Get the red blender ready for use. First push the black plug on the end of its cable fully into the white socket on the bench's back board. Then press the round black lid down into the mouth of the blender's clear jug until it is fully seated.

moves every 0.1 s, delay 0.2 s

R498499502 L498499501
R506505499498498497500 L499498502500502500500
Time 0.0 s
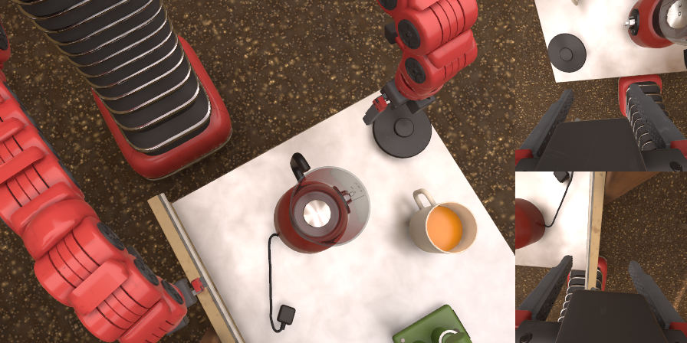C581 R461714228500600500413500451080e427646264 L555714312500600500413500451080e528652353

R519513495494495493489 L499498504500506500500
R536524490489492488500 L500498507500511500500
R553532486485488483500 L500499510500516500500
R564538483482486480500 L500499512500519500500
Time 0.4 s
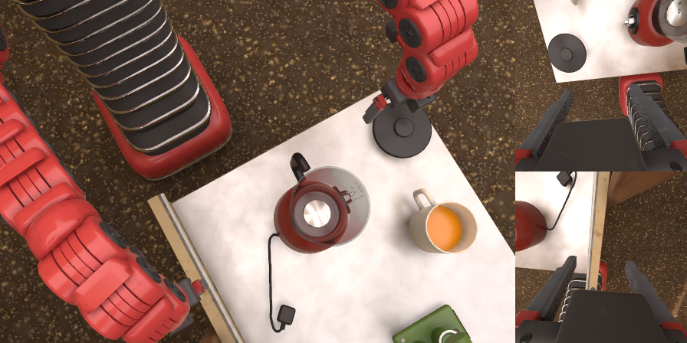C581 R465717227503600497414501448069e427648264 L555714312499600500412500453080e528652353

R570540482479485478500 L501499513500521500500
R571541482477485478500 L500499512500521500500
R571540481476485478500 L501499512500521500500
R566537483477486480500 L500499511500520500500
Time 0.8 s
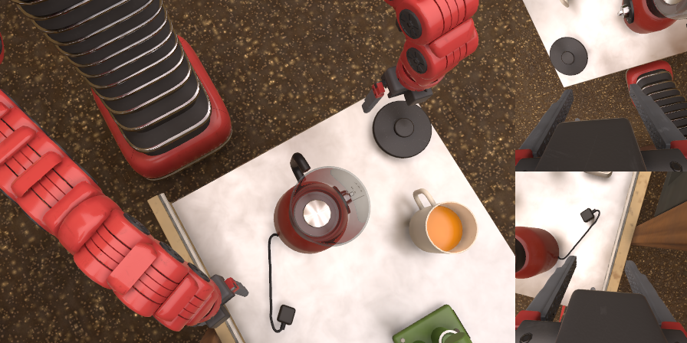C581 R484729221524595481424506436069e428660265 L555714316499600500404500472080e528653356

R557530485479489483500 L501499510500517499500
R540521489484492488500 L500499507500512500500
R522512494490496493500
L498499502500503500500
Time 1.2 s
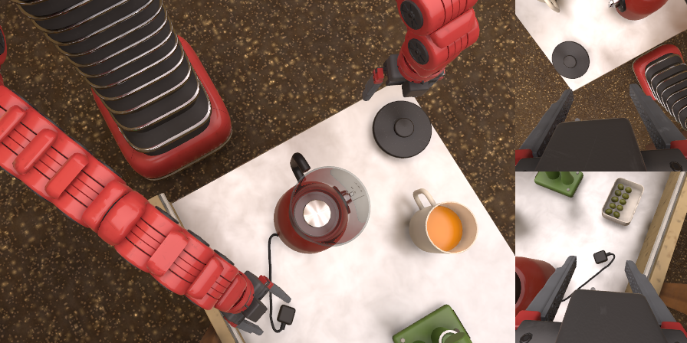C581 R505741216545582466435505424069e433675268 L556715319500600500400500493080e529653359

hold
hold
R498499501499500499500
R498499501
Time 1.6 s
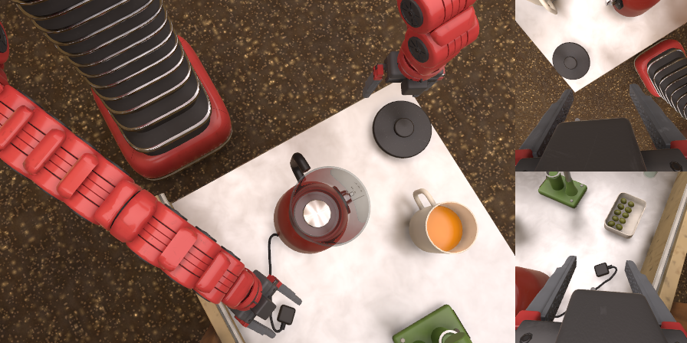C581 R509743215550578462437503422069e435679270 L556715320500600500400500497080e529653360

hold
hold
hold
hold
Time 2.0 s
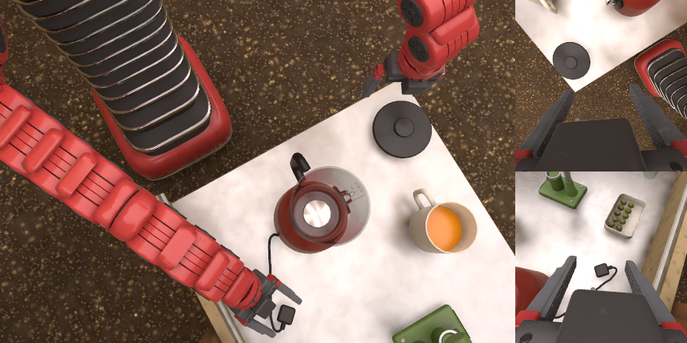C581 R509743215550578462437502422069e434679270 L556715320500600500400500497080e529653360

hold
R497497501
R496496501
hold
L498498501
R498499501
hold
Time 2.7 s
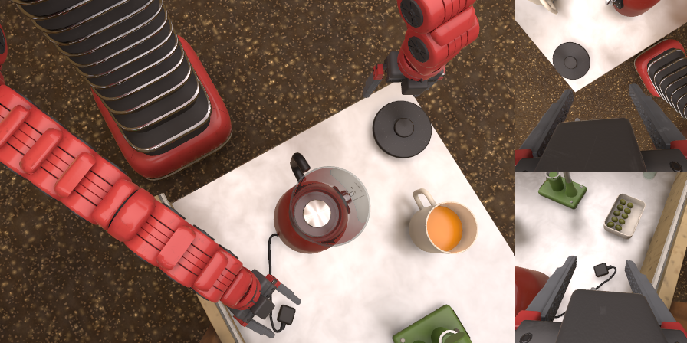C581 R509742215550578462437502422069e434678270 L556715320500600500400500497080e529653360

hold
L498500501
R498503501 L498503500
R498510501 L498510501
R498513501 L499512500
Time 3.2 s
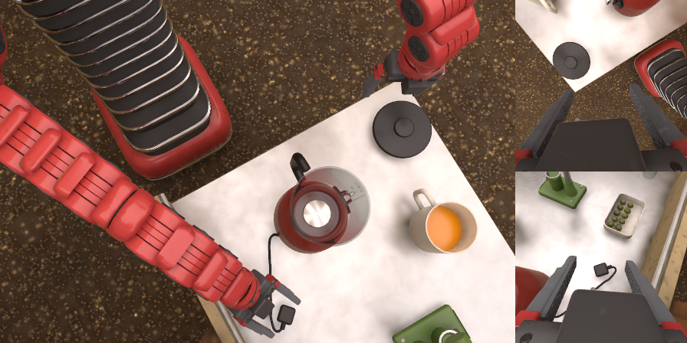C581 R509743215550578462437502422069e434679270 L556715320500600500400500497080e529653360

Re502513499 L499509501e500507498
R499513500e502519499 L498514500e500514498
R498519500e501527499 L497520501e500522498
R498527500e502532499 L498527501e500529498
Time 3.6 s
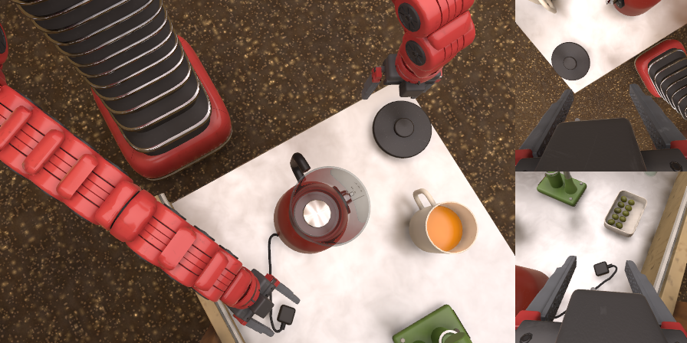C581 R509746215550578462437502422069e434681270 L556718320500600500400500497080e528655360

R499529501e501533499 L499530501e501531498
R499529501e502533499 L499529500e500530497
R499527501e502532499 L498528500e500529497
R498528501e501533499 L498528501e500529497
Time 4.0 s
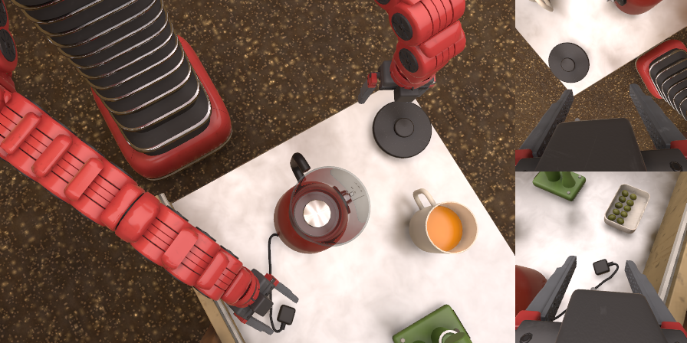C581 R508754215550578462437502422069e434689270 L556726320500600500400500497080e528663360

R498529501e501534499 L498529501e500531498
R498530501e501534499 L498530501e500532498
R498530501e502534499 L498530501e500531498
R498528500e502532499 L498528500e500530498
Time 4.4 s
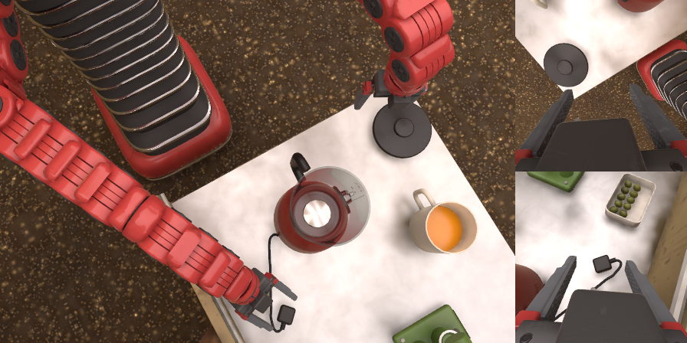C581 R509763215550578462437502422069e434699270 L556736320500600500400500497080e528672360

R498528501e502532499 L498529501e500531498
R498527500e501534499 L498527500
R499522501e502527499 L499523501e501525497
R499516501e501522499 L499516500e501520497
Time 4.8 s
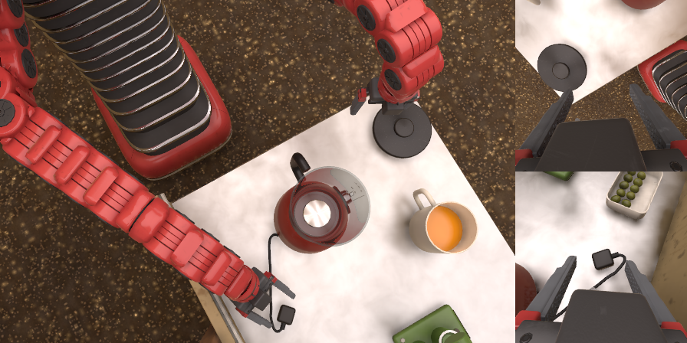C581 R508773215550578462437502422069e434708270 L556745320500600500400500497080e528682360

Re501513499 Le501514497
R498503501
hold
hold
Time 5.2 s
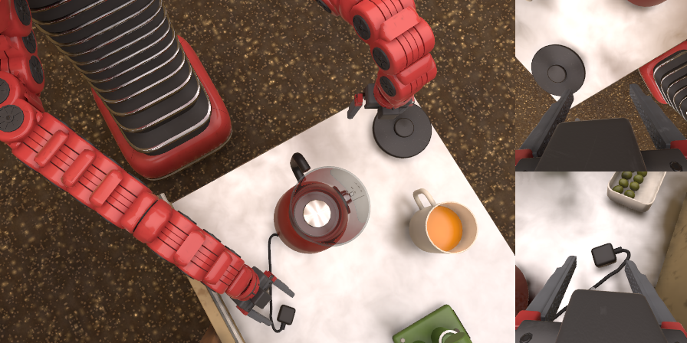C581 R509779215550578462437502422069e434716270 L556752320500600500400500497080e528690360

hold
hold
R502501497498498502492
R505503493495496504500
R507507490491494507500
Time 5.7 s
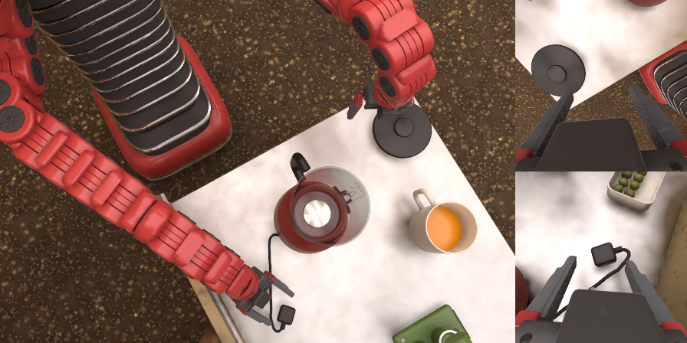C581 R508780215550578462437502422069e434716270 L556752320500600500400500497080e528690360

R507510490489493508500 L499499501
R505514493490494507500
R502516496492496506500
R499516499
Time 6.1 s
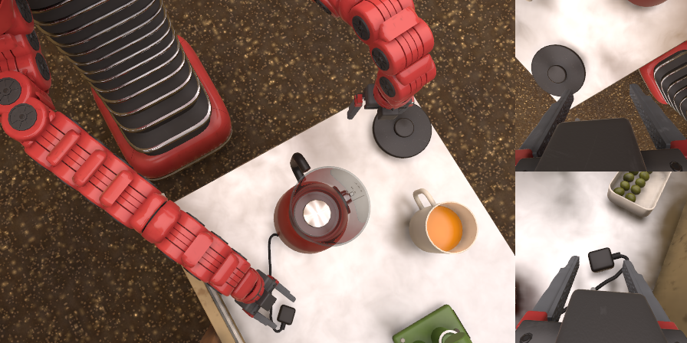C581 R511782212548578459441493419061e438718270 L556752320500600500400500497080e528690360

R497513501497499502500
R497509503
R497506503
R498503502
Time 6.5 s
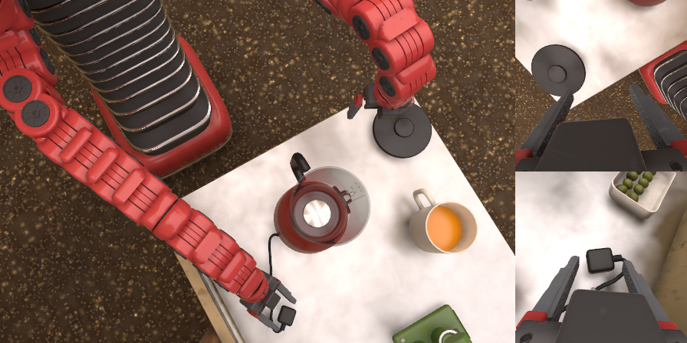C581 R511787211545577455445485418061e442721271 L556752320500600500400500497080e528690360

hold
hold
hold
R500498503
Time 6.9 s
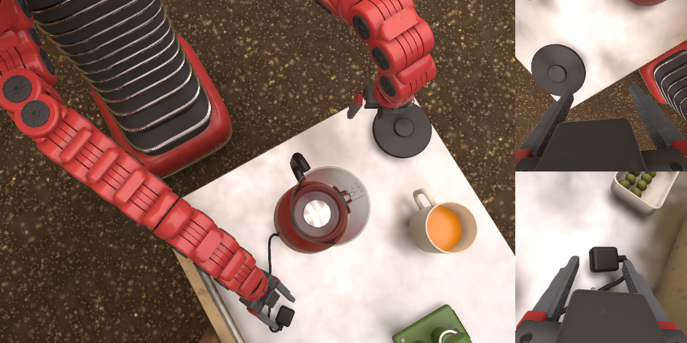C581 R511789211545577455445484418061e442722272 L556752320500600500400500497080e529690360

R501498504
R501498505
R501498505
hold
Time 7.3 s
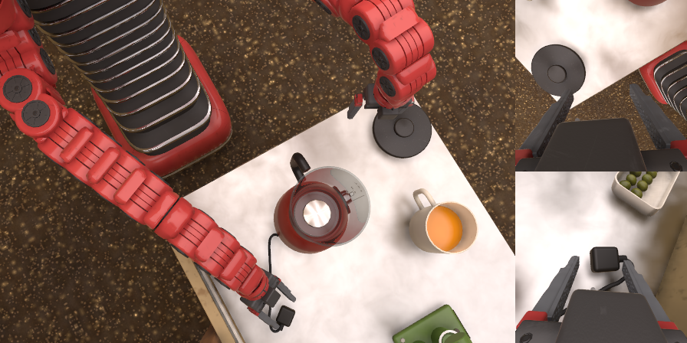C581 R512789211545577455445484418061e442722272 L556752320500600500400500497080e528690360

hold
hold
R499499502500500499460
R499499502500500499460
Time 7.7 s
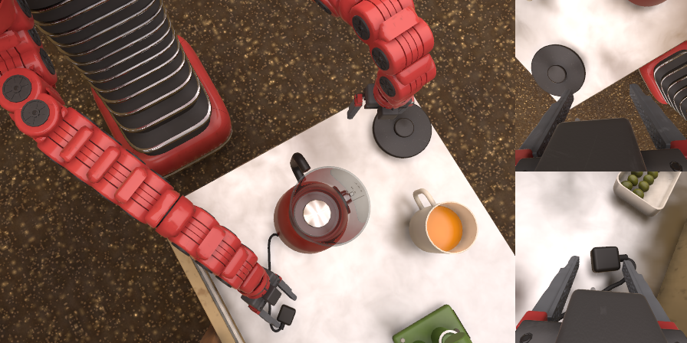C581 R512789212545577455445484418061e443721272 L556752320500600500400500497080e528690360

R498499501500500500460
R498498501500500500460
R498499501501500500460
hold
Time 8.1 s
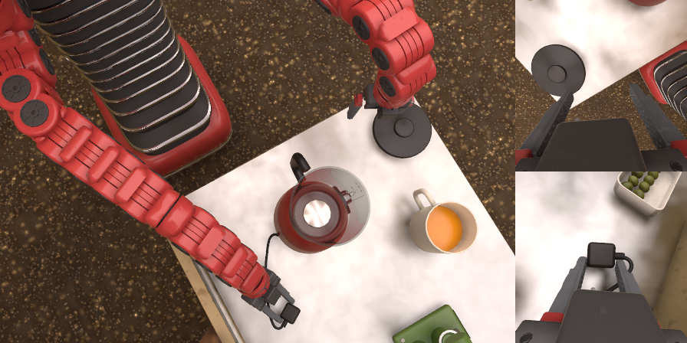C581 R512789212546577455445484418040e442721272 L556752320500600500400500497080e528690360

hold
hold
R498499501500500500500
hold
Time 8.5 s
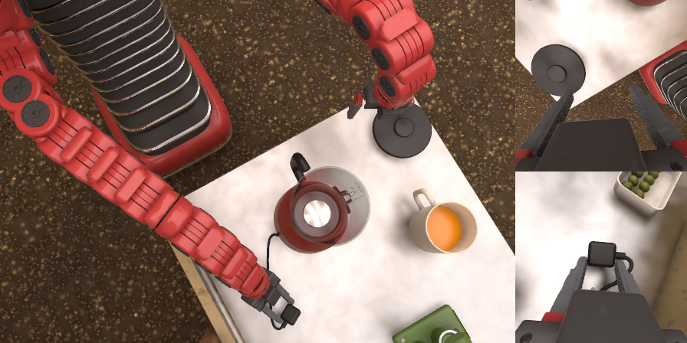C581 R512789212546577455445485418039e442721272 L556752320500600500400500497080e528690360

hold
R495499503502501503500
R492498505504501506500
R489498507506502508500
R489498508506502508510
R490498507504502506507
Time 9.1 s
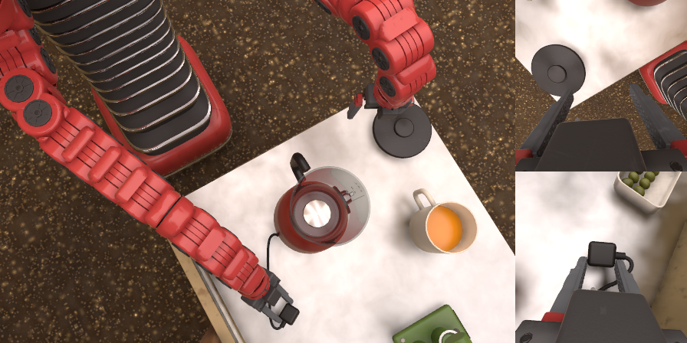C581 R511789213543579457446484417039e443721272 L556752320500600500400500497080e528690360

hold
hold
hold
hold
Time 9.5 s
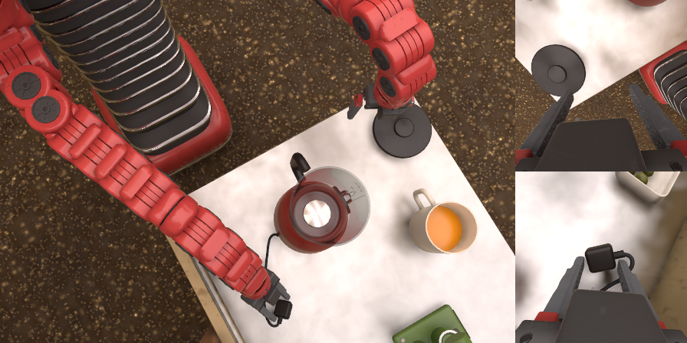C581 R509789214537584460445484418046e445720273 L556752320500600500400500497080e528690360

hold
hold
hold
R498498503
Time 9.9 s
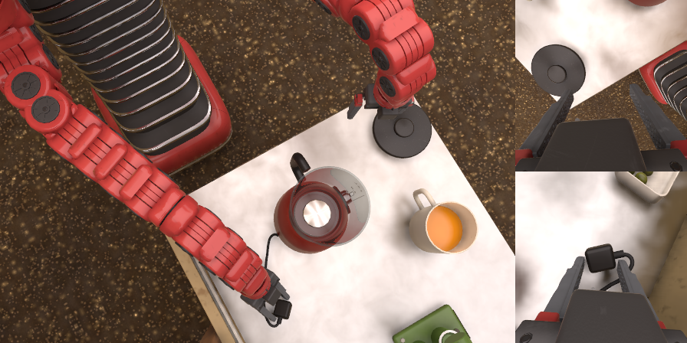C581 R509789214537584459445484418046e445720273 L556752320500600500400500497080e528690360

hold
hold
hold
R499500501495500497503e492507502
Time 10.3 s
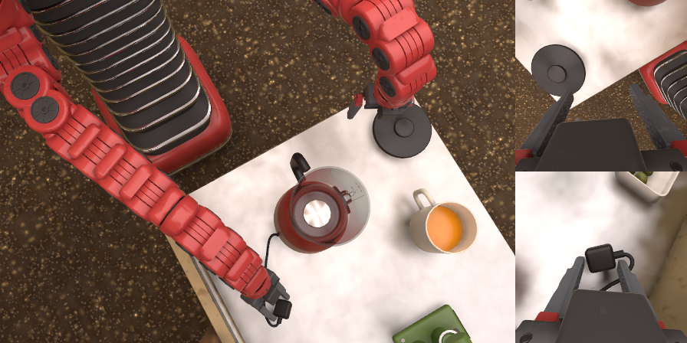C581 R509788214537584459445484418046e445720273 L556752320500600500400500497080e528690360

R500500500490500495500
R500501499485500492500
R501501499482499491500e482515511 L498498500
R501503501481498491500
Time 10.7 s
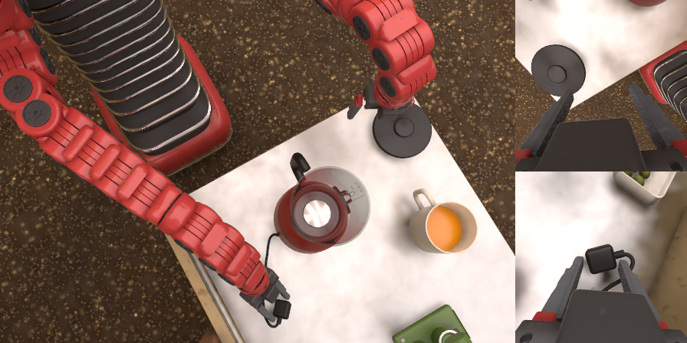C581 R509789214539580454444481419049e443720273 L556752320500600500400500497080e528690360

R504503502483498491500
R503502502486499492500e485539513 L498499500
R502499500490499494500
R500498500494500496500 L499499501
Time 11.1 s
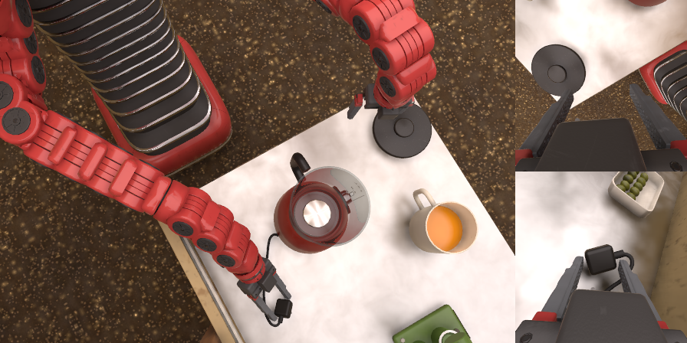C581 R510790214546566441443470423049e438727278 L556752320500600500400500497080e528690360

hold
hold
hold
hold
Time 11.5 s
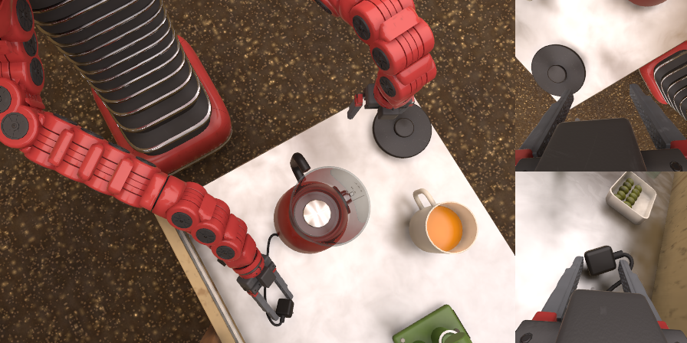C581 R511790214549560436442467425049e435734280 L556752320500600500400500497080e529690360

hold
R498499500
hold
R498499499
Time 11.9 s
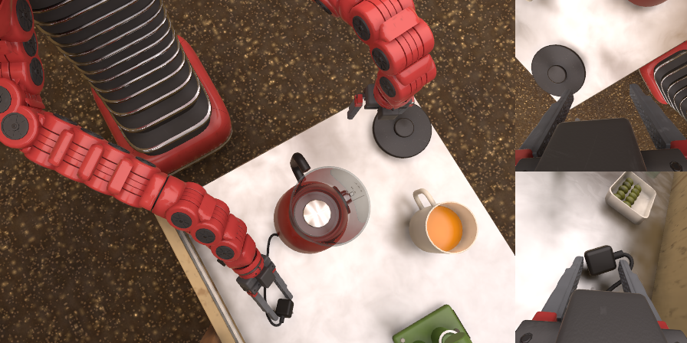C581 R511790214549560436442468425049e435734281 L556752320500600500400500497080e529690360

R499499499
hold
hold
hold
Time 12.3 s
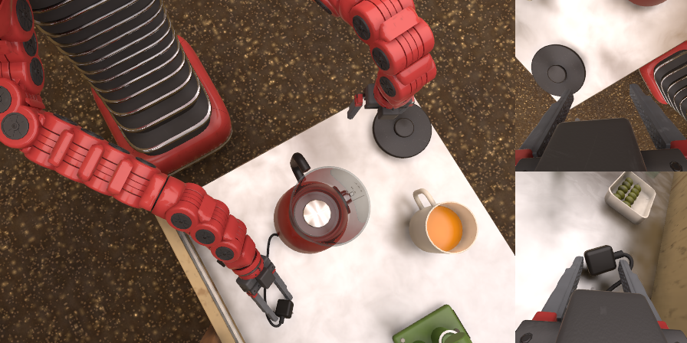C581 R510790213549560436442468425049e435734280 L556752320500600500400500497080e529690360

R501495502500499501500
R503492504499496504507
R505490504498491509500
R506491504497487514500
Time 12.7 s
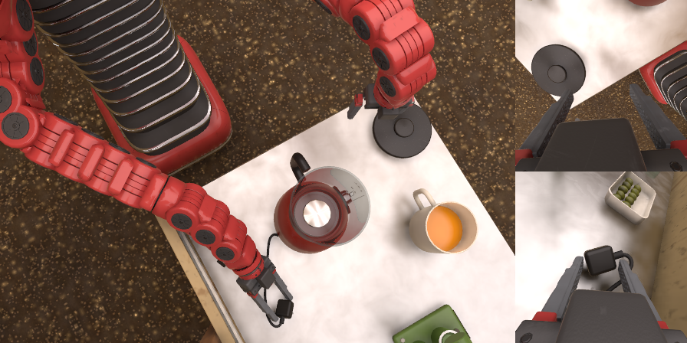C581 R511790213549560436442467425049e435734280 L556752320500600500400500497080e529690360

R506491501496484517500e529454493
R506493499496483518500e526465493
R505494500497487513500e517480495
hold
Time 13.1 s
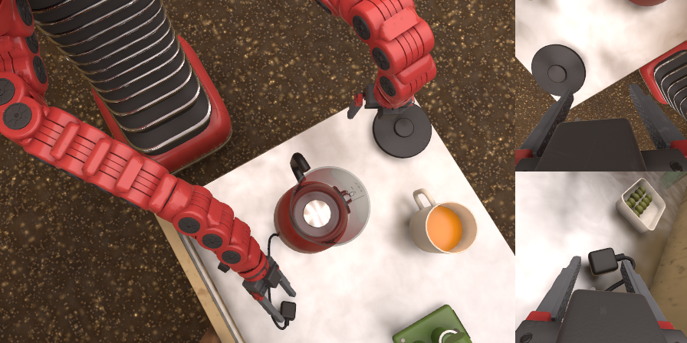C581 R513788214548565441459457419056e440723278 L556752320500600500400500497080e529690360

hold
R498498501 L498498501
hold
hold
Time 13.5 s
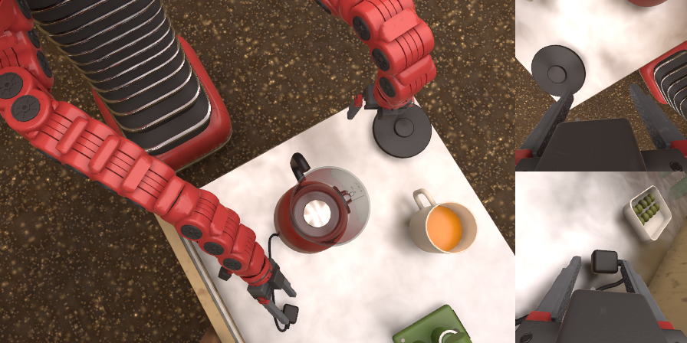C581 R514787214548568444470452417056e444717277 L556752320500600500400500497080e528690360

hold
R504497496504498498500e499506491
R509497491508495497500e497517484 Le501502498
R513500489508495497500e500534485
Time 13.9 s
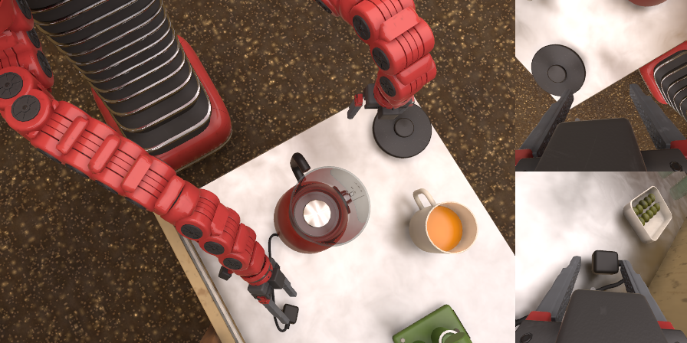C581 R515787214548568444471452417056e445717277 L556752320500600500400500497080e528689360

R511506489505496498500e504541493
R506511493
R501511494
L499499502
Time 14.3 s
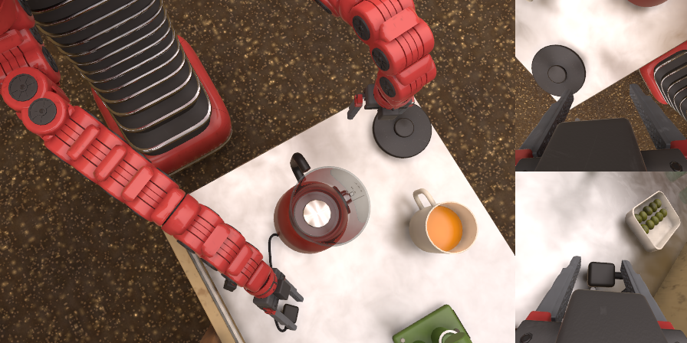C581 R519788211552571452473460412056e445723274 L556752320500600500400500497080e528690360

hold
hold
L498499500
R496499501
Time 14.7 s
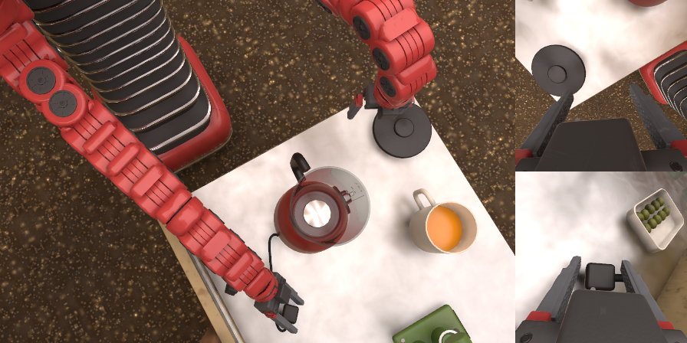C581 R519790209552570452473460412056e447729275 L556752320500600500400500497080e528689360

R497498502
hold
L498498501
R497498502500500500460
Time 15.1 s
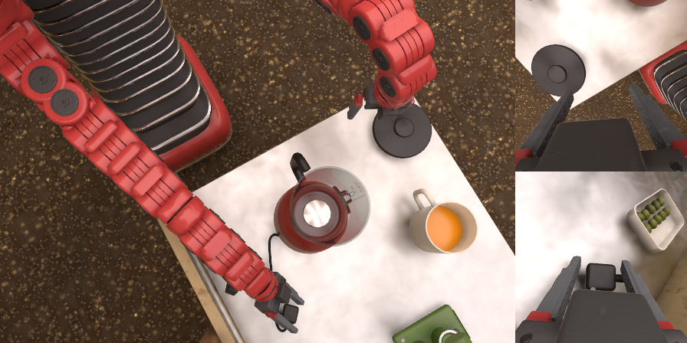C581 R520790209552570452474460412056e448729275 L556752320500600500400500497080e528689360

R496498502500500500460e500494499
R496497503500500500460e501488497
R496497503500500500460e500487497
R496497503500500500490e498496498
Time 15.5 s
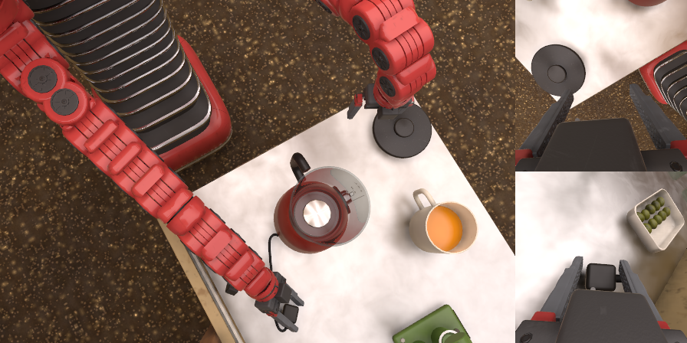C581 R520790209552570452474460412044e448729275 L556752320500600500400500497080e528689360

R497497502500500500490
R498498502500500500490
R498498502500500499490
hold
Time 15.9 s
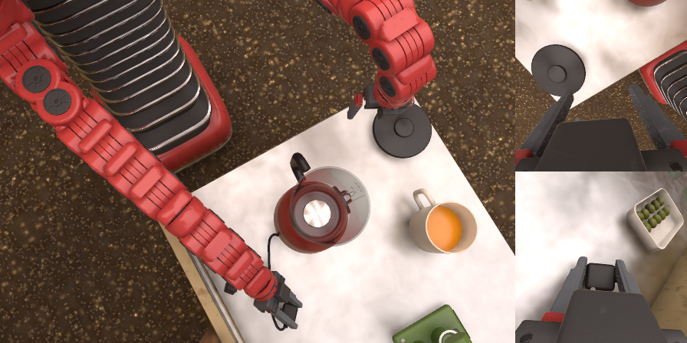C581 R519790209552570452474459412039e448724274 L556752320500600500400500497080e528689360

hold
hold
R499498501
R499498501
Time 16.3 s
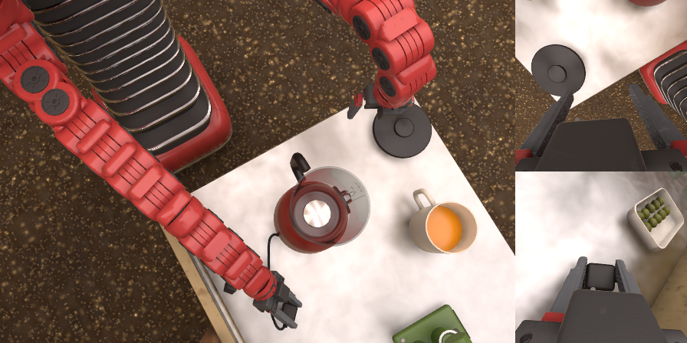C581 R519790209552570452473460412039e448723274 L556752320500600500400500497080e528689360

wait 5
R499498502
R499497503
hold
hold
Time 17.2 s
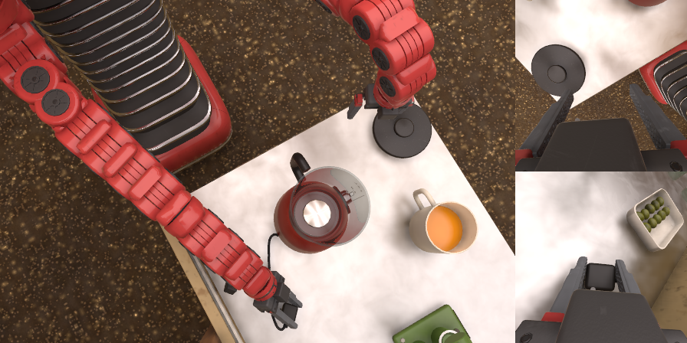C581 R519790209552570452473460412039e447724274 L556752320500600500400500497080e528689360

hold
R498498501
hold
R498494501501504501500
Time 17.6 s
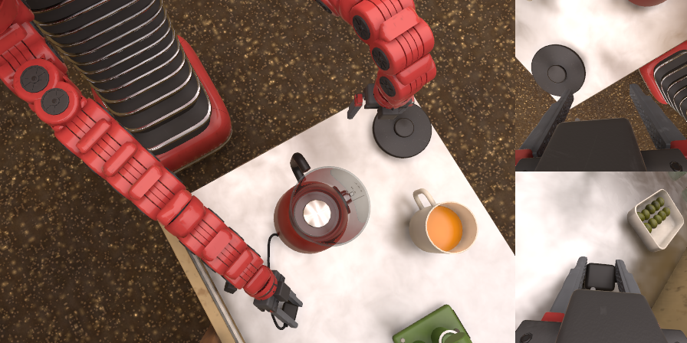C581 R519790210552570452473460412039e448723274 L556752320500600500400500497080e528689360

R499488502504510501500
R498478503505517501500e522497521
R495469506507520500500e524483523
R491464510507520499500e523470526
R490459514507518498500
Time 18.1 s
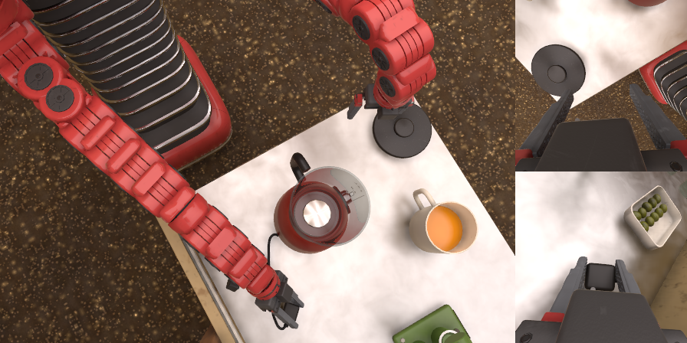C581 R519788210550571451469461413039e451722276 L556752320500600500400500497080e528689360

R488459517506514497500e509465526
R486461519505511496500e502465525
R485464522504508495500e496468525
R485464526505508494500e493476532
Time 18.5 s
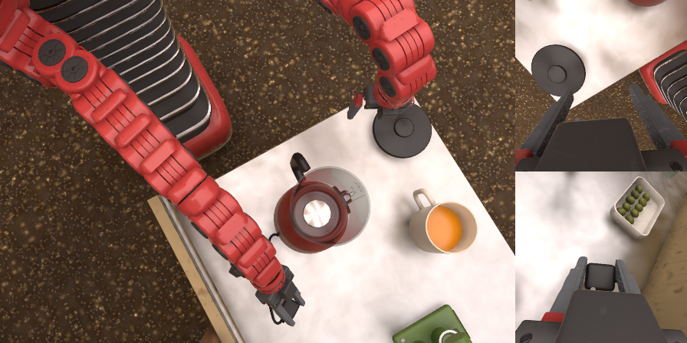C581 R518777212541575447452469418039e456709284 L556752320500600500400500497080e528689360

R482464530506510494500e495489539
R478462534508512494500e495495545
R472463535512517497500e500500543
R467464536518522499500e504503531 Le501501498
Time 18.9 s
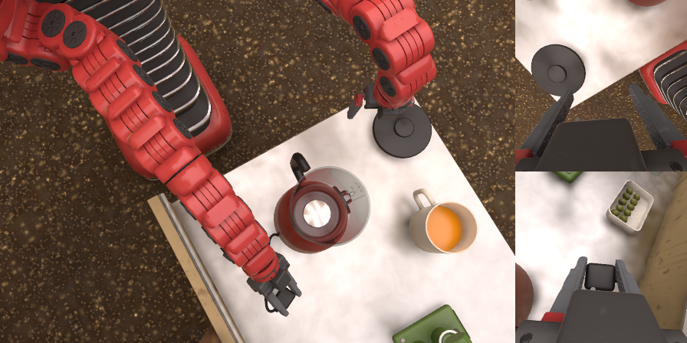C581 R513764220541575448442478422039e454699293 L556752320500600500400500497080e528689360

R462470540519524502500e506508526 Le501501498
R458477544515523504500e502517526 Le501500498
R461484541507517506500e497531522 L499499500
R469490531499511507500e494540513
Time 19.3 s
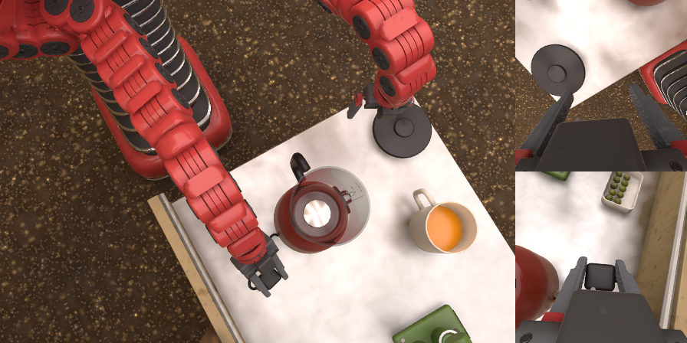C581 R504753231533581452426491433039e453699305 L556752320500600500400500497080e528690360

R479495519493505509500e493543503
R485501512490502510500e494540499
R487503509489500510500e494534499
R487502509489500510500e494530501
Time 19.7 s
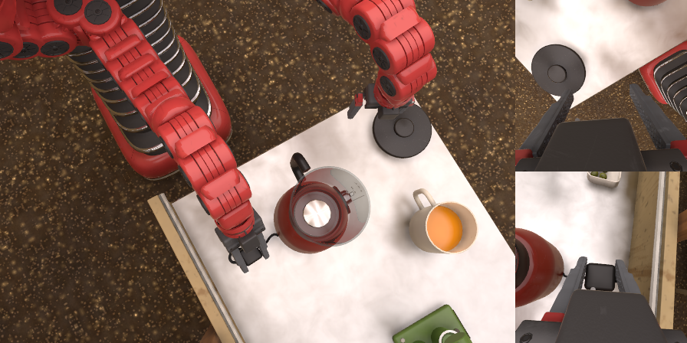C581 R494749241521584451417488445039e451710312 L556752320500600500400500497080e528689360

R486501509487499512500e496531501
R485502509486499513500e499532501
R489500506488499511500
R491501504
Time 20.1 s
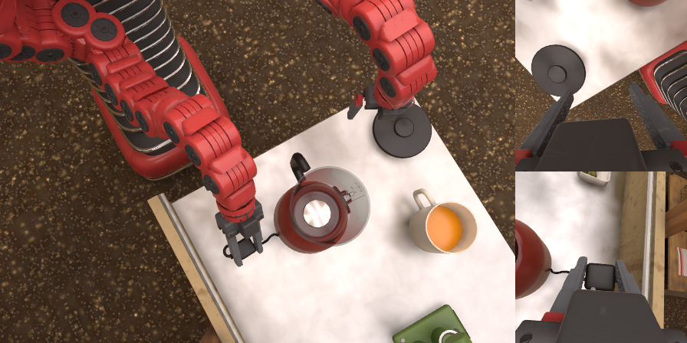C581 R490750244512579440419473448039e448721312 L556752320500600500400500497080e528690360

hold
hold
L498498501
hold
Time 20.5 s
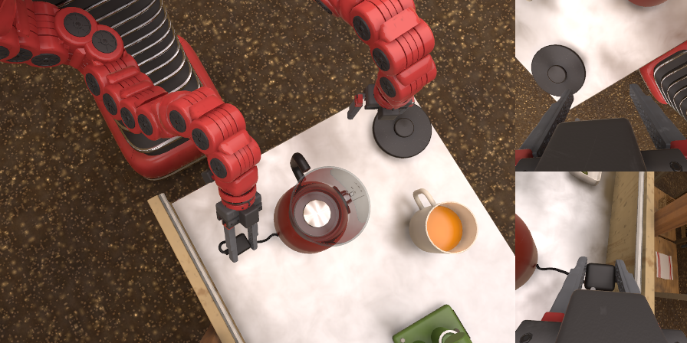C581 R488751245506573432423460451039e448727312 L556752320500600500400500497080e528690360

R502499497500498499500
R510503490500495497500e501506489
R523508478501489492500e496510475
R537514465501484486500e492513466
R548518454503482480500
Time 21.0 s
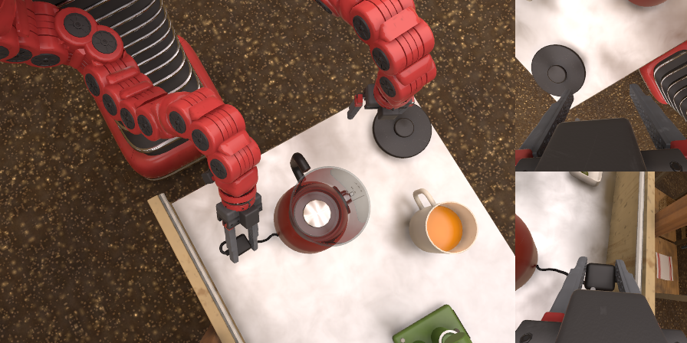C581 R489752245507573432423461450039e448728311 L556752320500600500400500497080e528690360

R553518448504485473500
R551516447507492466500
R544510448509502460500
R535505453511511458500e499500477
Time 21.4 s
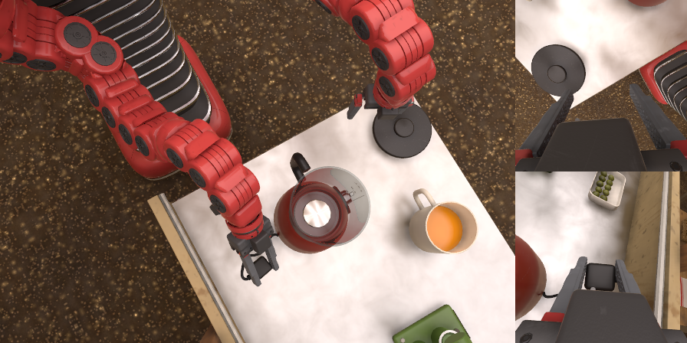C581 R502757232529572437427475437039e447730301 L556752320500600500400500497080e528690360

R525502459514517458500e502496484
R518499466515520459500e504492492
R511500472516522460500
R507499476517523460500
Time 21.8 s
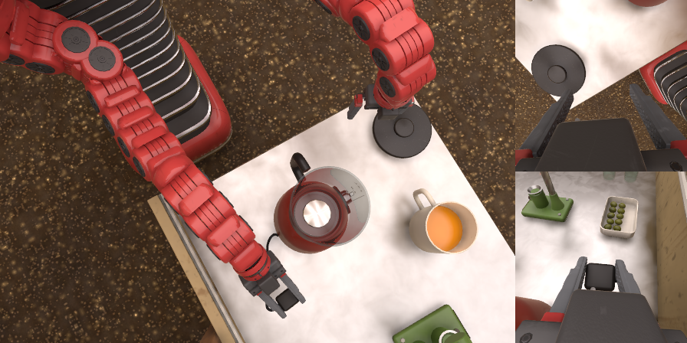C581 R516760216554561443421514441039e446730292 L556752320500600500400500497080e528690360

R503498479518524461500
R500498482519524461500
R498498485519523462500
R496498487519523462500
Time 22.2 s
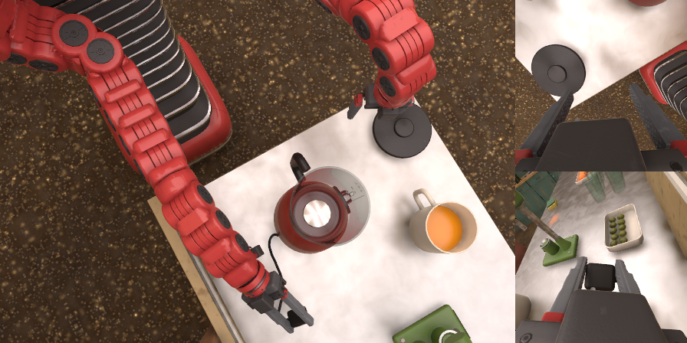C581 R519760207563547439425557466039e447728291 L556752320500600500400500497080e528690360

R494497489518523462500
R492496492518523461500
R491497495518523461500
R489496497517522461500
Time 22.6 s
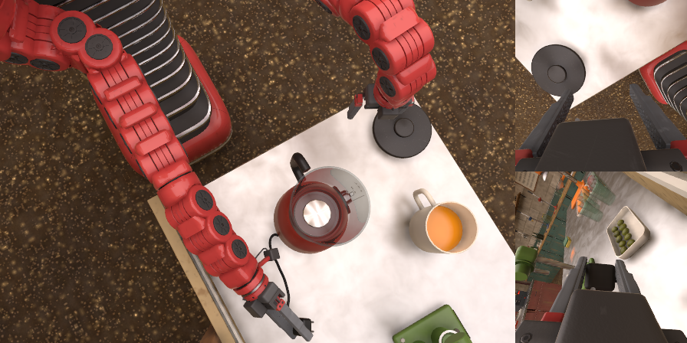C581 R519760202564534431451587498039e448728291 L556752320500600500400500497080e528690360

R487495498516522461500
R485496502516522461500
R482495504516522461500
R480494508516523461500
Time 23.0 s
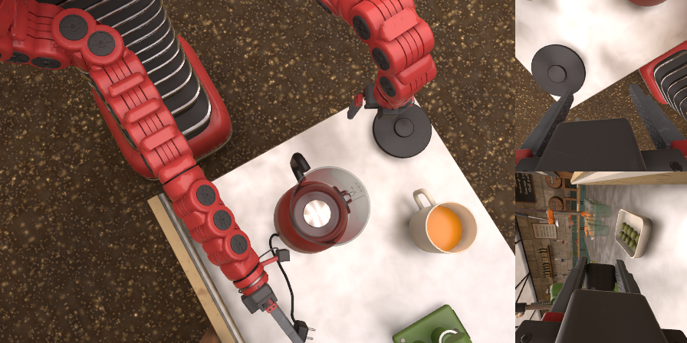C581 R517759201558523422493597523039e449734296 L556752320500600500400500497080e528690360

R478494511515523461500
R476493514514524461500
R474494517513524461500
R472493519512524460500
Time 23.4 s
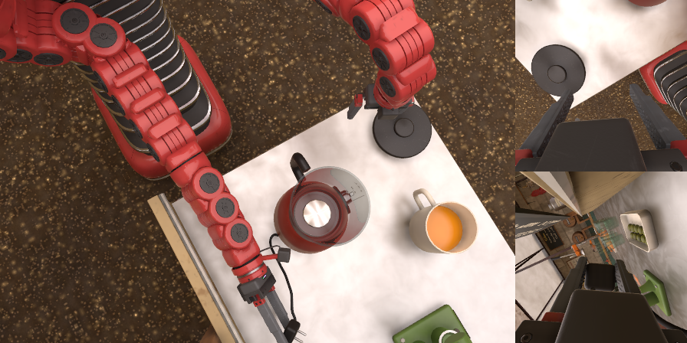C581 R511758202546516413540584536039e451737303 L556752320500600500400500497080e528690360

R471493521511525460500
R472492520509523463500
R476493517507520469500
R483494513504514478500
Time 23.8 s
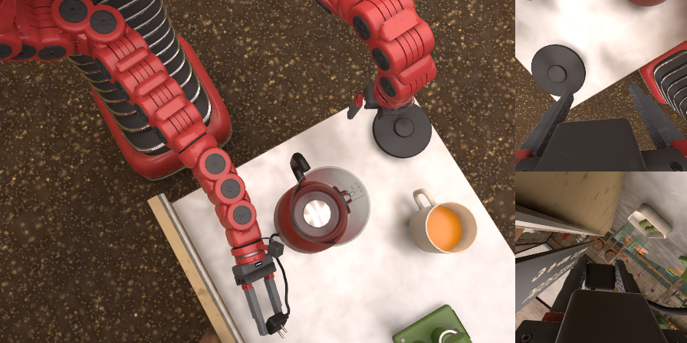C581 R504757207531513406575558533039e453737312 L556752320500600500400500497080e528690360

R490496508502509488500
R495496503501504495500
hold
hold
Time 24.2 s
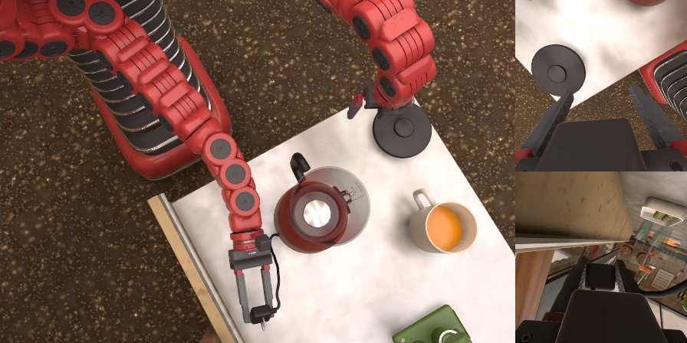C581 R496755212515513402595526518039e455737318 L556752320500600500400500497080e528690360

hold
hold
R499498501500500499500
R499500501e501507498 L498500500
R498505501e500512498 L498506500e500508499
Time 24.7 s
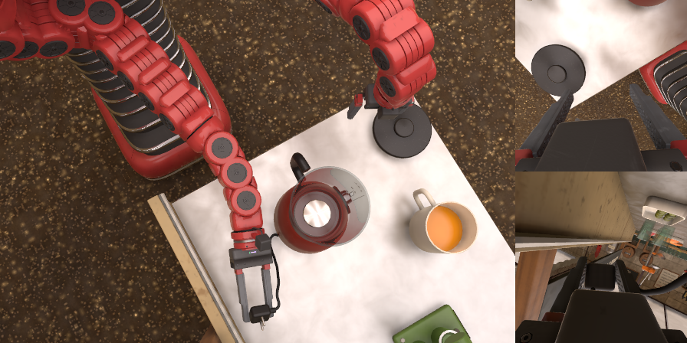C581 R496755212514513402595526517039e456736318 L556752320500600500400500497080e528690360

R498514501e500519498 L498514500e500515498
R498523500e500526498 L499523501e501525499
R499532500e501532498 L499531501e501530499
R499531500e501531498 L499531501e501530499
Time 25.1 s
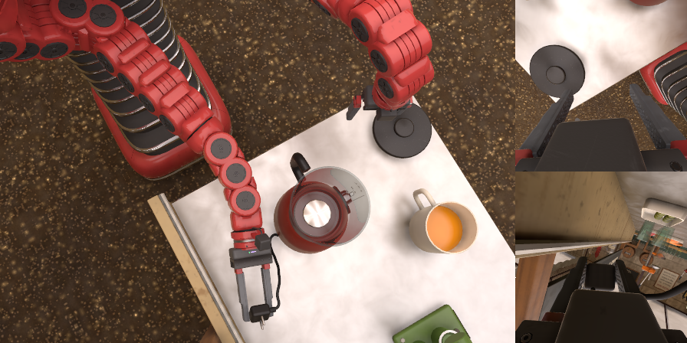C581 R496758212514513402595525517039e455739318 L556755320500600500400500497080e528691360

R498526501e500527499 L498526501e500526499
R497524501e501526499 L499524501e500525500
R498525501e501527499 L498524501e500527500
R499527501e501530498 L499526501e501529498
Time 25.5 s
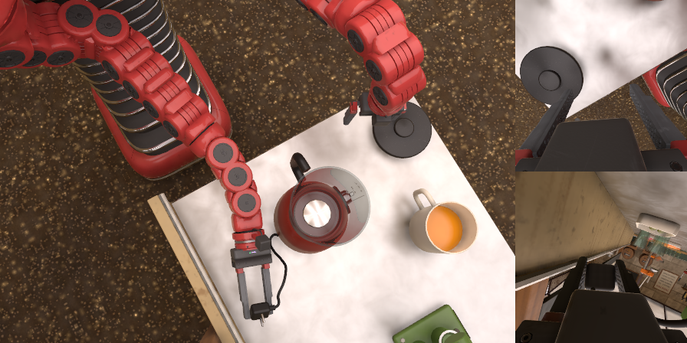C581 R496768212514513402595525517039e455748318 L556765320500600500400500497080e528701360

R499527500e501529498 L499526500e501527498
R499524500e501527499 L499524500e501525498
R498523501e501525499 L499523500e500524499
R498518501e501522500 L498519501e501523499
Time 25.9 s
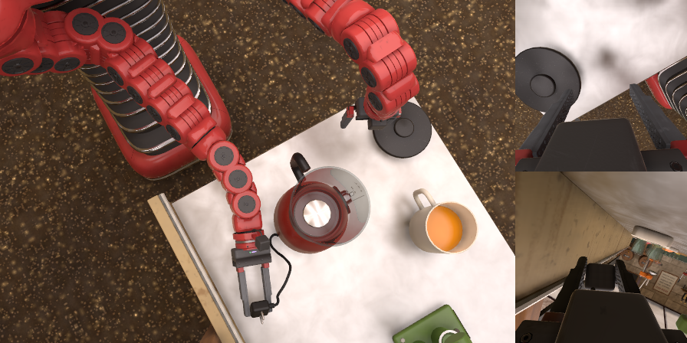C581 R496776212514513402595525517039e456757318 L556773320500600500400500497080e528709360

R499512501e501516500 Le501516499
hold
hold
hold
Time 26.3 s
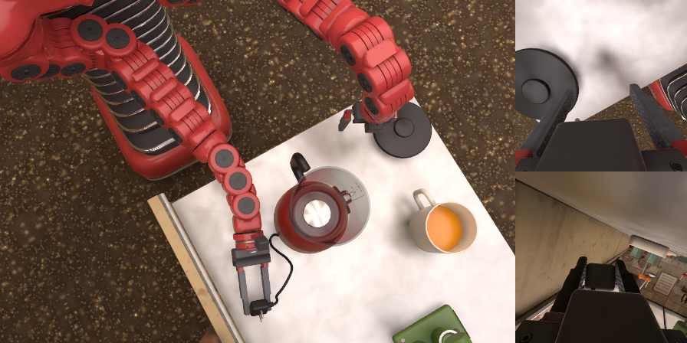C581 R496782212513513402595525516039e456764318 L556780320500600500400500497080e528717360

hold
R498498502500501494500
R498497502500502487500
R497495504500503476500
R497493505500505468500
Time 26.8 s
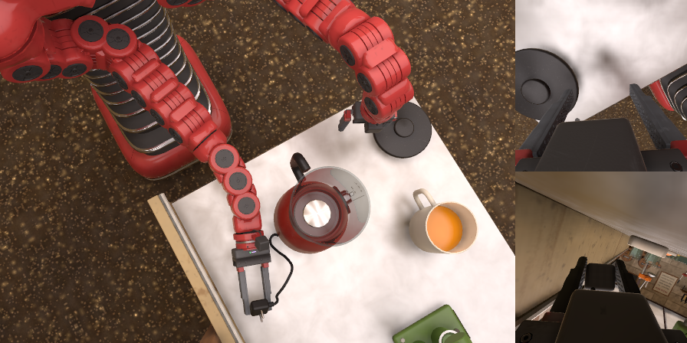C581 R496782212513513402596524516039e456765318 L556780320500600500400500497080e528717360

R496492506500505462500
R496490507500506460500
R495490509499506460500
R493491512499507460500
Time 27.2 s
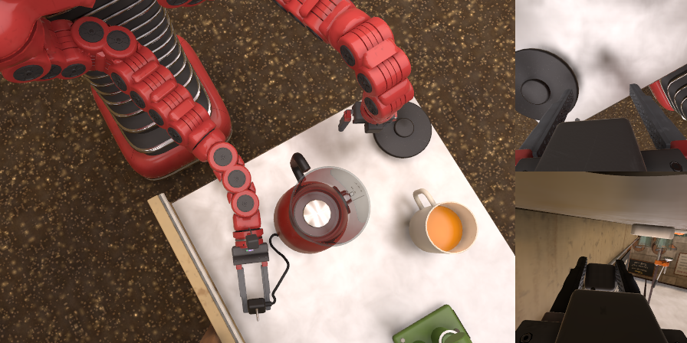C581 R496781213512510401599495512039e454768319 L556780320500600500400500497080e528717360

R491490515498508460500e489526499
R490490519498508461500e487529496
R485492523498510461500e486531495
R481494528497511462500e489529499
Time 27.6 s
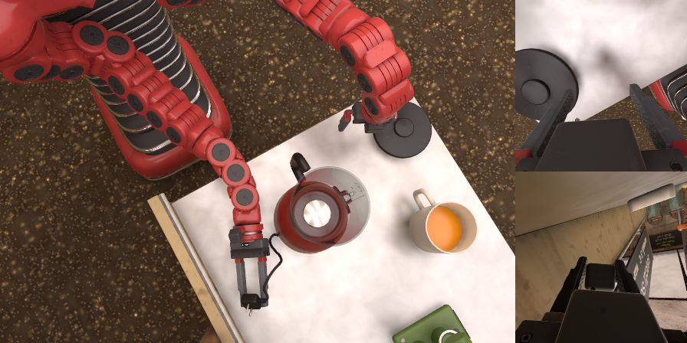C581 R494778216509505401588452505039e452774320 L556780320500600500400500497080e528717360

R477494535496513462500e495524507
R472493540495516462500
R469492546493518463500
R466492550492519465500
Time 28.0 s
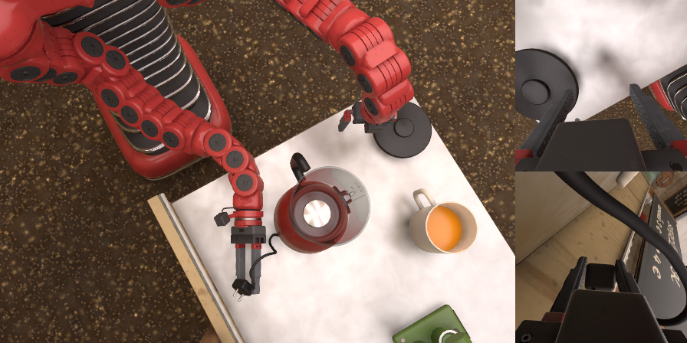C581 R490776225500502400561421499039e448783319 L556780320500600500400500497080e528717360

R464491553491520467500
R463492553490520469500
R469493546491518475500
R477494535493514482500
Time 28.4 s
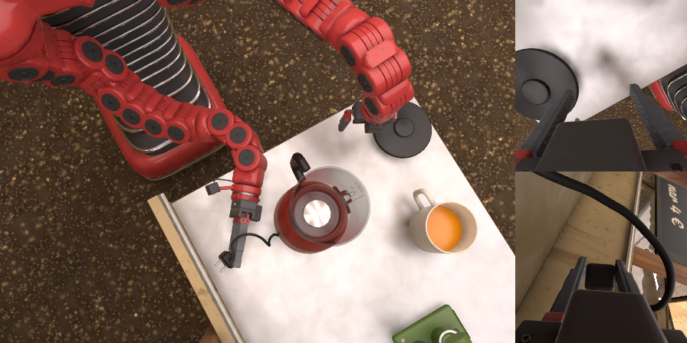C581 R481775240482499402526403497039e448789326 L556780320500600500400500497080e528717360

R485495521496509490500
hold
R496497504499502498500
hold
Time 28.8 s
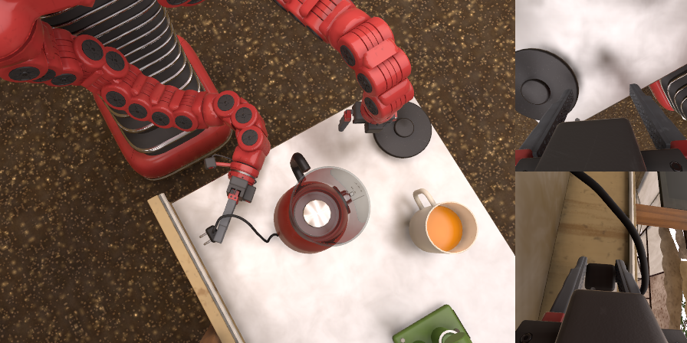C581 R473774252466497406503400502039e452790334 L556780320500600500400500497080e528717360

hold
hold
R493499497500500499500e495498496
R488500494
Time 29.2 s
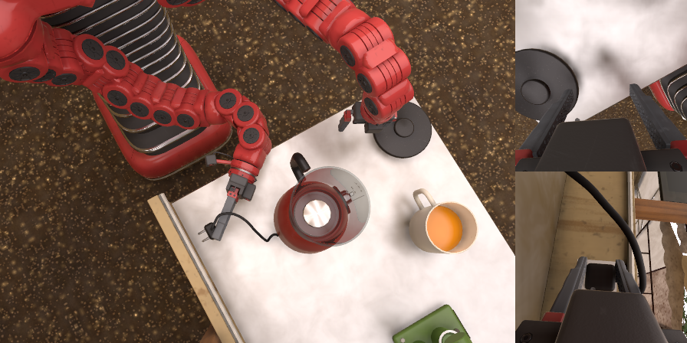C581 R472774253464497407501400503039e452789334 L556780320500600500400500497080e528717360

R484500492500500498500
R484500492
R486499492
R487499493
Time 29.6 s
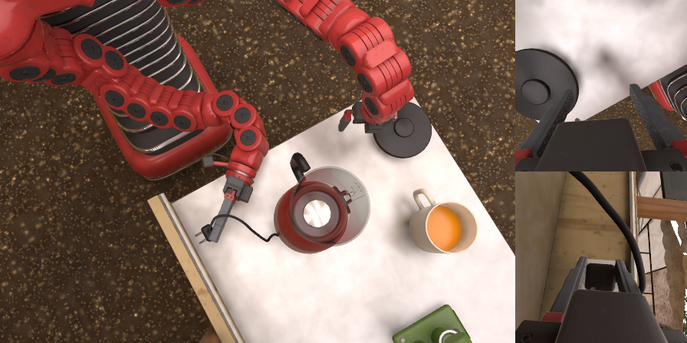C581 R470774251464497407501400503039e450790332 L556780320500600500400500497080e528717360

R488499495
R489498496
R490498496e495507494 Le501500499
R491497496e496506495
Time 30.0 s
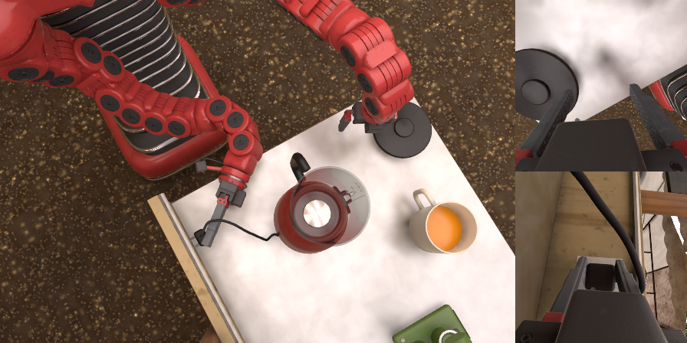C581 R466774249464498407500400502039e447792329 L556780320500600500400500497080e528717360

R492498497e498505496 Le501501498
Re498504497
L498498500
hold
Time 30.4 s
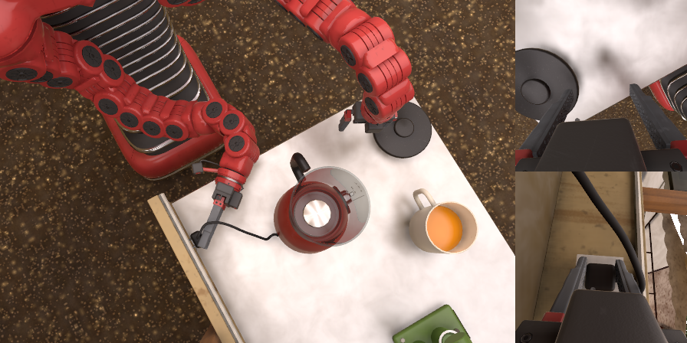C581 R464774248464498407500400502039e445793327 L556780320500600500400500497080e528717360

hold
hold
R492498497500500500500
R488498495499499501500
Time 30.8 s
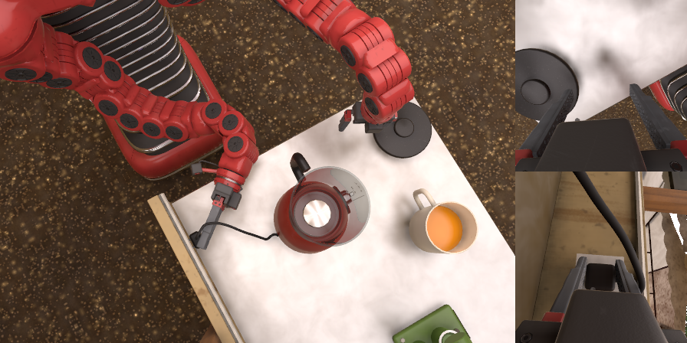C581 R464774248464497407501400503039e445794327 L556780320500600500400500497080e528718360

R485498493
R484498493 L498498500
R482498491e492507492
R481498491e494508493
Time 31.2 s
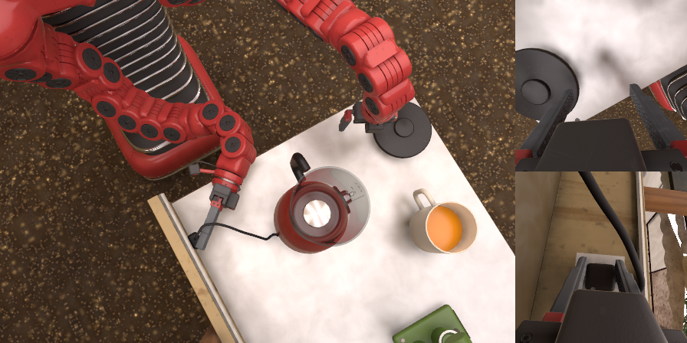C581 R463774247466496406502400503039e443795326 L556780320500600500400500497080e528718360

R482498491 L496497500
R482498491 L496497499
R483498492499502498500 L496497499
hold
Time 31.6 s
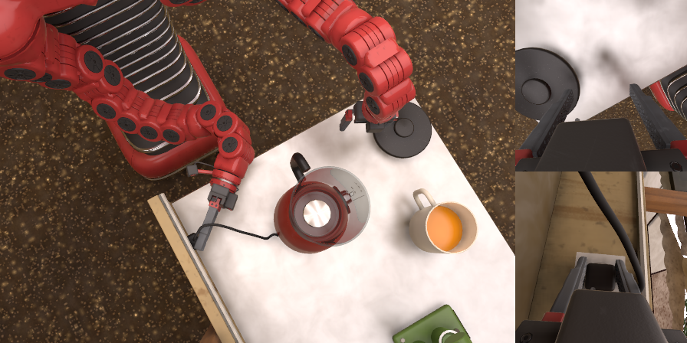C581 R462774247466497406503400503039e442797326 L557780320500600500400500497080e528718360

hold
hold
R492498497499500499500 L497497501
R497498500500500500510e505502505
R498498500500500500509e506502506
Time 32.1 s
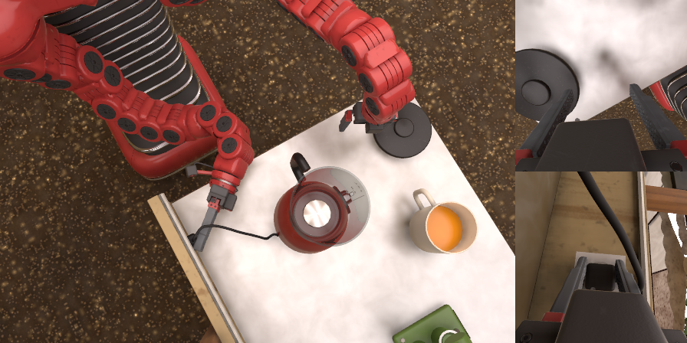C581 R462774247466497406502400502039e442797326 L556780320500600500400500497080e528718360

R498498500
L499498501
L500499503
hold
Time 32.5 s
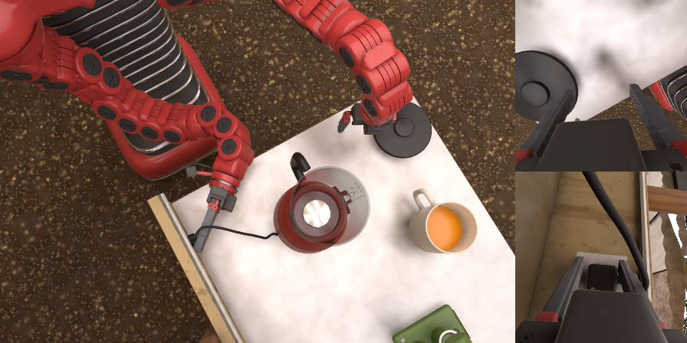C581 R462775246466497406503400502048e443797327 L556780319500600500400500498080e528718359

hold
R499497502 L499498501
hold
R498497501 L498498499
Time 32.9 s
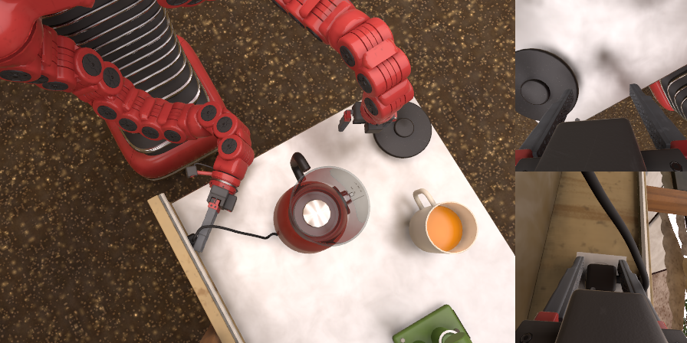C581 R462775246466497406503400502047e443797327 L556780320500600500400500497080e528718360

hold
hold
R499497503
R501497504 L498498501
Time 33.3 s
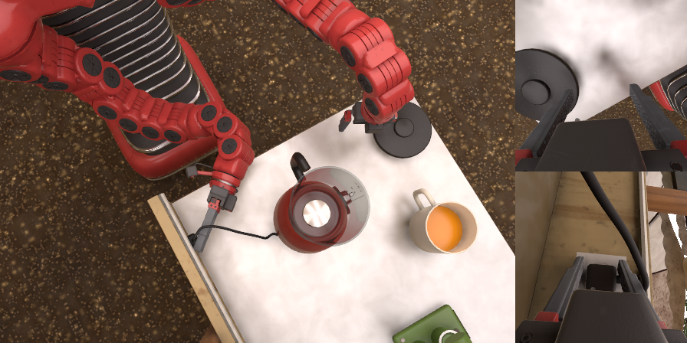C581 R462775246466497406503400502047e444797327 L556780320500600500400500497080e529718360

R503497506
R505497507
R506497508
R499498501500500500500
hold
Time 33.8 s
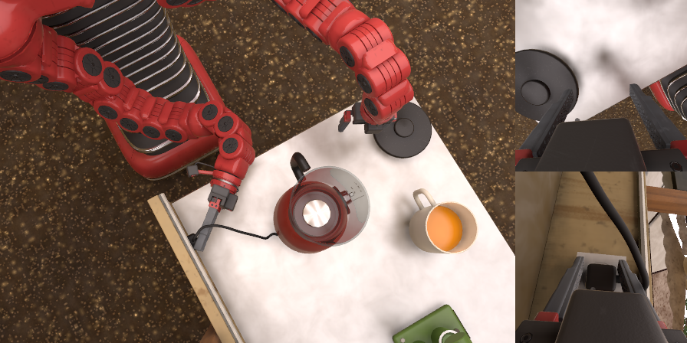C581 R462775247465497406503400502047e444797328 L556780320500600500400500497080e529718360

R497498500 L499498501
hold
R498498501499499499500
L498499500
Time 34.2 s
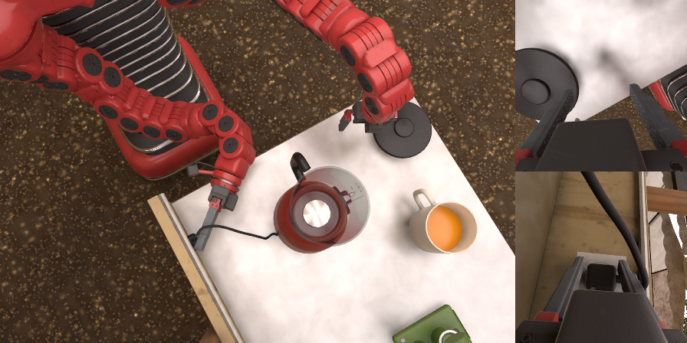C581 R462775247465497406503400502047e444797328 L556780320500600500400500497080e529718360

R499497501
R501497502
R502497504
R504497506
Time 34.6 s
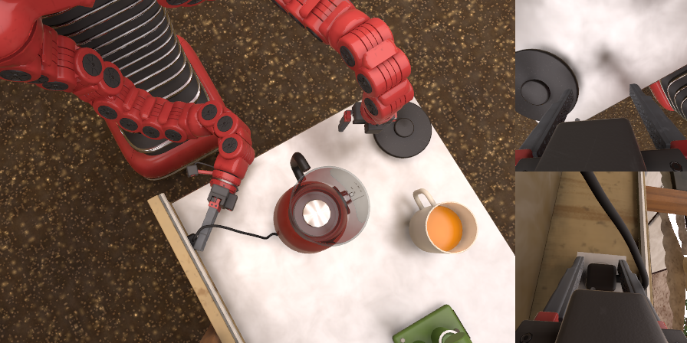C581 R462775247466497406503400502047e444797328 L556780320500600500400500497080e529718360

R505497507
R506497508
R507497509
R508498510
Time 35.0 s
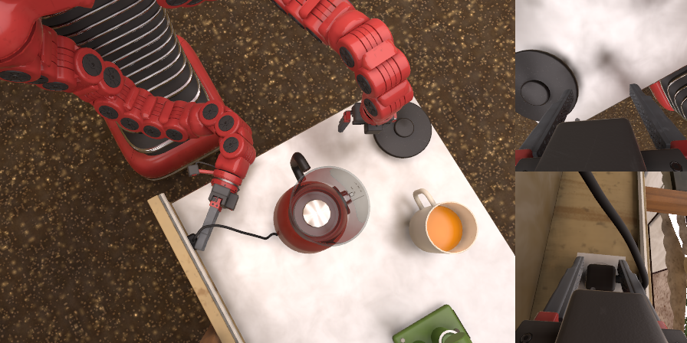C581 R463775247466498406502400502047e445797328 L556780319500600500400500497080e528718360

R499498501500500500500
R497497499
hold
hold
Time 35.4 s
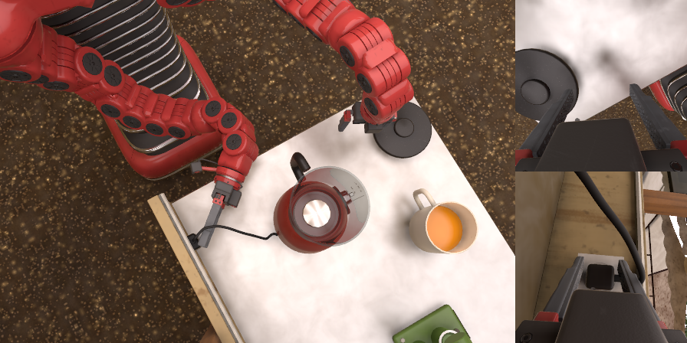C581 R464775248466498406502400502047e446796330 L556780320500600500400500497080e529718360

R497498500499500500500
L498498500
hold
R499497499
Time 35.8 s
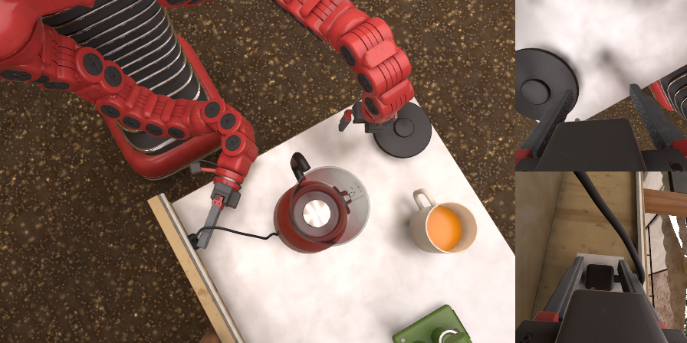C581 R464774248466497406502400502047e446797329 L556780320500600500400500497080e529718360

R501498497
R502499495
R502500495
R503500495
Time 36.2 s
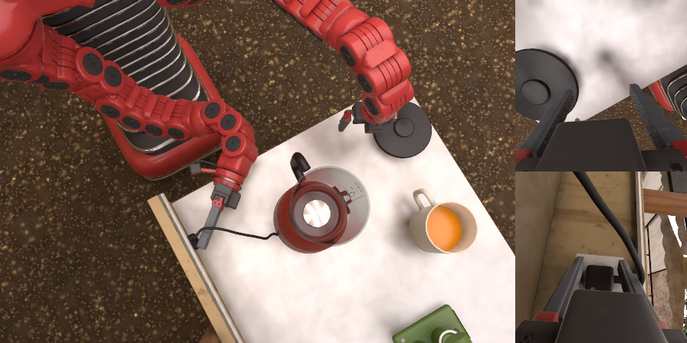C581 R464774247466497406502400502047e446797329 L556780320500600500400500497080e529718360

R504500495
R505501496
R506501497500499500476
R506502500
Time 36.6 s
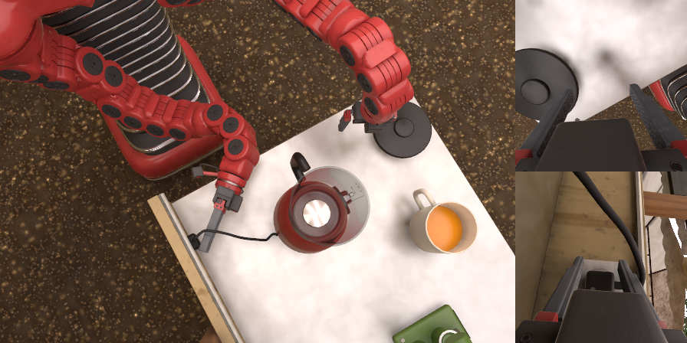C581 R465775246466497406502400503048e447796328 L556780320500600500400500497080e529718360

R505503502 L498499500
R504504504500500500472
R503504505
R503503506 L499498500
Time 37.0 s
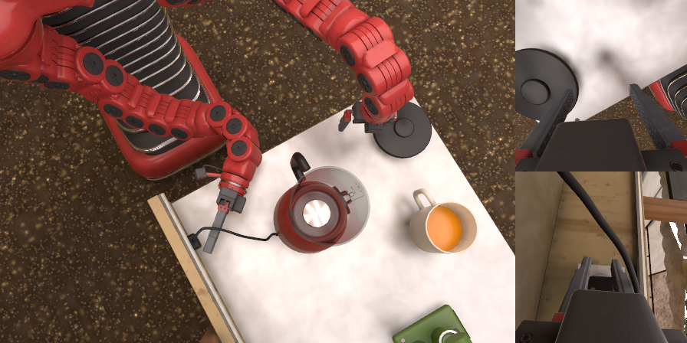C581 R467775245466497406502400503028e448796329 L556780320500600500400500497080e529718360

R502502506
R502501507
R502500507
R502500508
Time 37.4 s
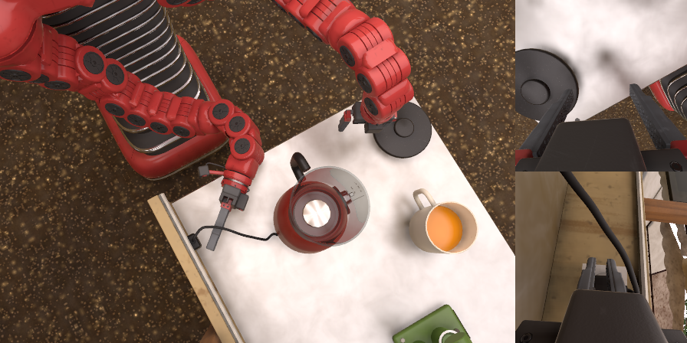C581 R469777247466497406502400503014e449796330 L556780320500600500400500497080e529718360

R502499508
R501499508
R501498507
hold
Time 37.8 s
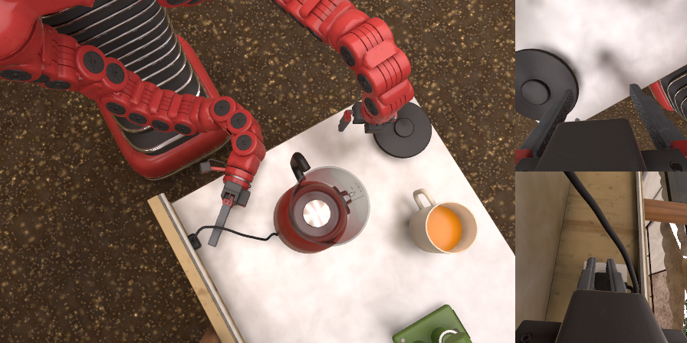C581 R469777249466497406502400503014e450796332 L556780320500600500400500497080e529718360

hold
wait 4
R499499499
hold
hold
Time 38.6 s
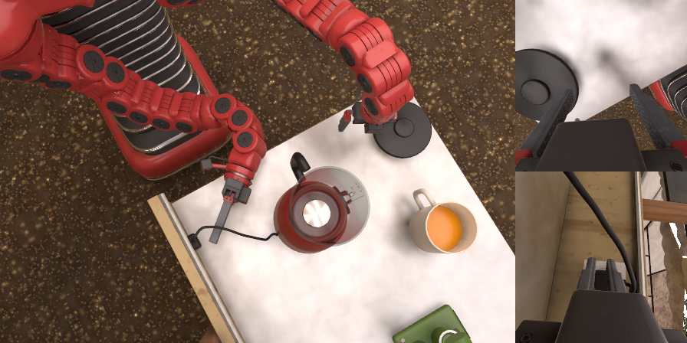C581 R470777251466497406502400503014e450796333 L556780320500600500400500497080e529718360

hold
hold
R500499504 L503500500495501501494
R502499509 L508501500490501503500
R504499515 L518501501481501505500
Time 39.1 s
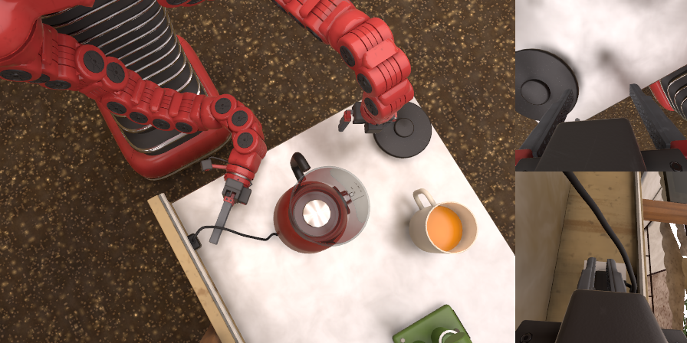C581 R470777251466497406502400503014e450796333 L556780320500600500400500497080e529718360

R506499520 L527501503473501506500
R508499523e505500511 L536498506467500504500e525532556
R508499525e507500517 L542495511465499502500e522528564
R508498525 L546489517465497498500
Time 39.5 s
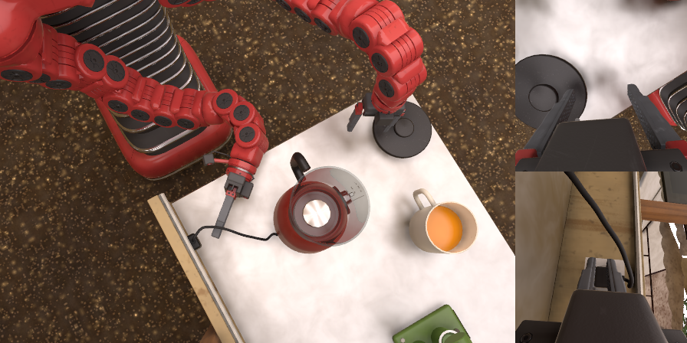C581 R472777255466497406502400503014e451796336 L562780320495598480400494499074e533723367

R508497525 L548486523465495495500
R508496525 L545485527469494494500
R508497525 L538488526475494494500
R507497524 L525492519484495495500e500510536
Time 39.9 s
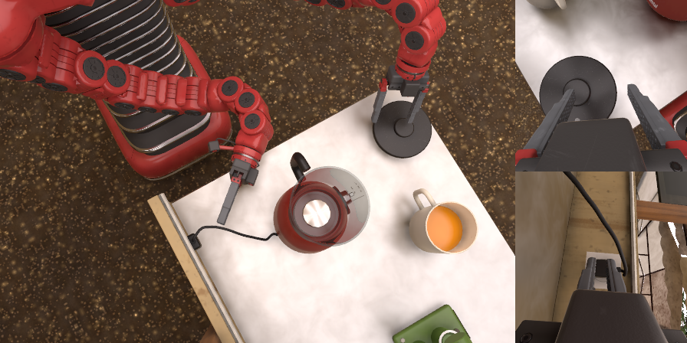C581 R475777263466497406502400503014e454795344 L577778325497584445400496498074e539733387

R507496523e505492509 Le498497523
R506495521e505491507 Le497491513
R505493518e504490505 Le499497503
R505489514e504491500 Le499500500
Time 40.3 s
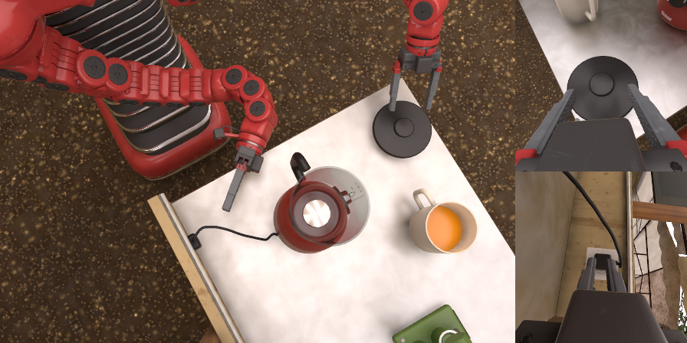C581 R477778270466496406503400503014e456794350 L585775331504572431400500494074e540741399

L499499501
Re502504490
R499496500e502505489 L499497500
Re501506488
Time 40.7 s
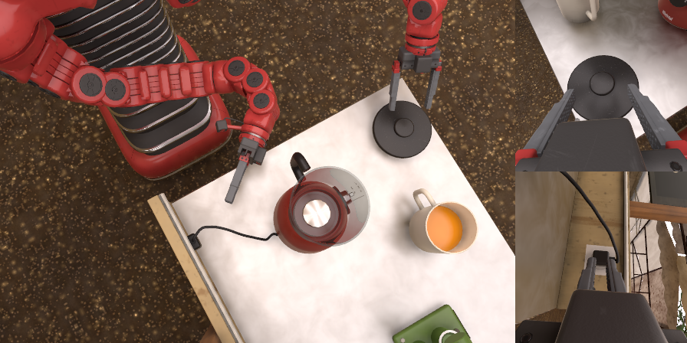C581 R479776274466497406502400503014e456791354 L585776331505572431400500493074e539740400

hold
Re500494498 L498504495499500500494
L499515486
L499526478
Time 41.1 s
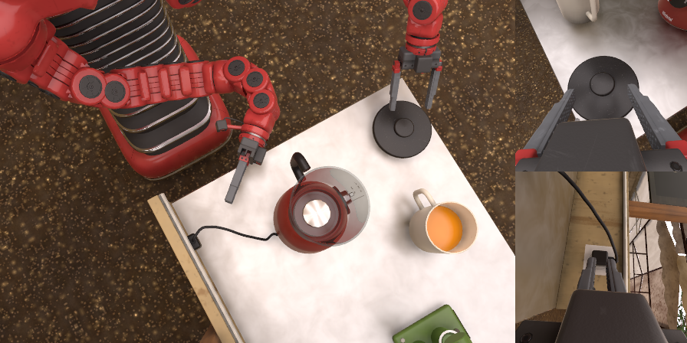C581 R479776274466497406502400503014e456790354 L585776331505572431400500493074e540740400

L500534473
L499532475
L498525481
L499514489
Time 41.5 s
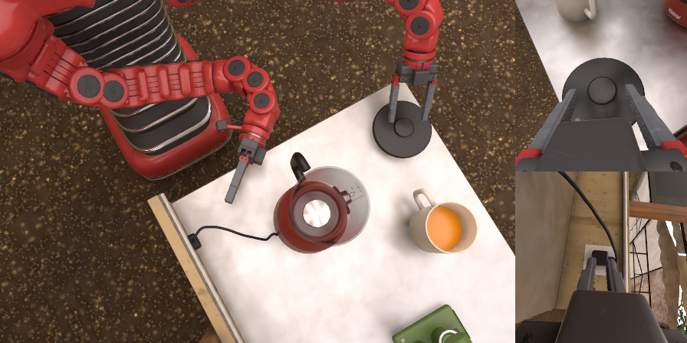C581 R479776274466497406502400503014e456789354 L585784324504572430400500494068e539743396

hold
L499501499
hold
L499499500500500500460
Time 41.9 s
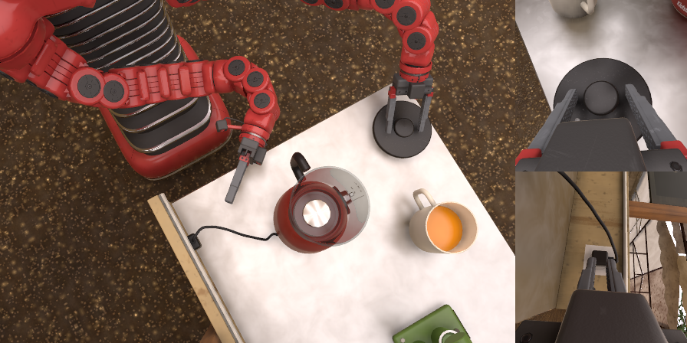C581 R479776274466497406502400503014e456789354 L585789320504572430400500494068e539746393

L499498501500500500460
L499498501500500500460
L498498500500500500460
L498498500500500500490
L498498500500500499490
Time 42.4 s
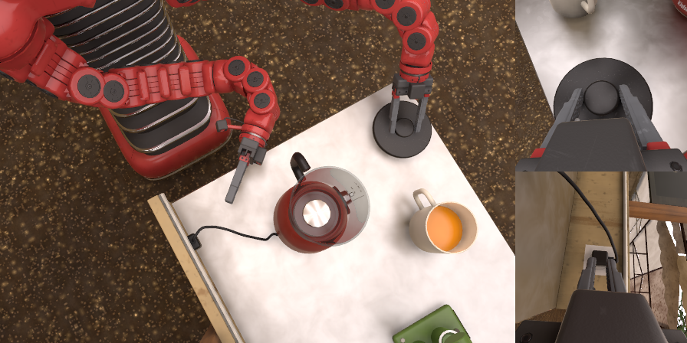C581 R479776274466497406502400503014e456789354 L586789320504572430400500494051e539746393

L499498501500500499490
hold
hold
hold
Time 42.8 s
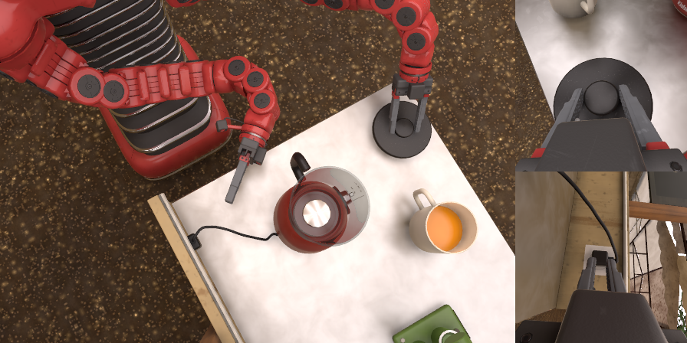C581 R479776274466497406502400503014e456789354 L585789320505572430400500494050e539746393

hold
hold
L498498500
L498497500500500500500
L497497501
L498497501
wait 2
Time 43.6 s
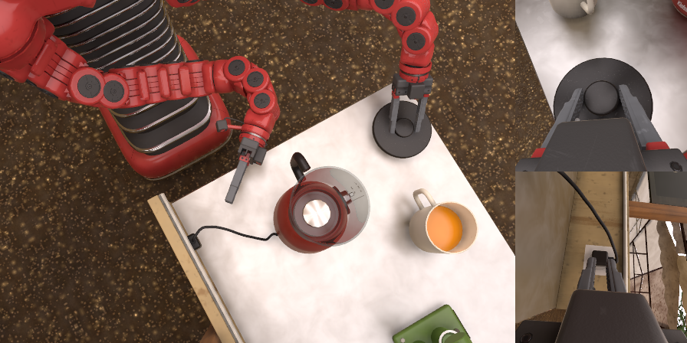C581 R479776274466497406502400503014e456789354 L585789320505572431400500494050e539746393

Le501497500
R499497501 L498496500
R499493501e502493499 L498492501e501491501
R498488501e501490500 L498487501e501488500
R498482500e501483499 L499482501e501483500
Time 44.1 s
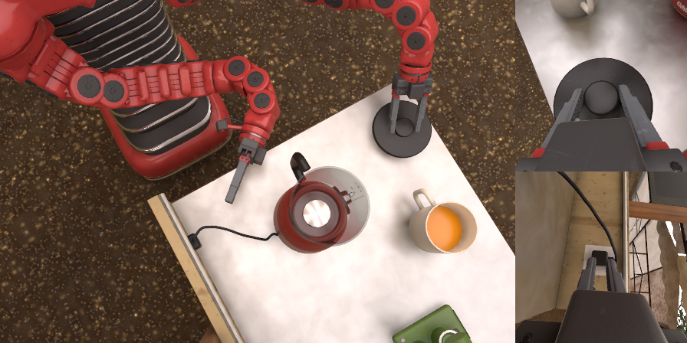C581 R479775274466497406502400503014e456789354 L585789320505572431400500494050e539745393

R498478500e501478499 L499477500e502478499
R498473500e501473499 L499472500e502473499
R499468500e502469499 L498467500e501469499
R499463501e502466499 L498463501e501467499
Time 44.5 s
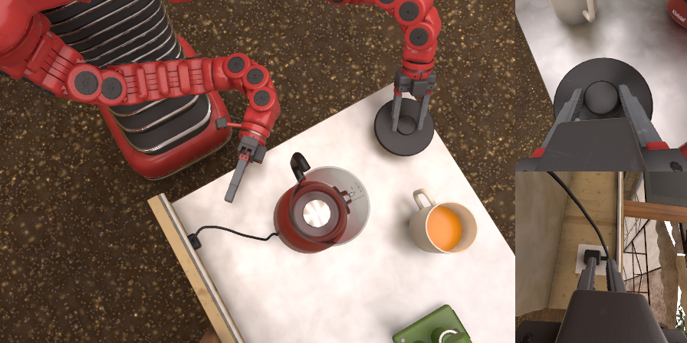C581 R479770274466497406502400503014e456784354 L585783320505572431400500494050e539741393

R499465501e502468499 L498465501e501469499
R498467500e502470499 L499467501e502472499
R498469500e501471499 L498468500e502472499
R498470500e501471499 L499470500e501473499
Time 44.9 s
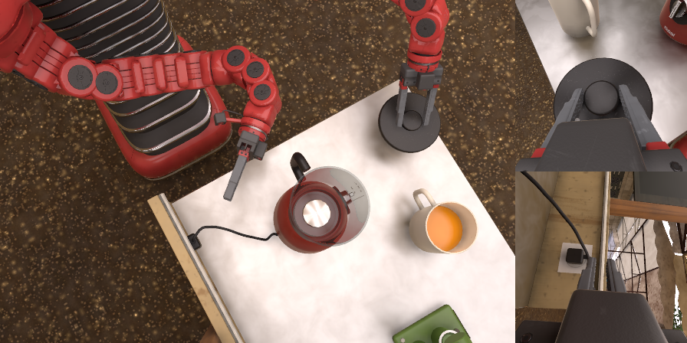C581 R479759274466497406502400503014e456775354 L585773321505572431400500493050e539730393

R498472501e501472499 L498471500e501473499
R499473501e501474499 L498473501e501474499
R499474501e502474499 L498473500e501475499
R499473500e502474499 L499473501e501475499
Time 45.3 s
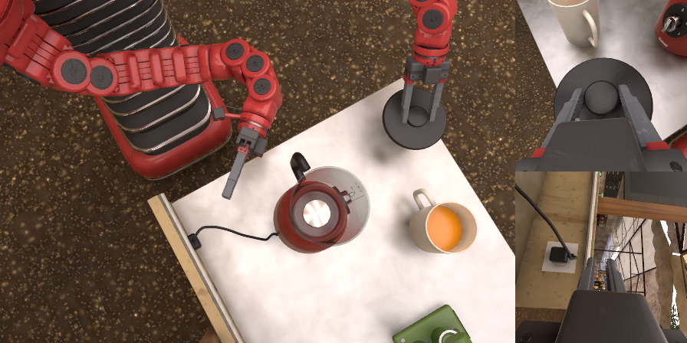C581 R479750274466497406502400503014e456766354 L585764320505572431400500494050e539722393

R498471500e501472499 L499470500e501473499
R498471500e501472499 L498470501e501473499
R498471500e501471499 L498470501e501472499
R498470501e501470499 L498470501e501471499
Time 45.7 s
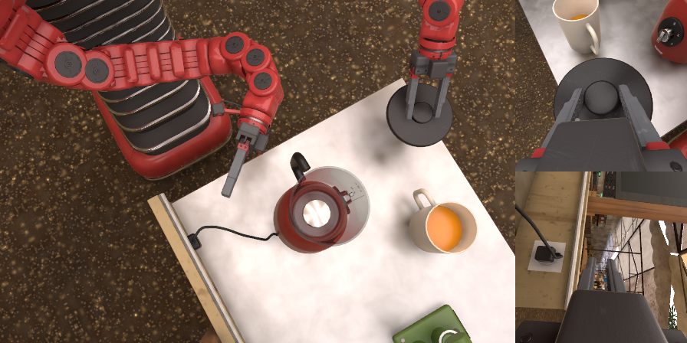C581 R479742274466497406502400503014e456758354 L585755320505572431400500494050e539714393

R499471501e501470499 L499470501e502471499
R498470501e501470499 L499469500e502470499
R499471500e501471499 L498470500e501472499
R498469500e501470499 L498468500e501471499
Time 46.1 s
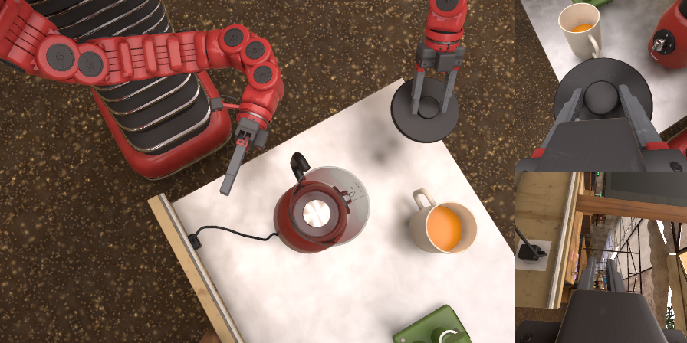C581 R479733274466497406502400503014e456748354 L585746321505572431400500494050e539704393

R498468500e502469499 L498468501e501471499
R498467501e501468499 L498467501e502469499
R498468501e501468499 L498468501e502470499
R498468501e502468499 L498467500e502469499
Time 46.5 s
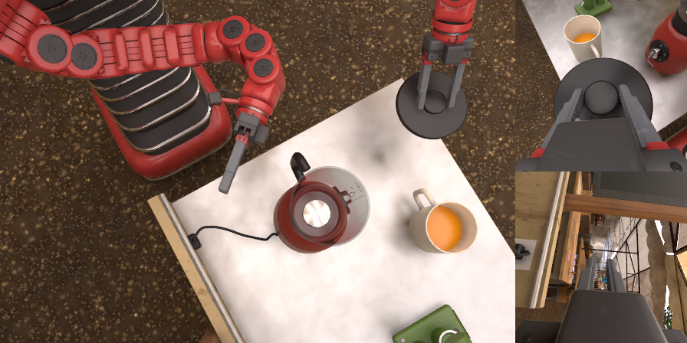C581 R479724274466497406502400503014e456739354 L585737320505572431400500494050e539695393

R498467500e502468499 L498467501e502469499
R499468500e502468499 L498467500e502468499
R499467500e502468499 L498467501e502468499
R498469501e501468499 L498468501e502469499
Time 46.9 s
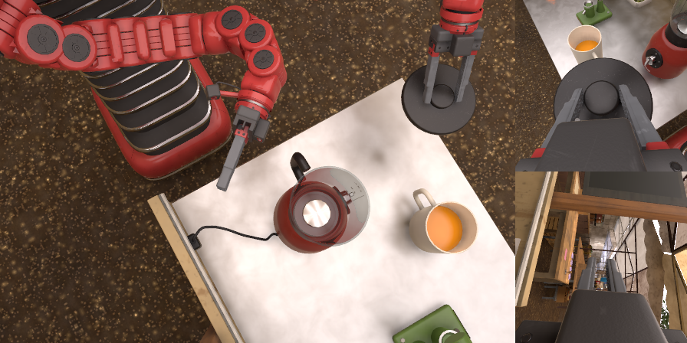C581 R479715274466497406502400503014e456729354 L585728320504572431400500494050e539685393

R498471501e501469499 L498471501e501470499
R498476501e500472499 L498475501e501474499
R498481500e501478498 L498480500e501480499
R498487500 L499486500e502486499
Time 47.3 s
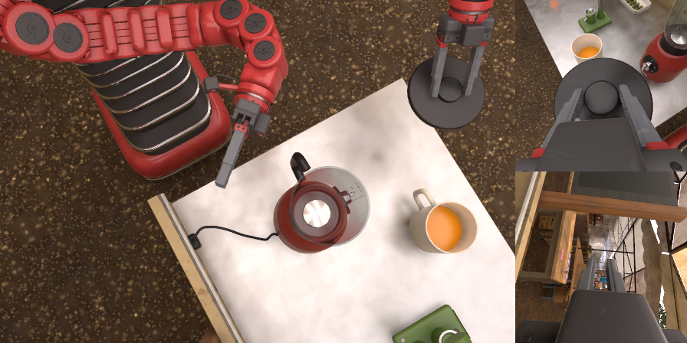C581 R479704274466497406502400503014e456719354 L585718320504572431400500494050e539675393

Le502492499
hold
hold
hold
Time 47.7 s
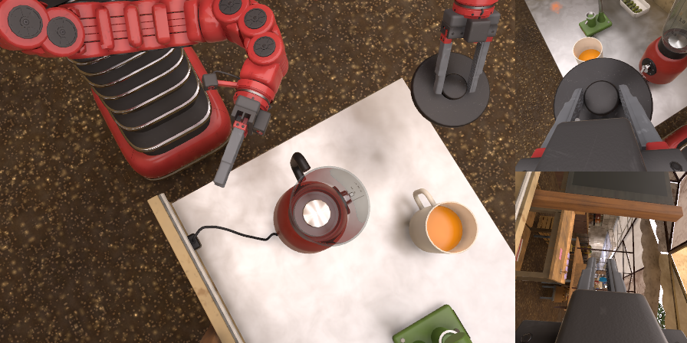C581 R479701274466497406502400503014e456714354 L585714320505572431400500494050e539670393

L497497499
L495493487
L492488472500502500500
L486479454501507500500
L481471442502513500500
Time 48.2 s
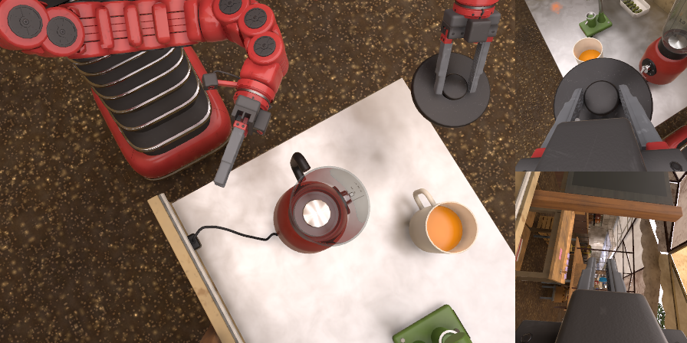C581 R479701274466497406502400503014e456714354 L585714320505572431400500494050e539669393

L475462438502518499500
L469454440502521499500
L458452445501523499500e507464446
L449453452500524499500e501465449
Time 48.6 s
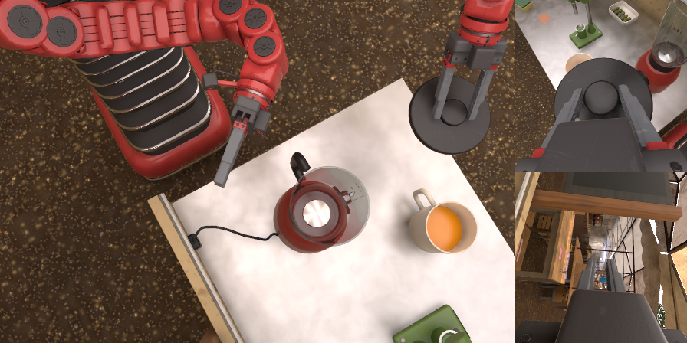C581 R479701274466497406502400503014e456714354 L581707304497573432400500505050e543663380

L439461456499523500500
R498498501 L432471460499523500500
L427482463499521501500
Re501499498 L425493465499520501500e483503468
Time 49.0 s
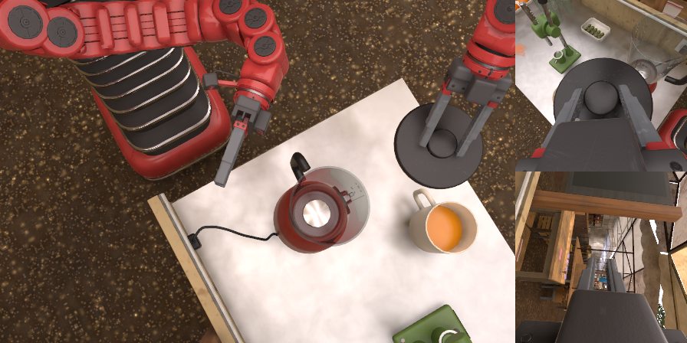C581 R479701274466497406502400503014e456714354 L568693287481574435404500529050e544652364

Re502499498 L425502466498517501500e479508472
Re503499498 L426509468498514501500e476510475
Re501499498 L435513472e475512481
L446513477499504501500
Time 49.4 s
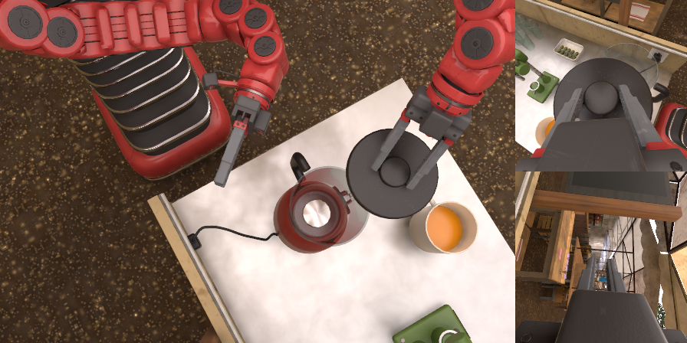C581 R479701274466497406502400503014e456714354 L548689276468573440412500548050e539652354

L465509486
hold
L493500498
hold
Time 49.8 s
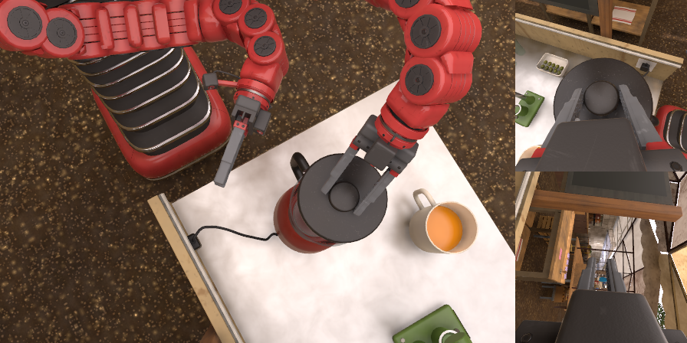C581 R479701274466497406502400503014e456714354 L527694266461572443417500556050e531656348

R498499500
hold
L498501500
R498498501 L496506499
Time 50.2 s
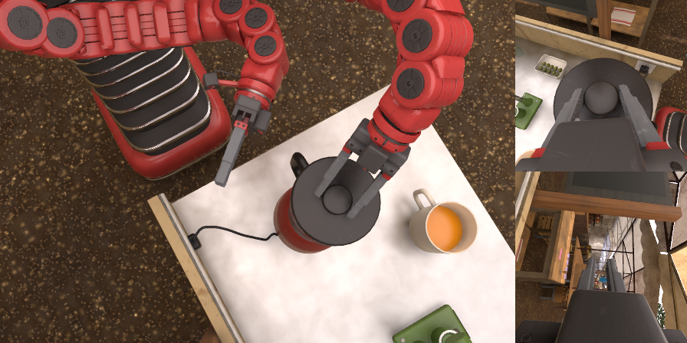C581 R479701274466497406502400503014e456714354 L526694266461572442417500556050e530657348

L496511498
L496513498
L497514498
L497514500
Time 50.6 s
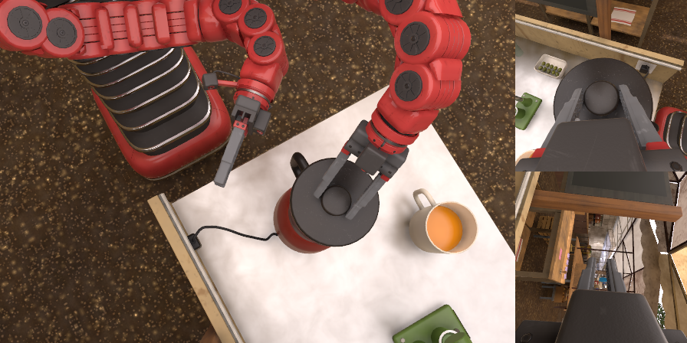C581 R479701274466497406502400503014e456714354 L525696265461572442417500556050e530658348

L497514500501500499500
L498513501
L499512501
L500510501
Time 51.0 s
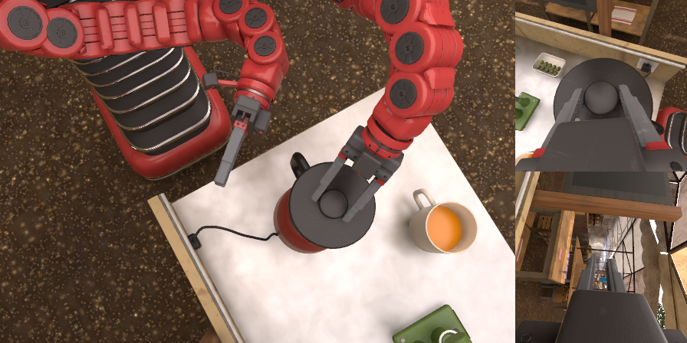C581 R479701274466497406502400503014e456714354 L525701264461572442417500556050e529661348

L500508500501500500500
L500508500
L500509500
hold
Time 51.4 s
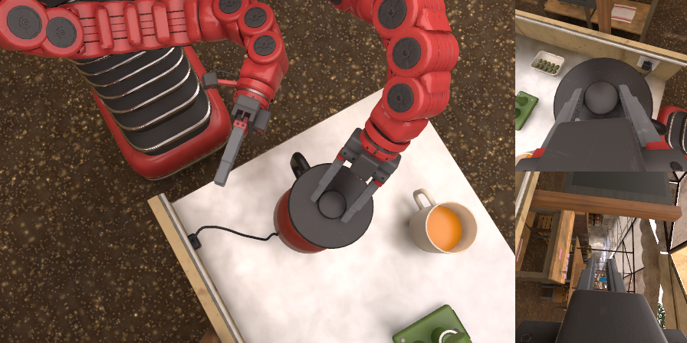C581 R479700274466497406502400503014e456714354 L525704265461572443417500556050e529662347

R500500499
hold
L500509500502500499500
hold
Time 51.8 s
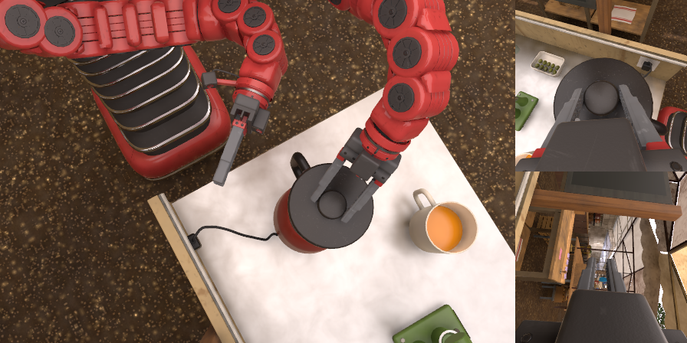C581 R478700274466497406502400503014e456714354 L525704265461572442417500556050e529662347

L499508500
L498504500501500499500
L498499501500500500524
Re500500500 L498498501e499498502
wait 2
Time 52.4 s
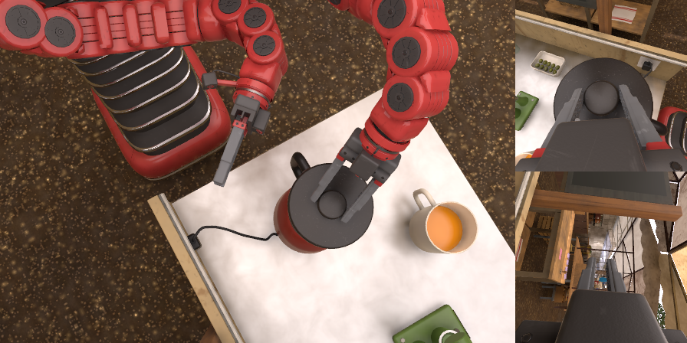C581 R478701274466497406502400503014e456714354 L525704265461572442417500556050e529663347

hold
hold
L498497501500500500506
L501493504
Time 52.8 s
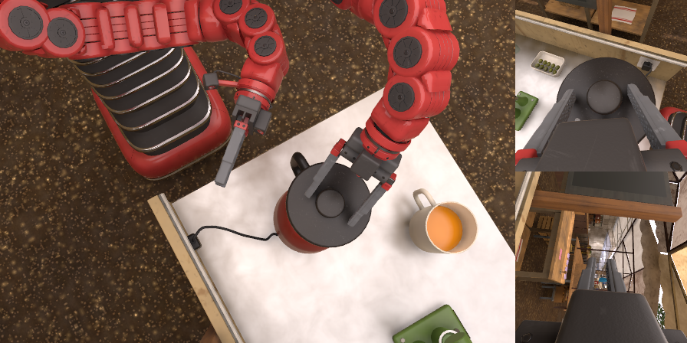C581 R479701274466497406502400503014e456714354 L525704265461572442417500556074e529662348

L504486508
L509477517
L513471524
L518469531
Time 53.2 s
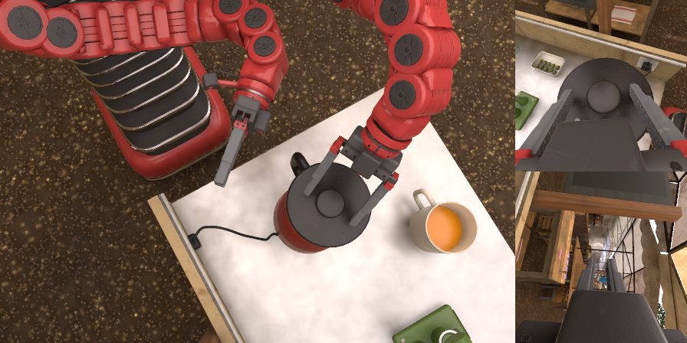C581 R479701274466497406502400503014e456714354 L526702265461572442417500556080e529661349

Re501498498 L520470533e516487521
Re501498498 L520476533e516483523
Re501498498 L517480529e513480523
Re501498498 L511487520e509483516
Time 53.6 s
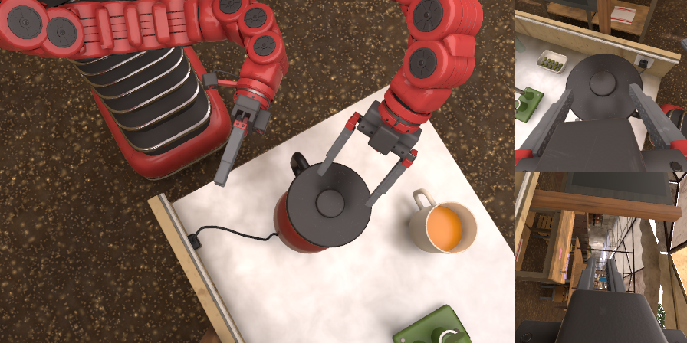C581 R479701274466497406502400503014e456714354 L531693274461572442417500555080e533659354

hold
hold
hold
hold
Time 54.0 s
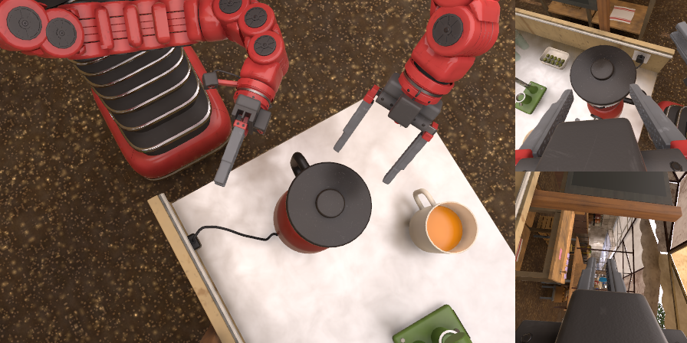C581 R479700274466497406502400503014e456713354 L536688281461572442417500556080e536653360

hold
L492503493500500499492
L486508483
L479516473
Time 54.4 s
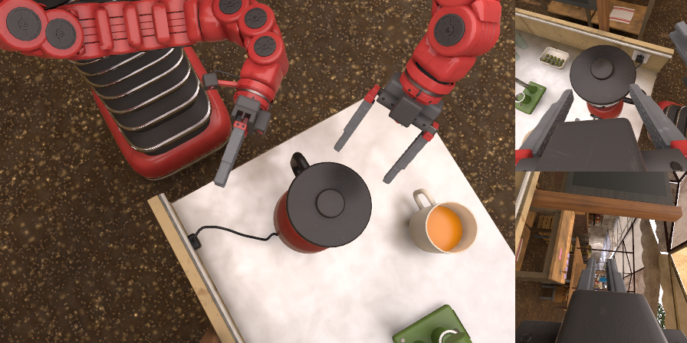C581 R479701274466497406502400503014e456713354 L536689281461572442417500556080e536653360

Re501499498 L475521466e487517472
L475527466
L476530469500500500500
L482527477
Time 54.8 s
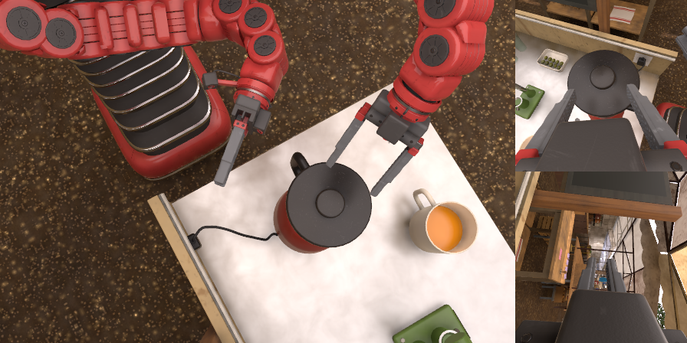C581 R479701274466497406502400503014e456713354 L531693274461572442417500556072e533655355

L487520485
L492511493
hold
hold
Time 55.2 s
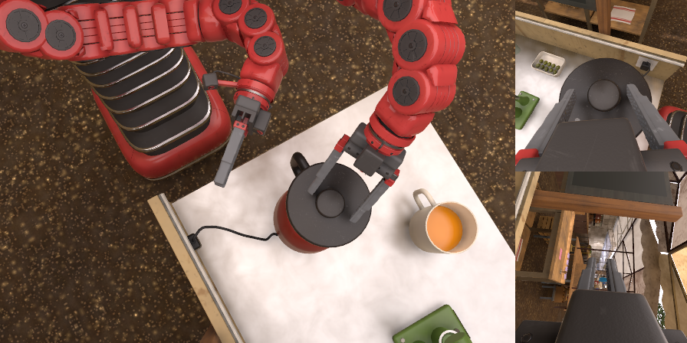C581 R479701274466497406502400503014e456713354 L525702265461572443417500556072e529661349

hold
L499499501500500500477
hold
hold
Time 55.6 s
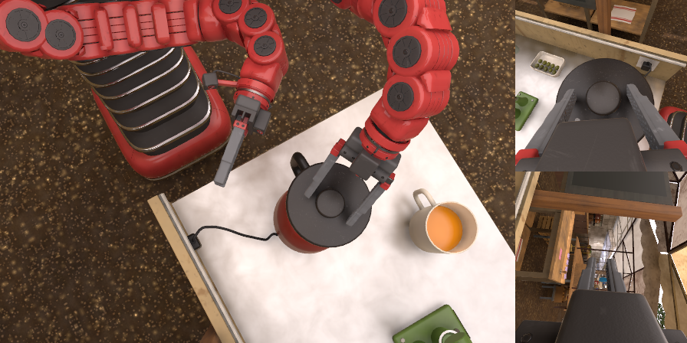C581 R479701274466497406502400503014e456713354 L525703265461572442417500556072e529661348

hold
hold
hold
R499499500500500500540 L498499500500500500523
R498499500500500500540
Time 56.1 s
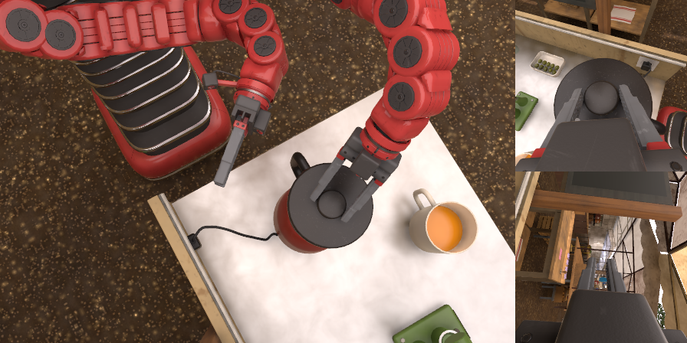C581 R479701274466497406502400503014e456713354 L525703265461572442417500556051e529662348

R498498500500500500540
R498499501500500500540
R498498501500500500540
R499499501500500500534
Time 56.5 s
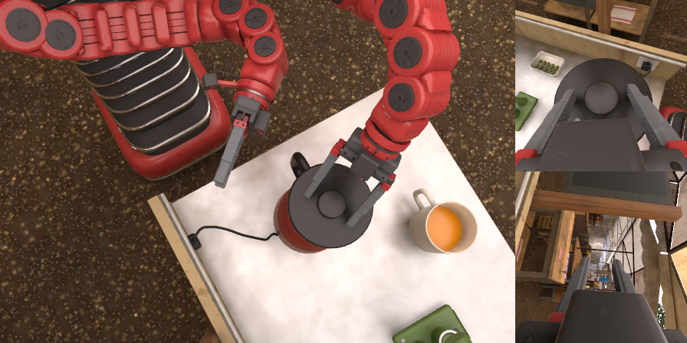C581 R479701274466497406502400503038e456713354 L525703265461572443417500556074e529662348

hold
hold
L500495503500500499506
L502489506
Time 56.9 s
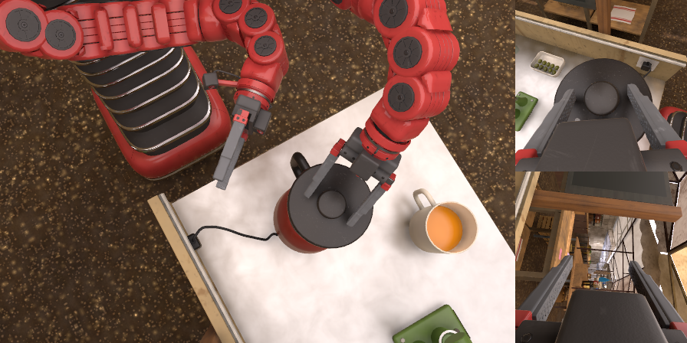C581 R479701274466497406502400503079e456713354 L525703265461572443417500556074e529662348

L507480513
L511473520
L516469527
L519469531
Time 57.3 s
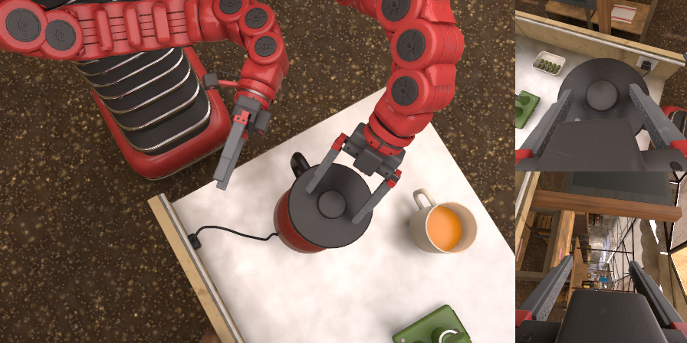C581 R479701274466497406502400503079e456713354 L526700267461572442417500556080e529661349

Re501499498 L520473533e517485521
Re500499498 L519479532e516480523
Re500499498 L514484525e512479519
L509490516
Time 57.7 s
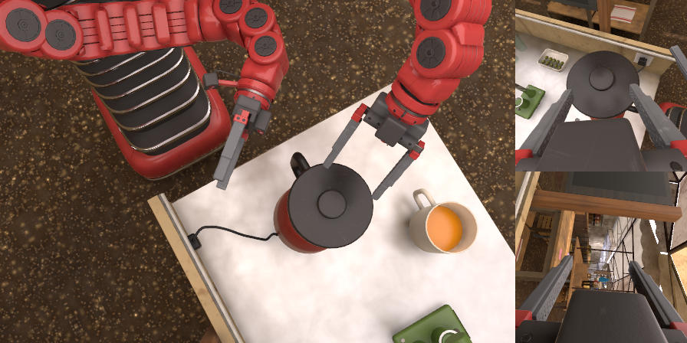C581 R479701274466497406502400503079e456713354 L533691276462572442417501556080e533658355

hold
L499498502
hold
hold
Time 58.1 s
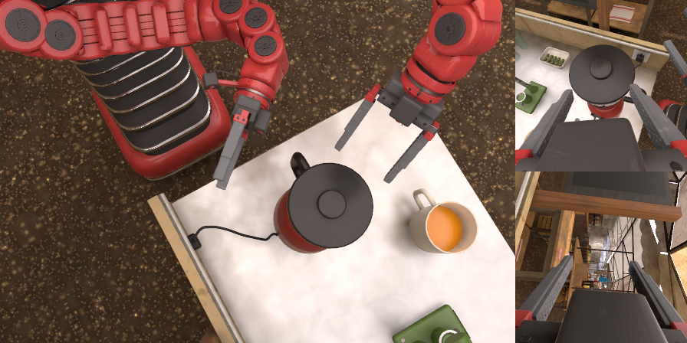C581 R479701274466497406502400503079e456713354 L536688281461572442417500556080e536653360

R498498501
hold
hold
L498499501
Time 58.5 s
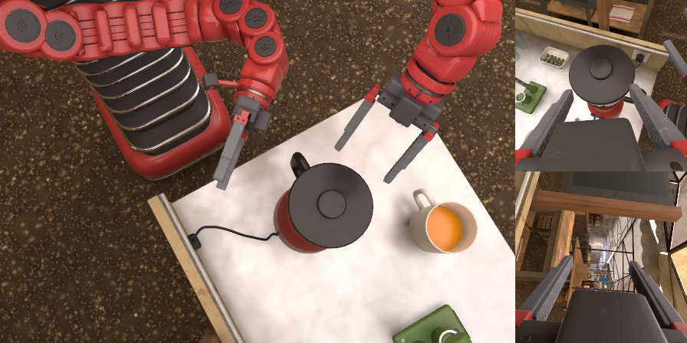C581 R479701274466497406502400503079e456713353 L536688281461572443417500556080e536653360

hold
hold
hold
hold
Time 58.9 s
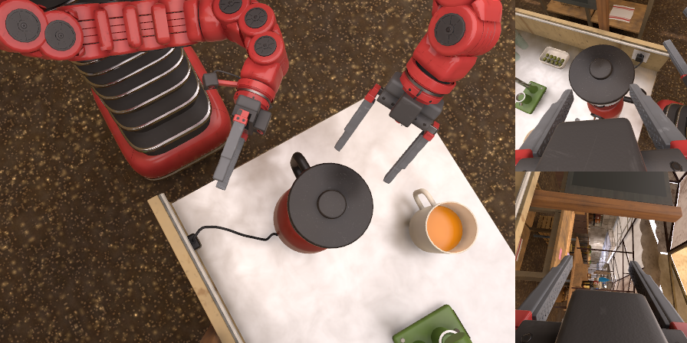C581 R479700274466497406502400503079e456713354 L536688281461572443417500556080e536653360

done
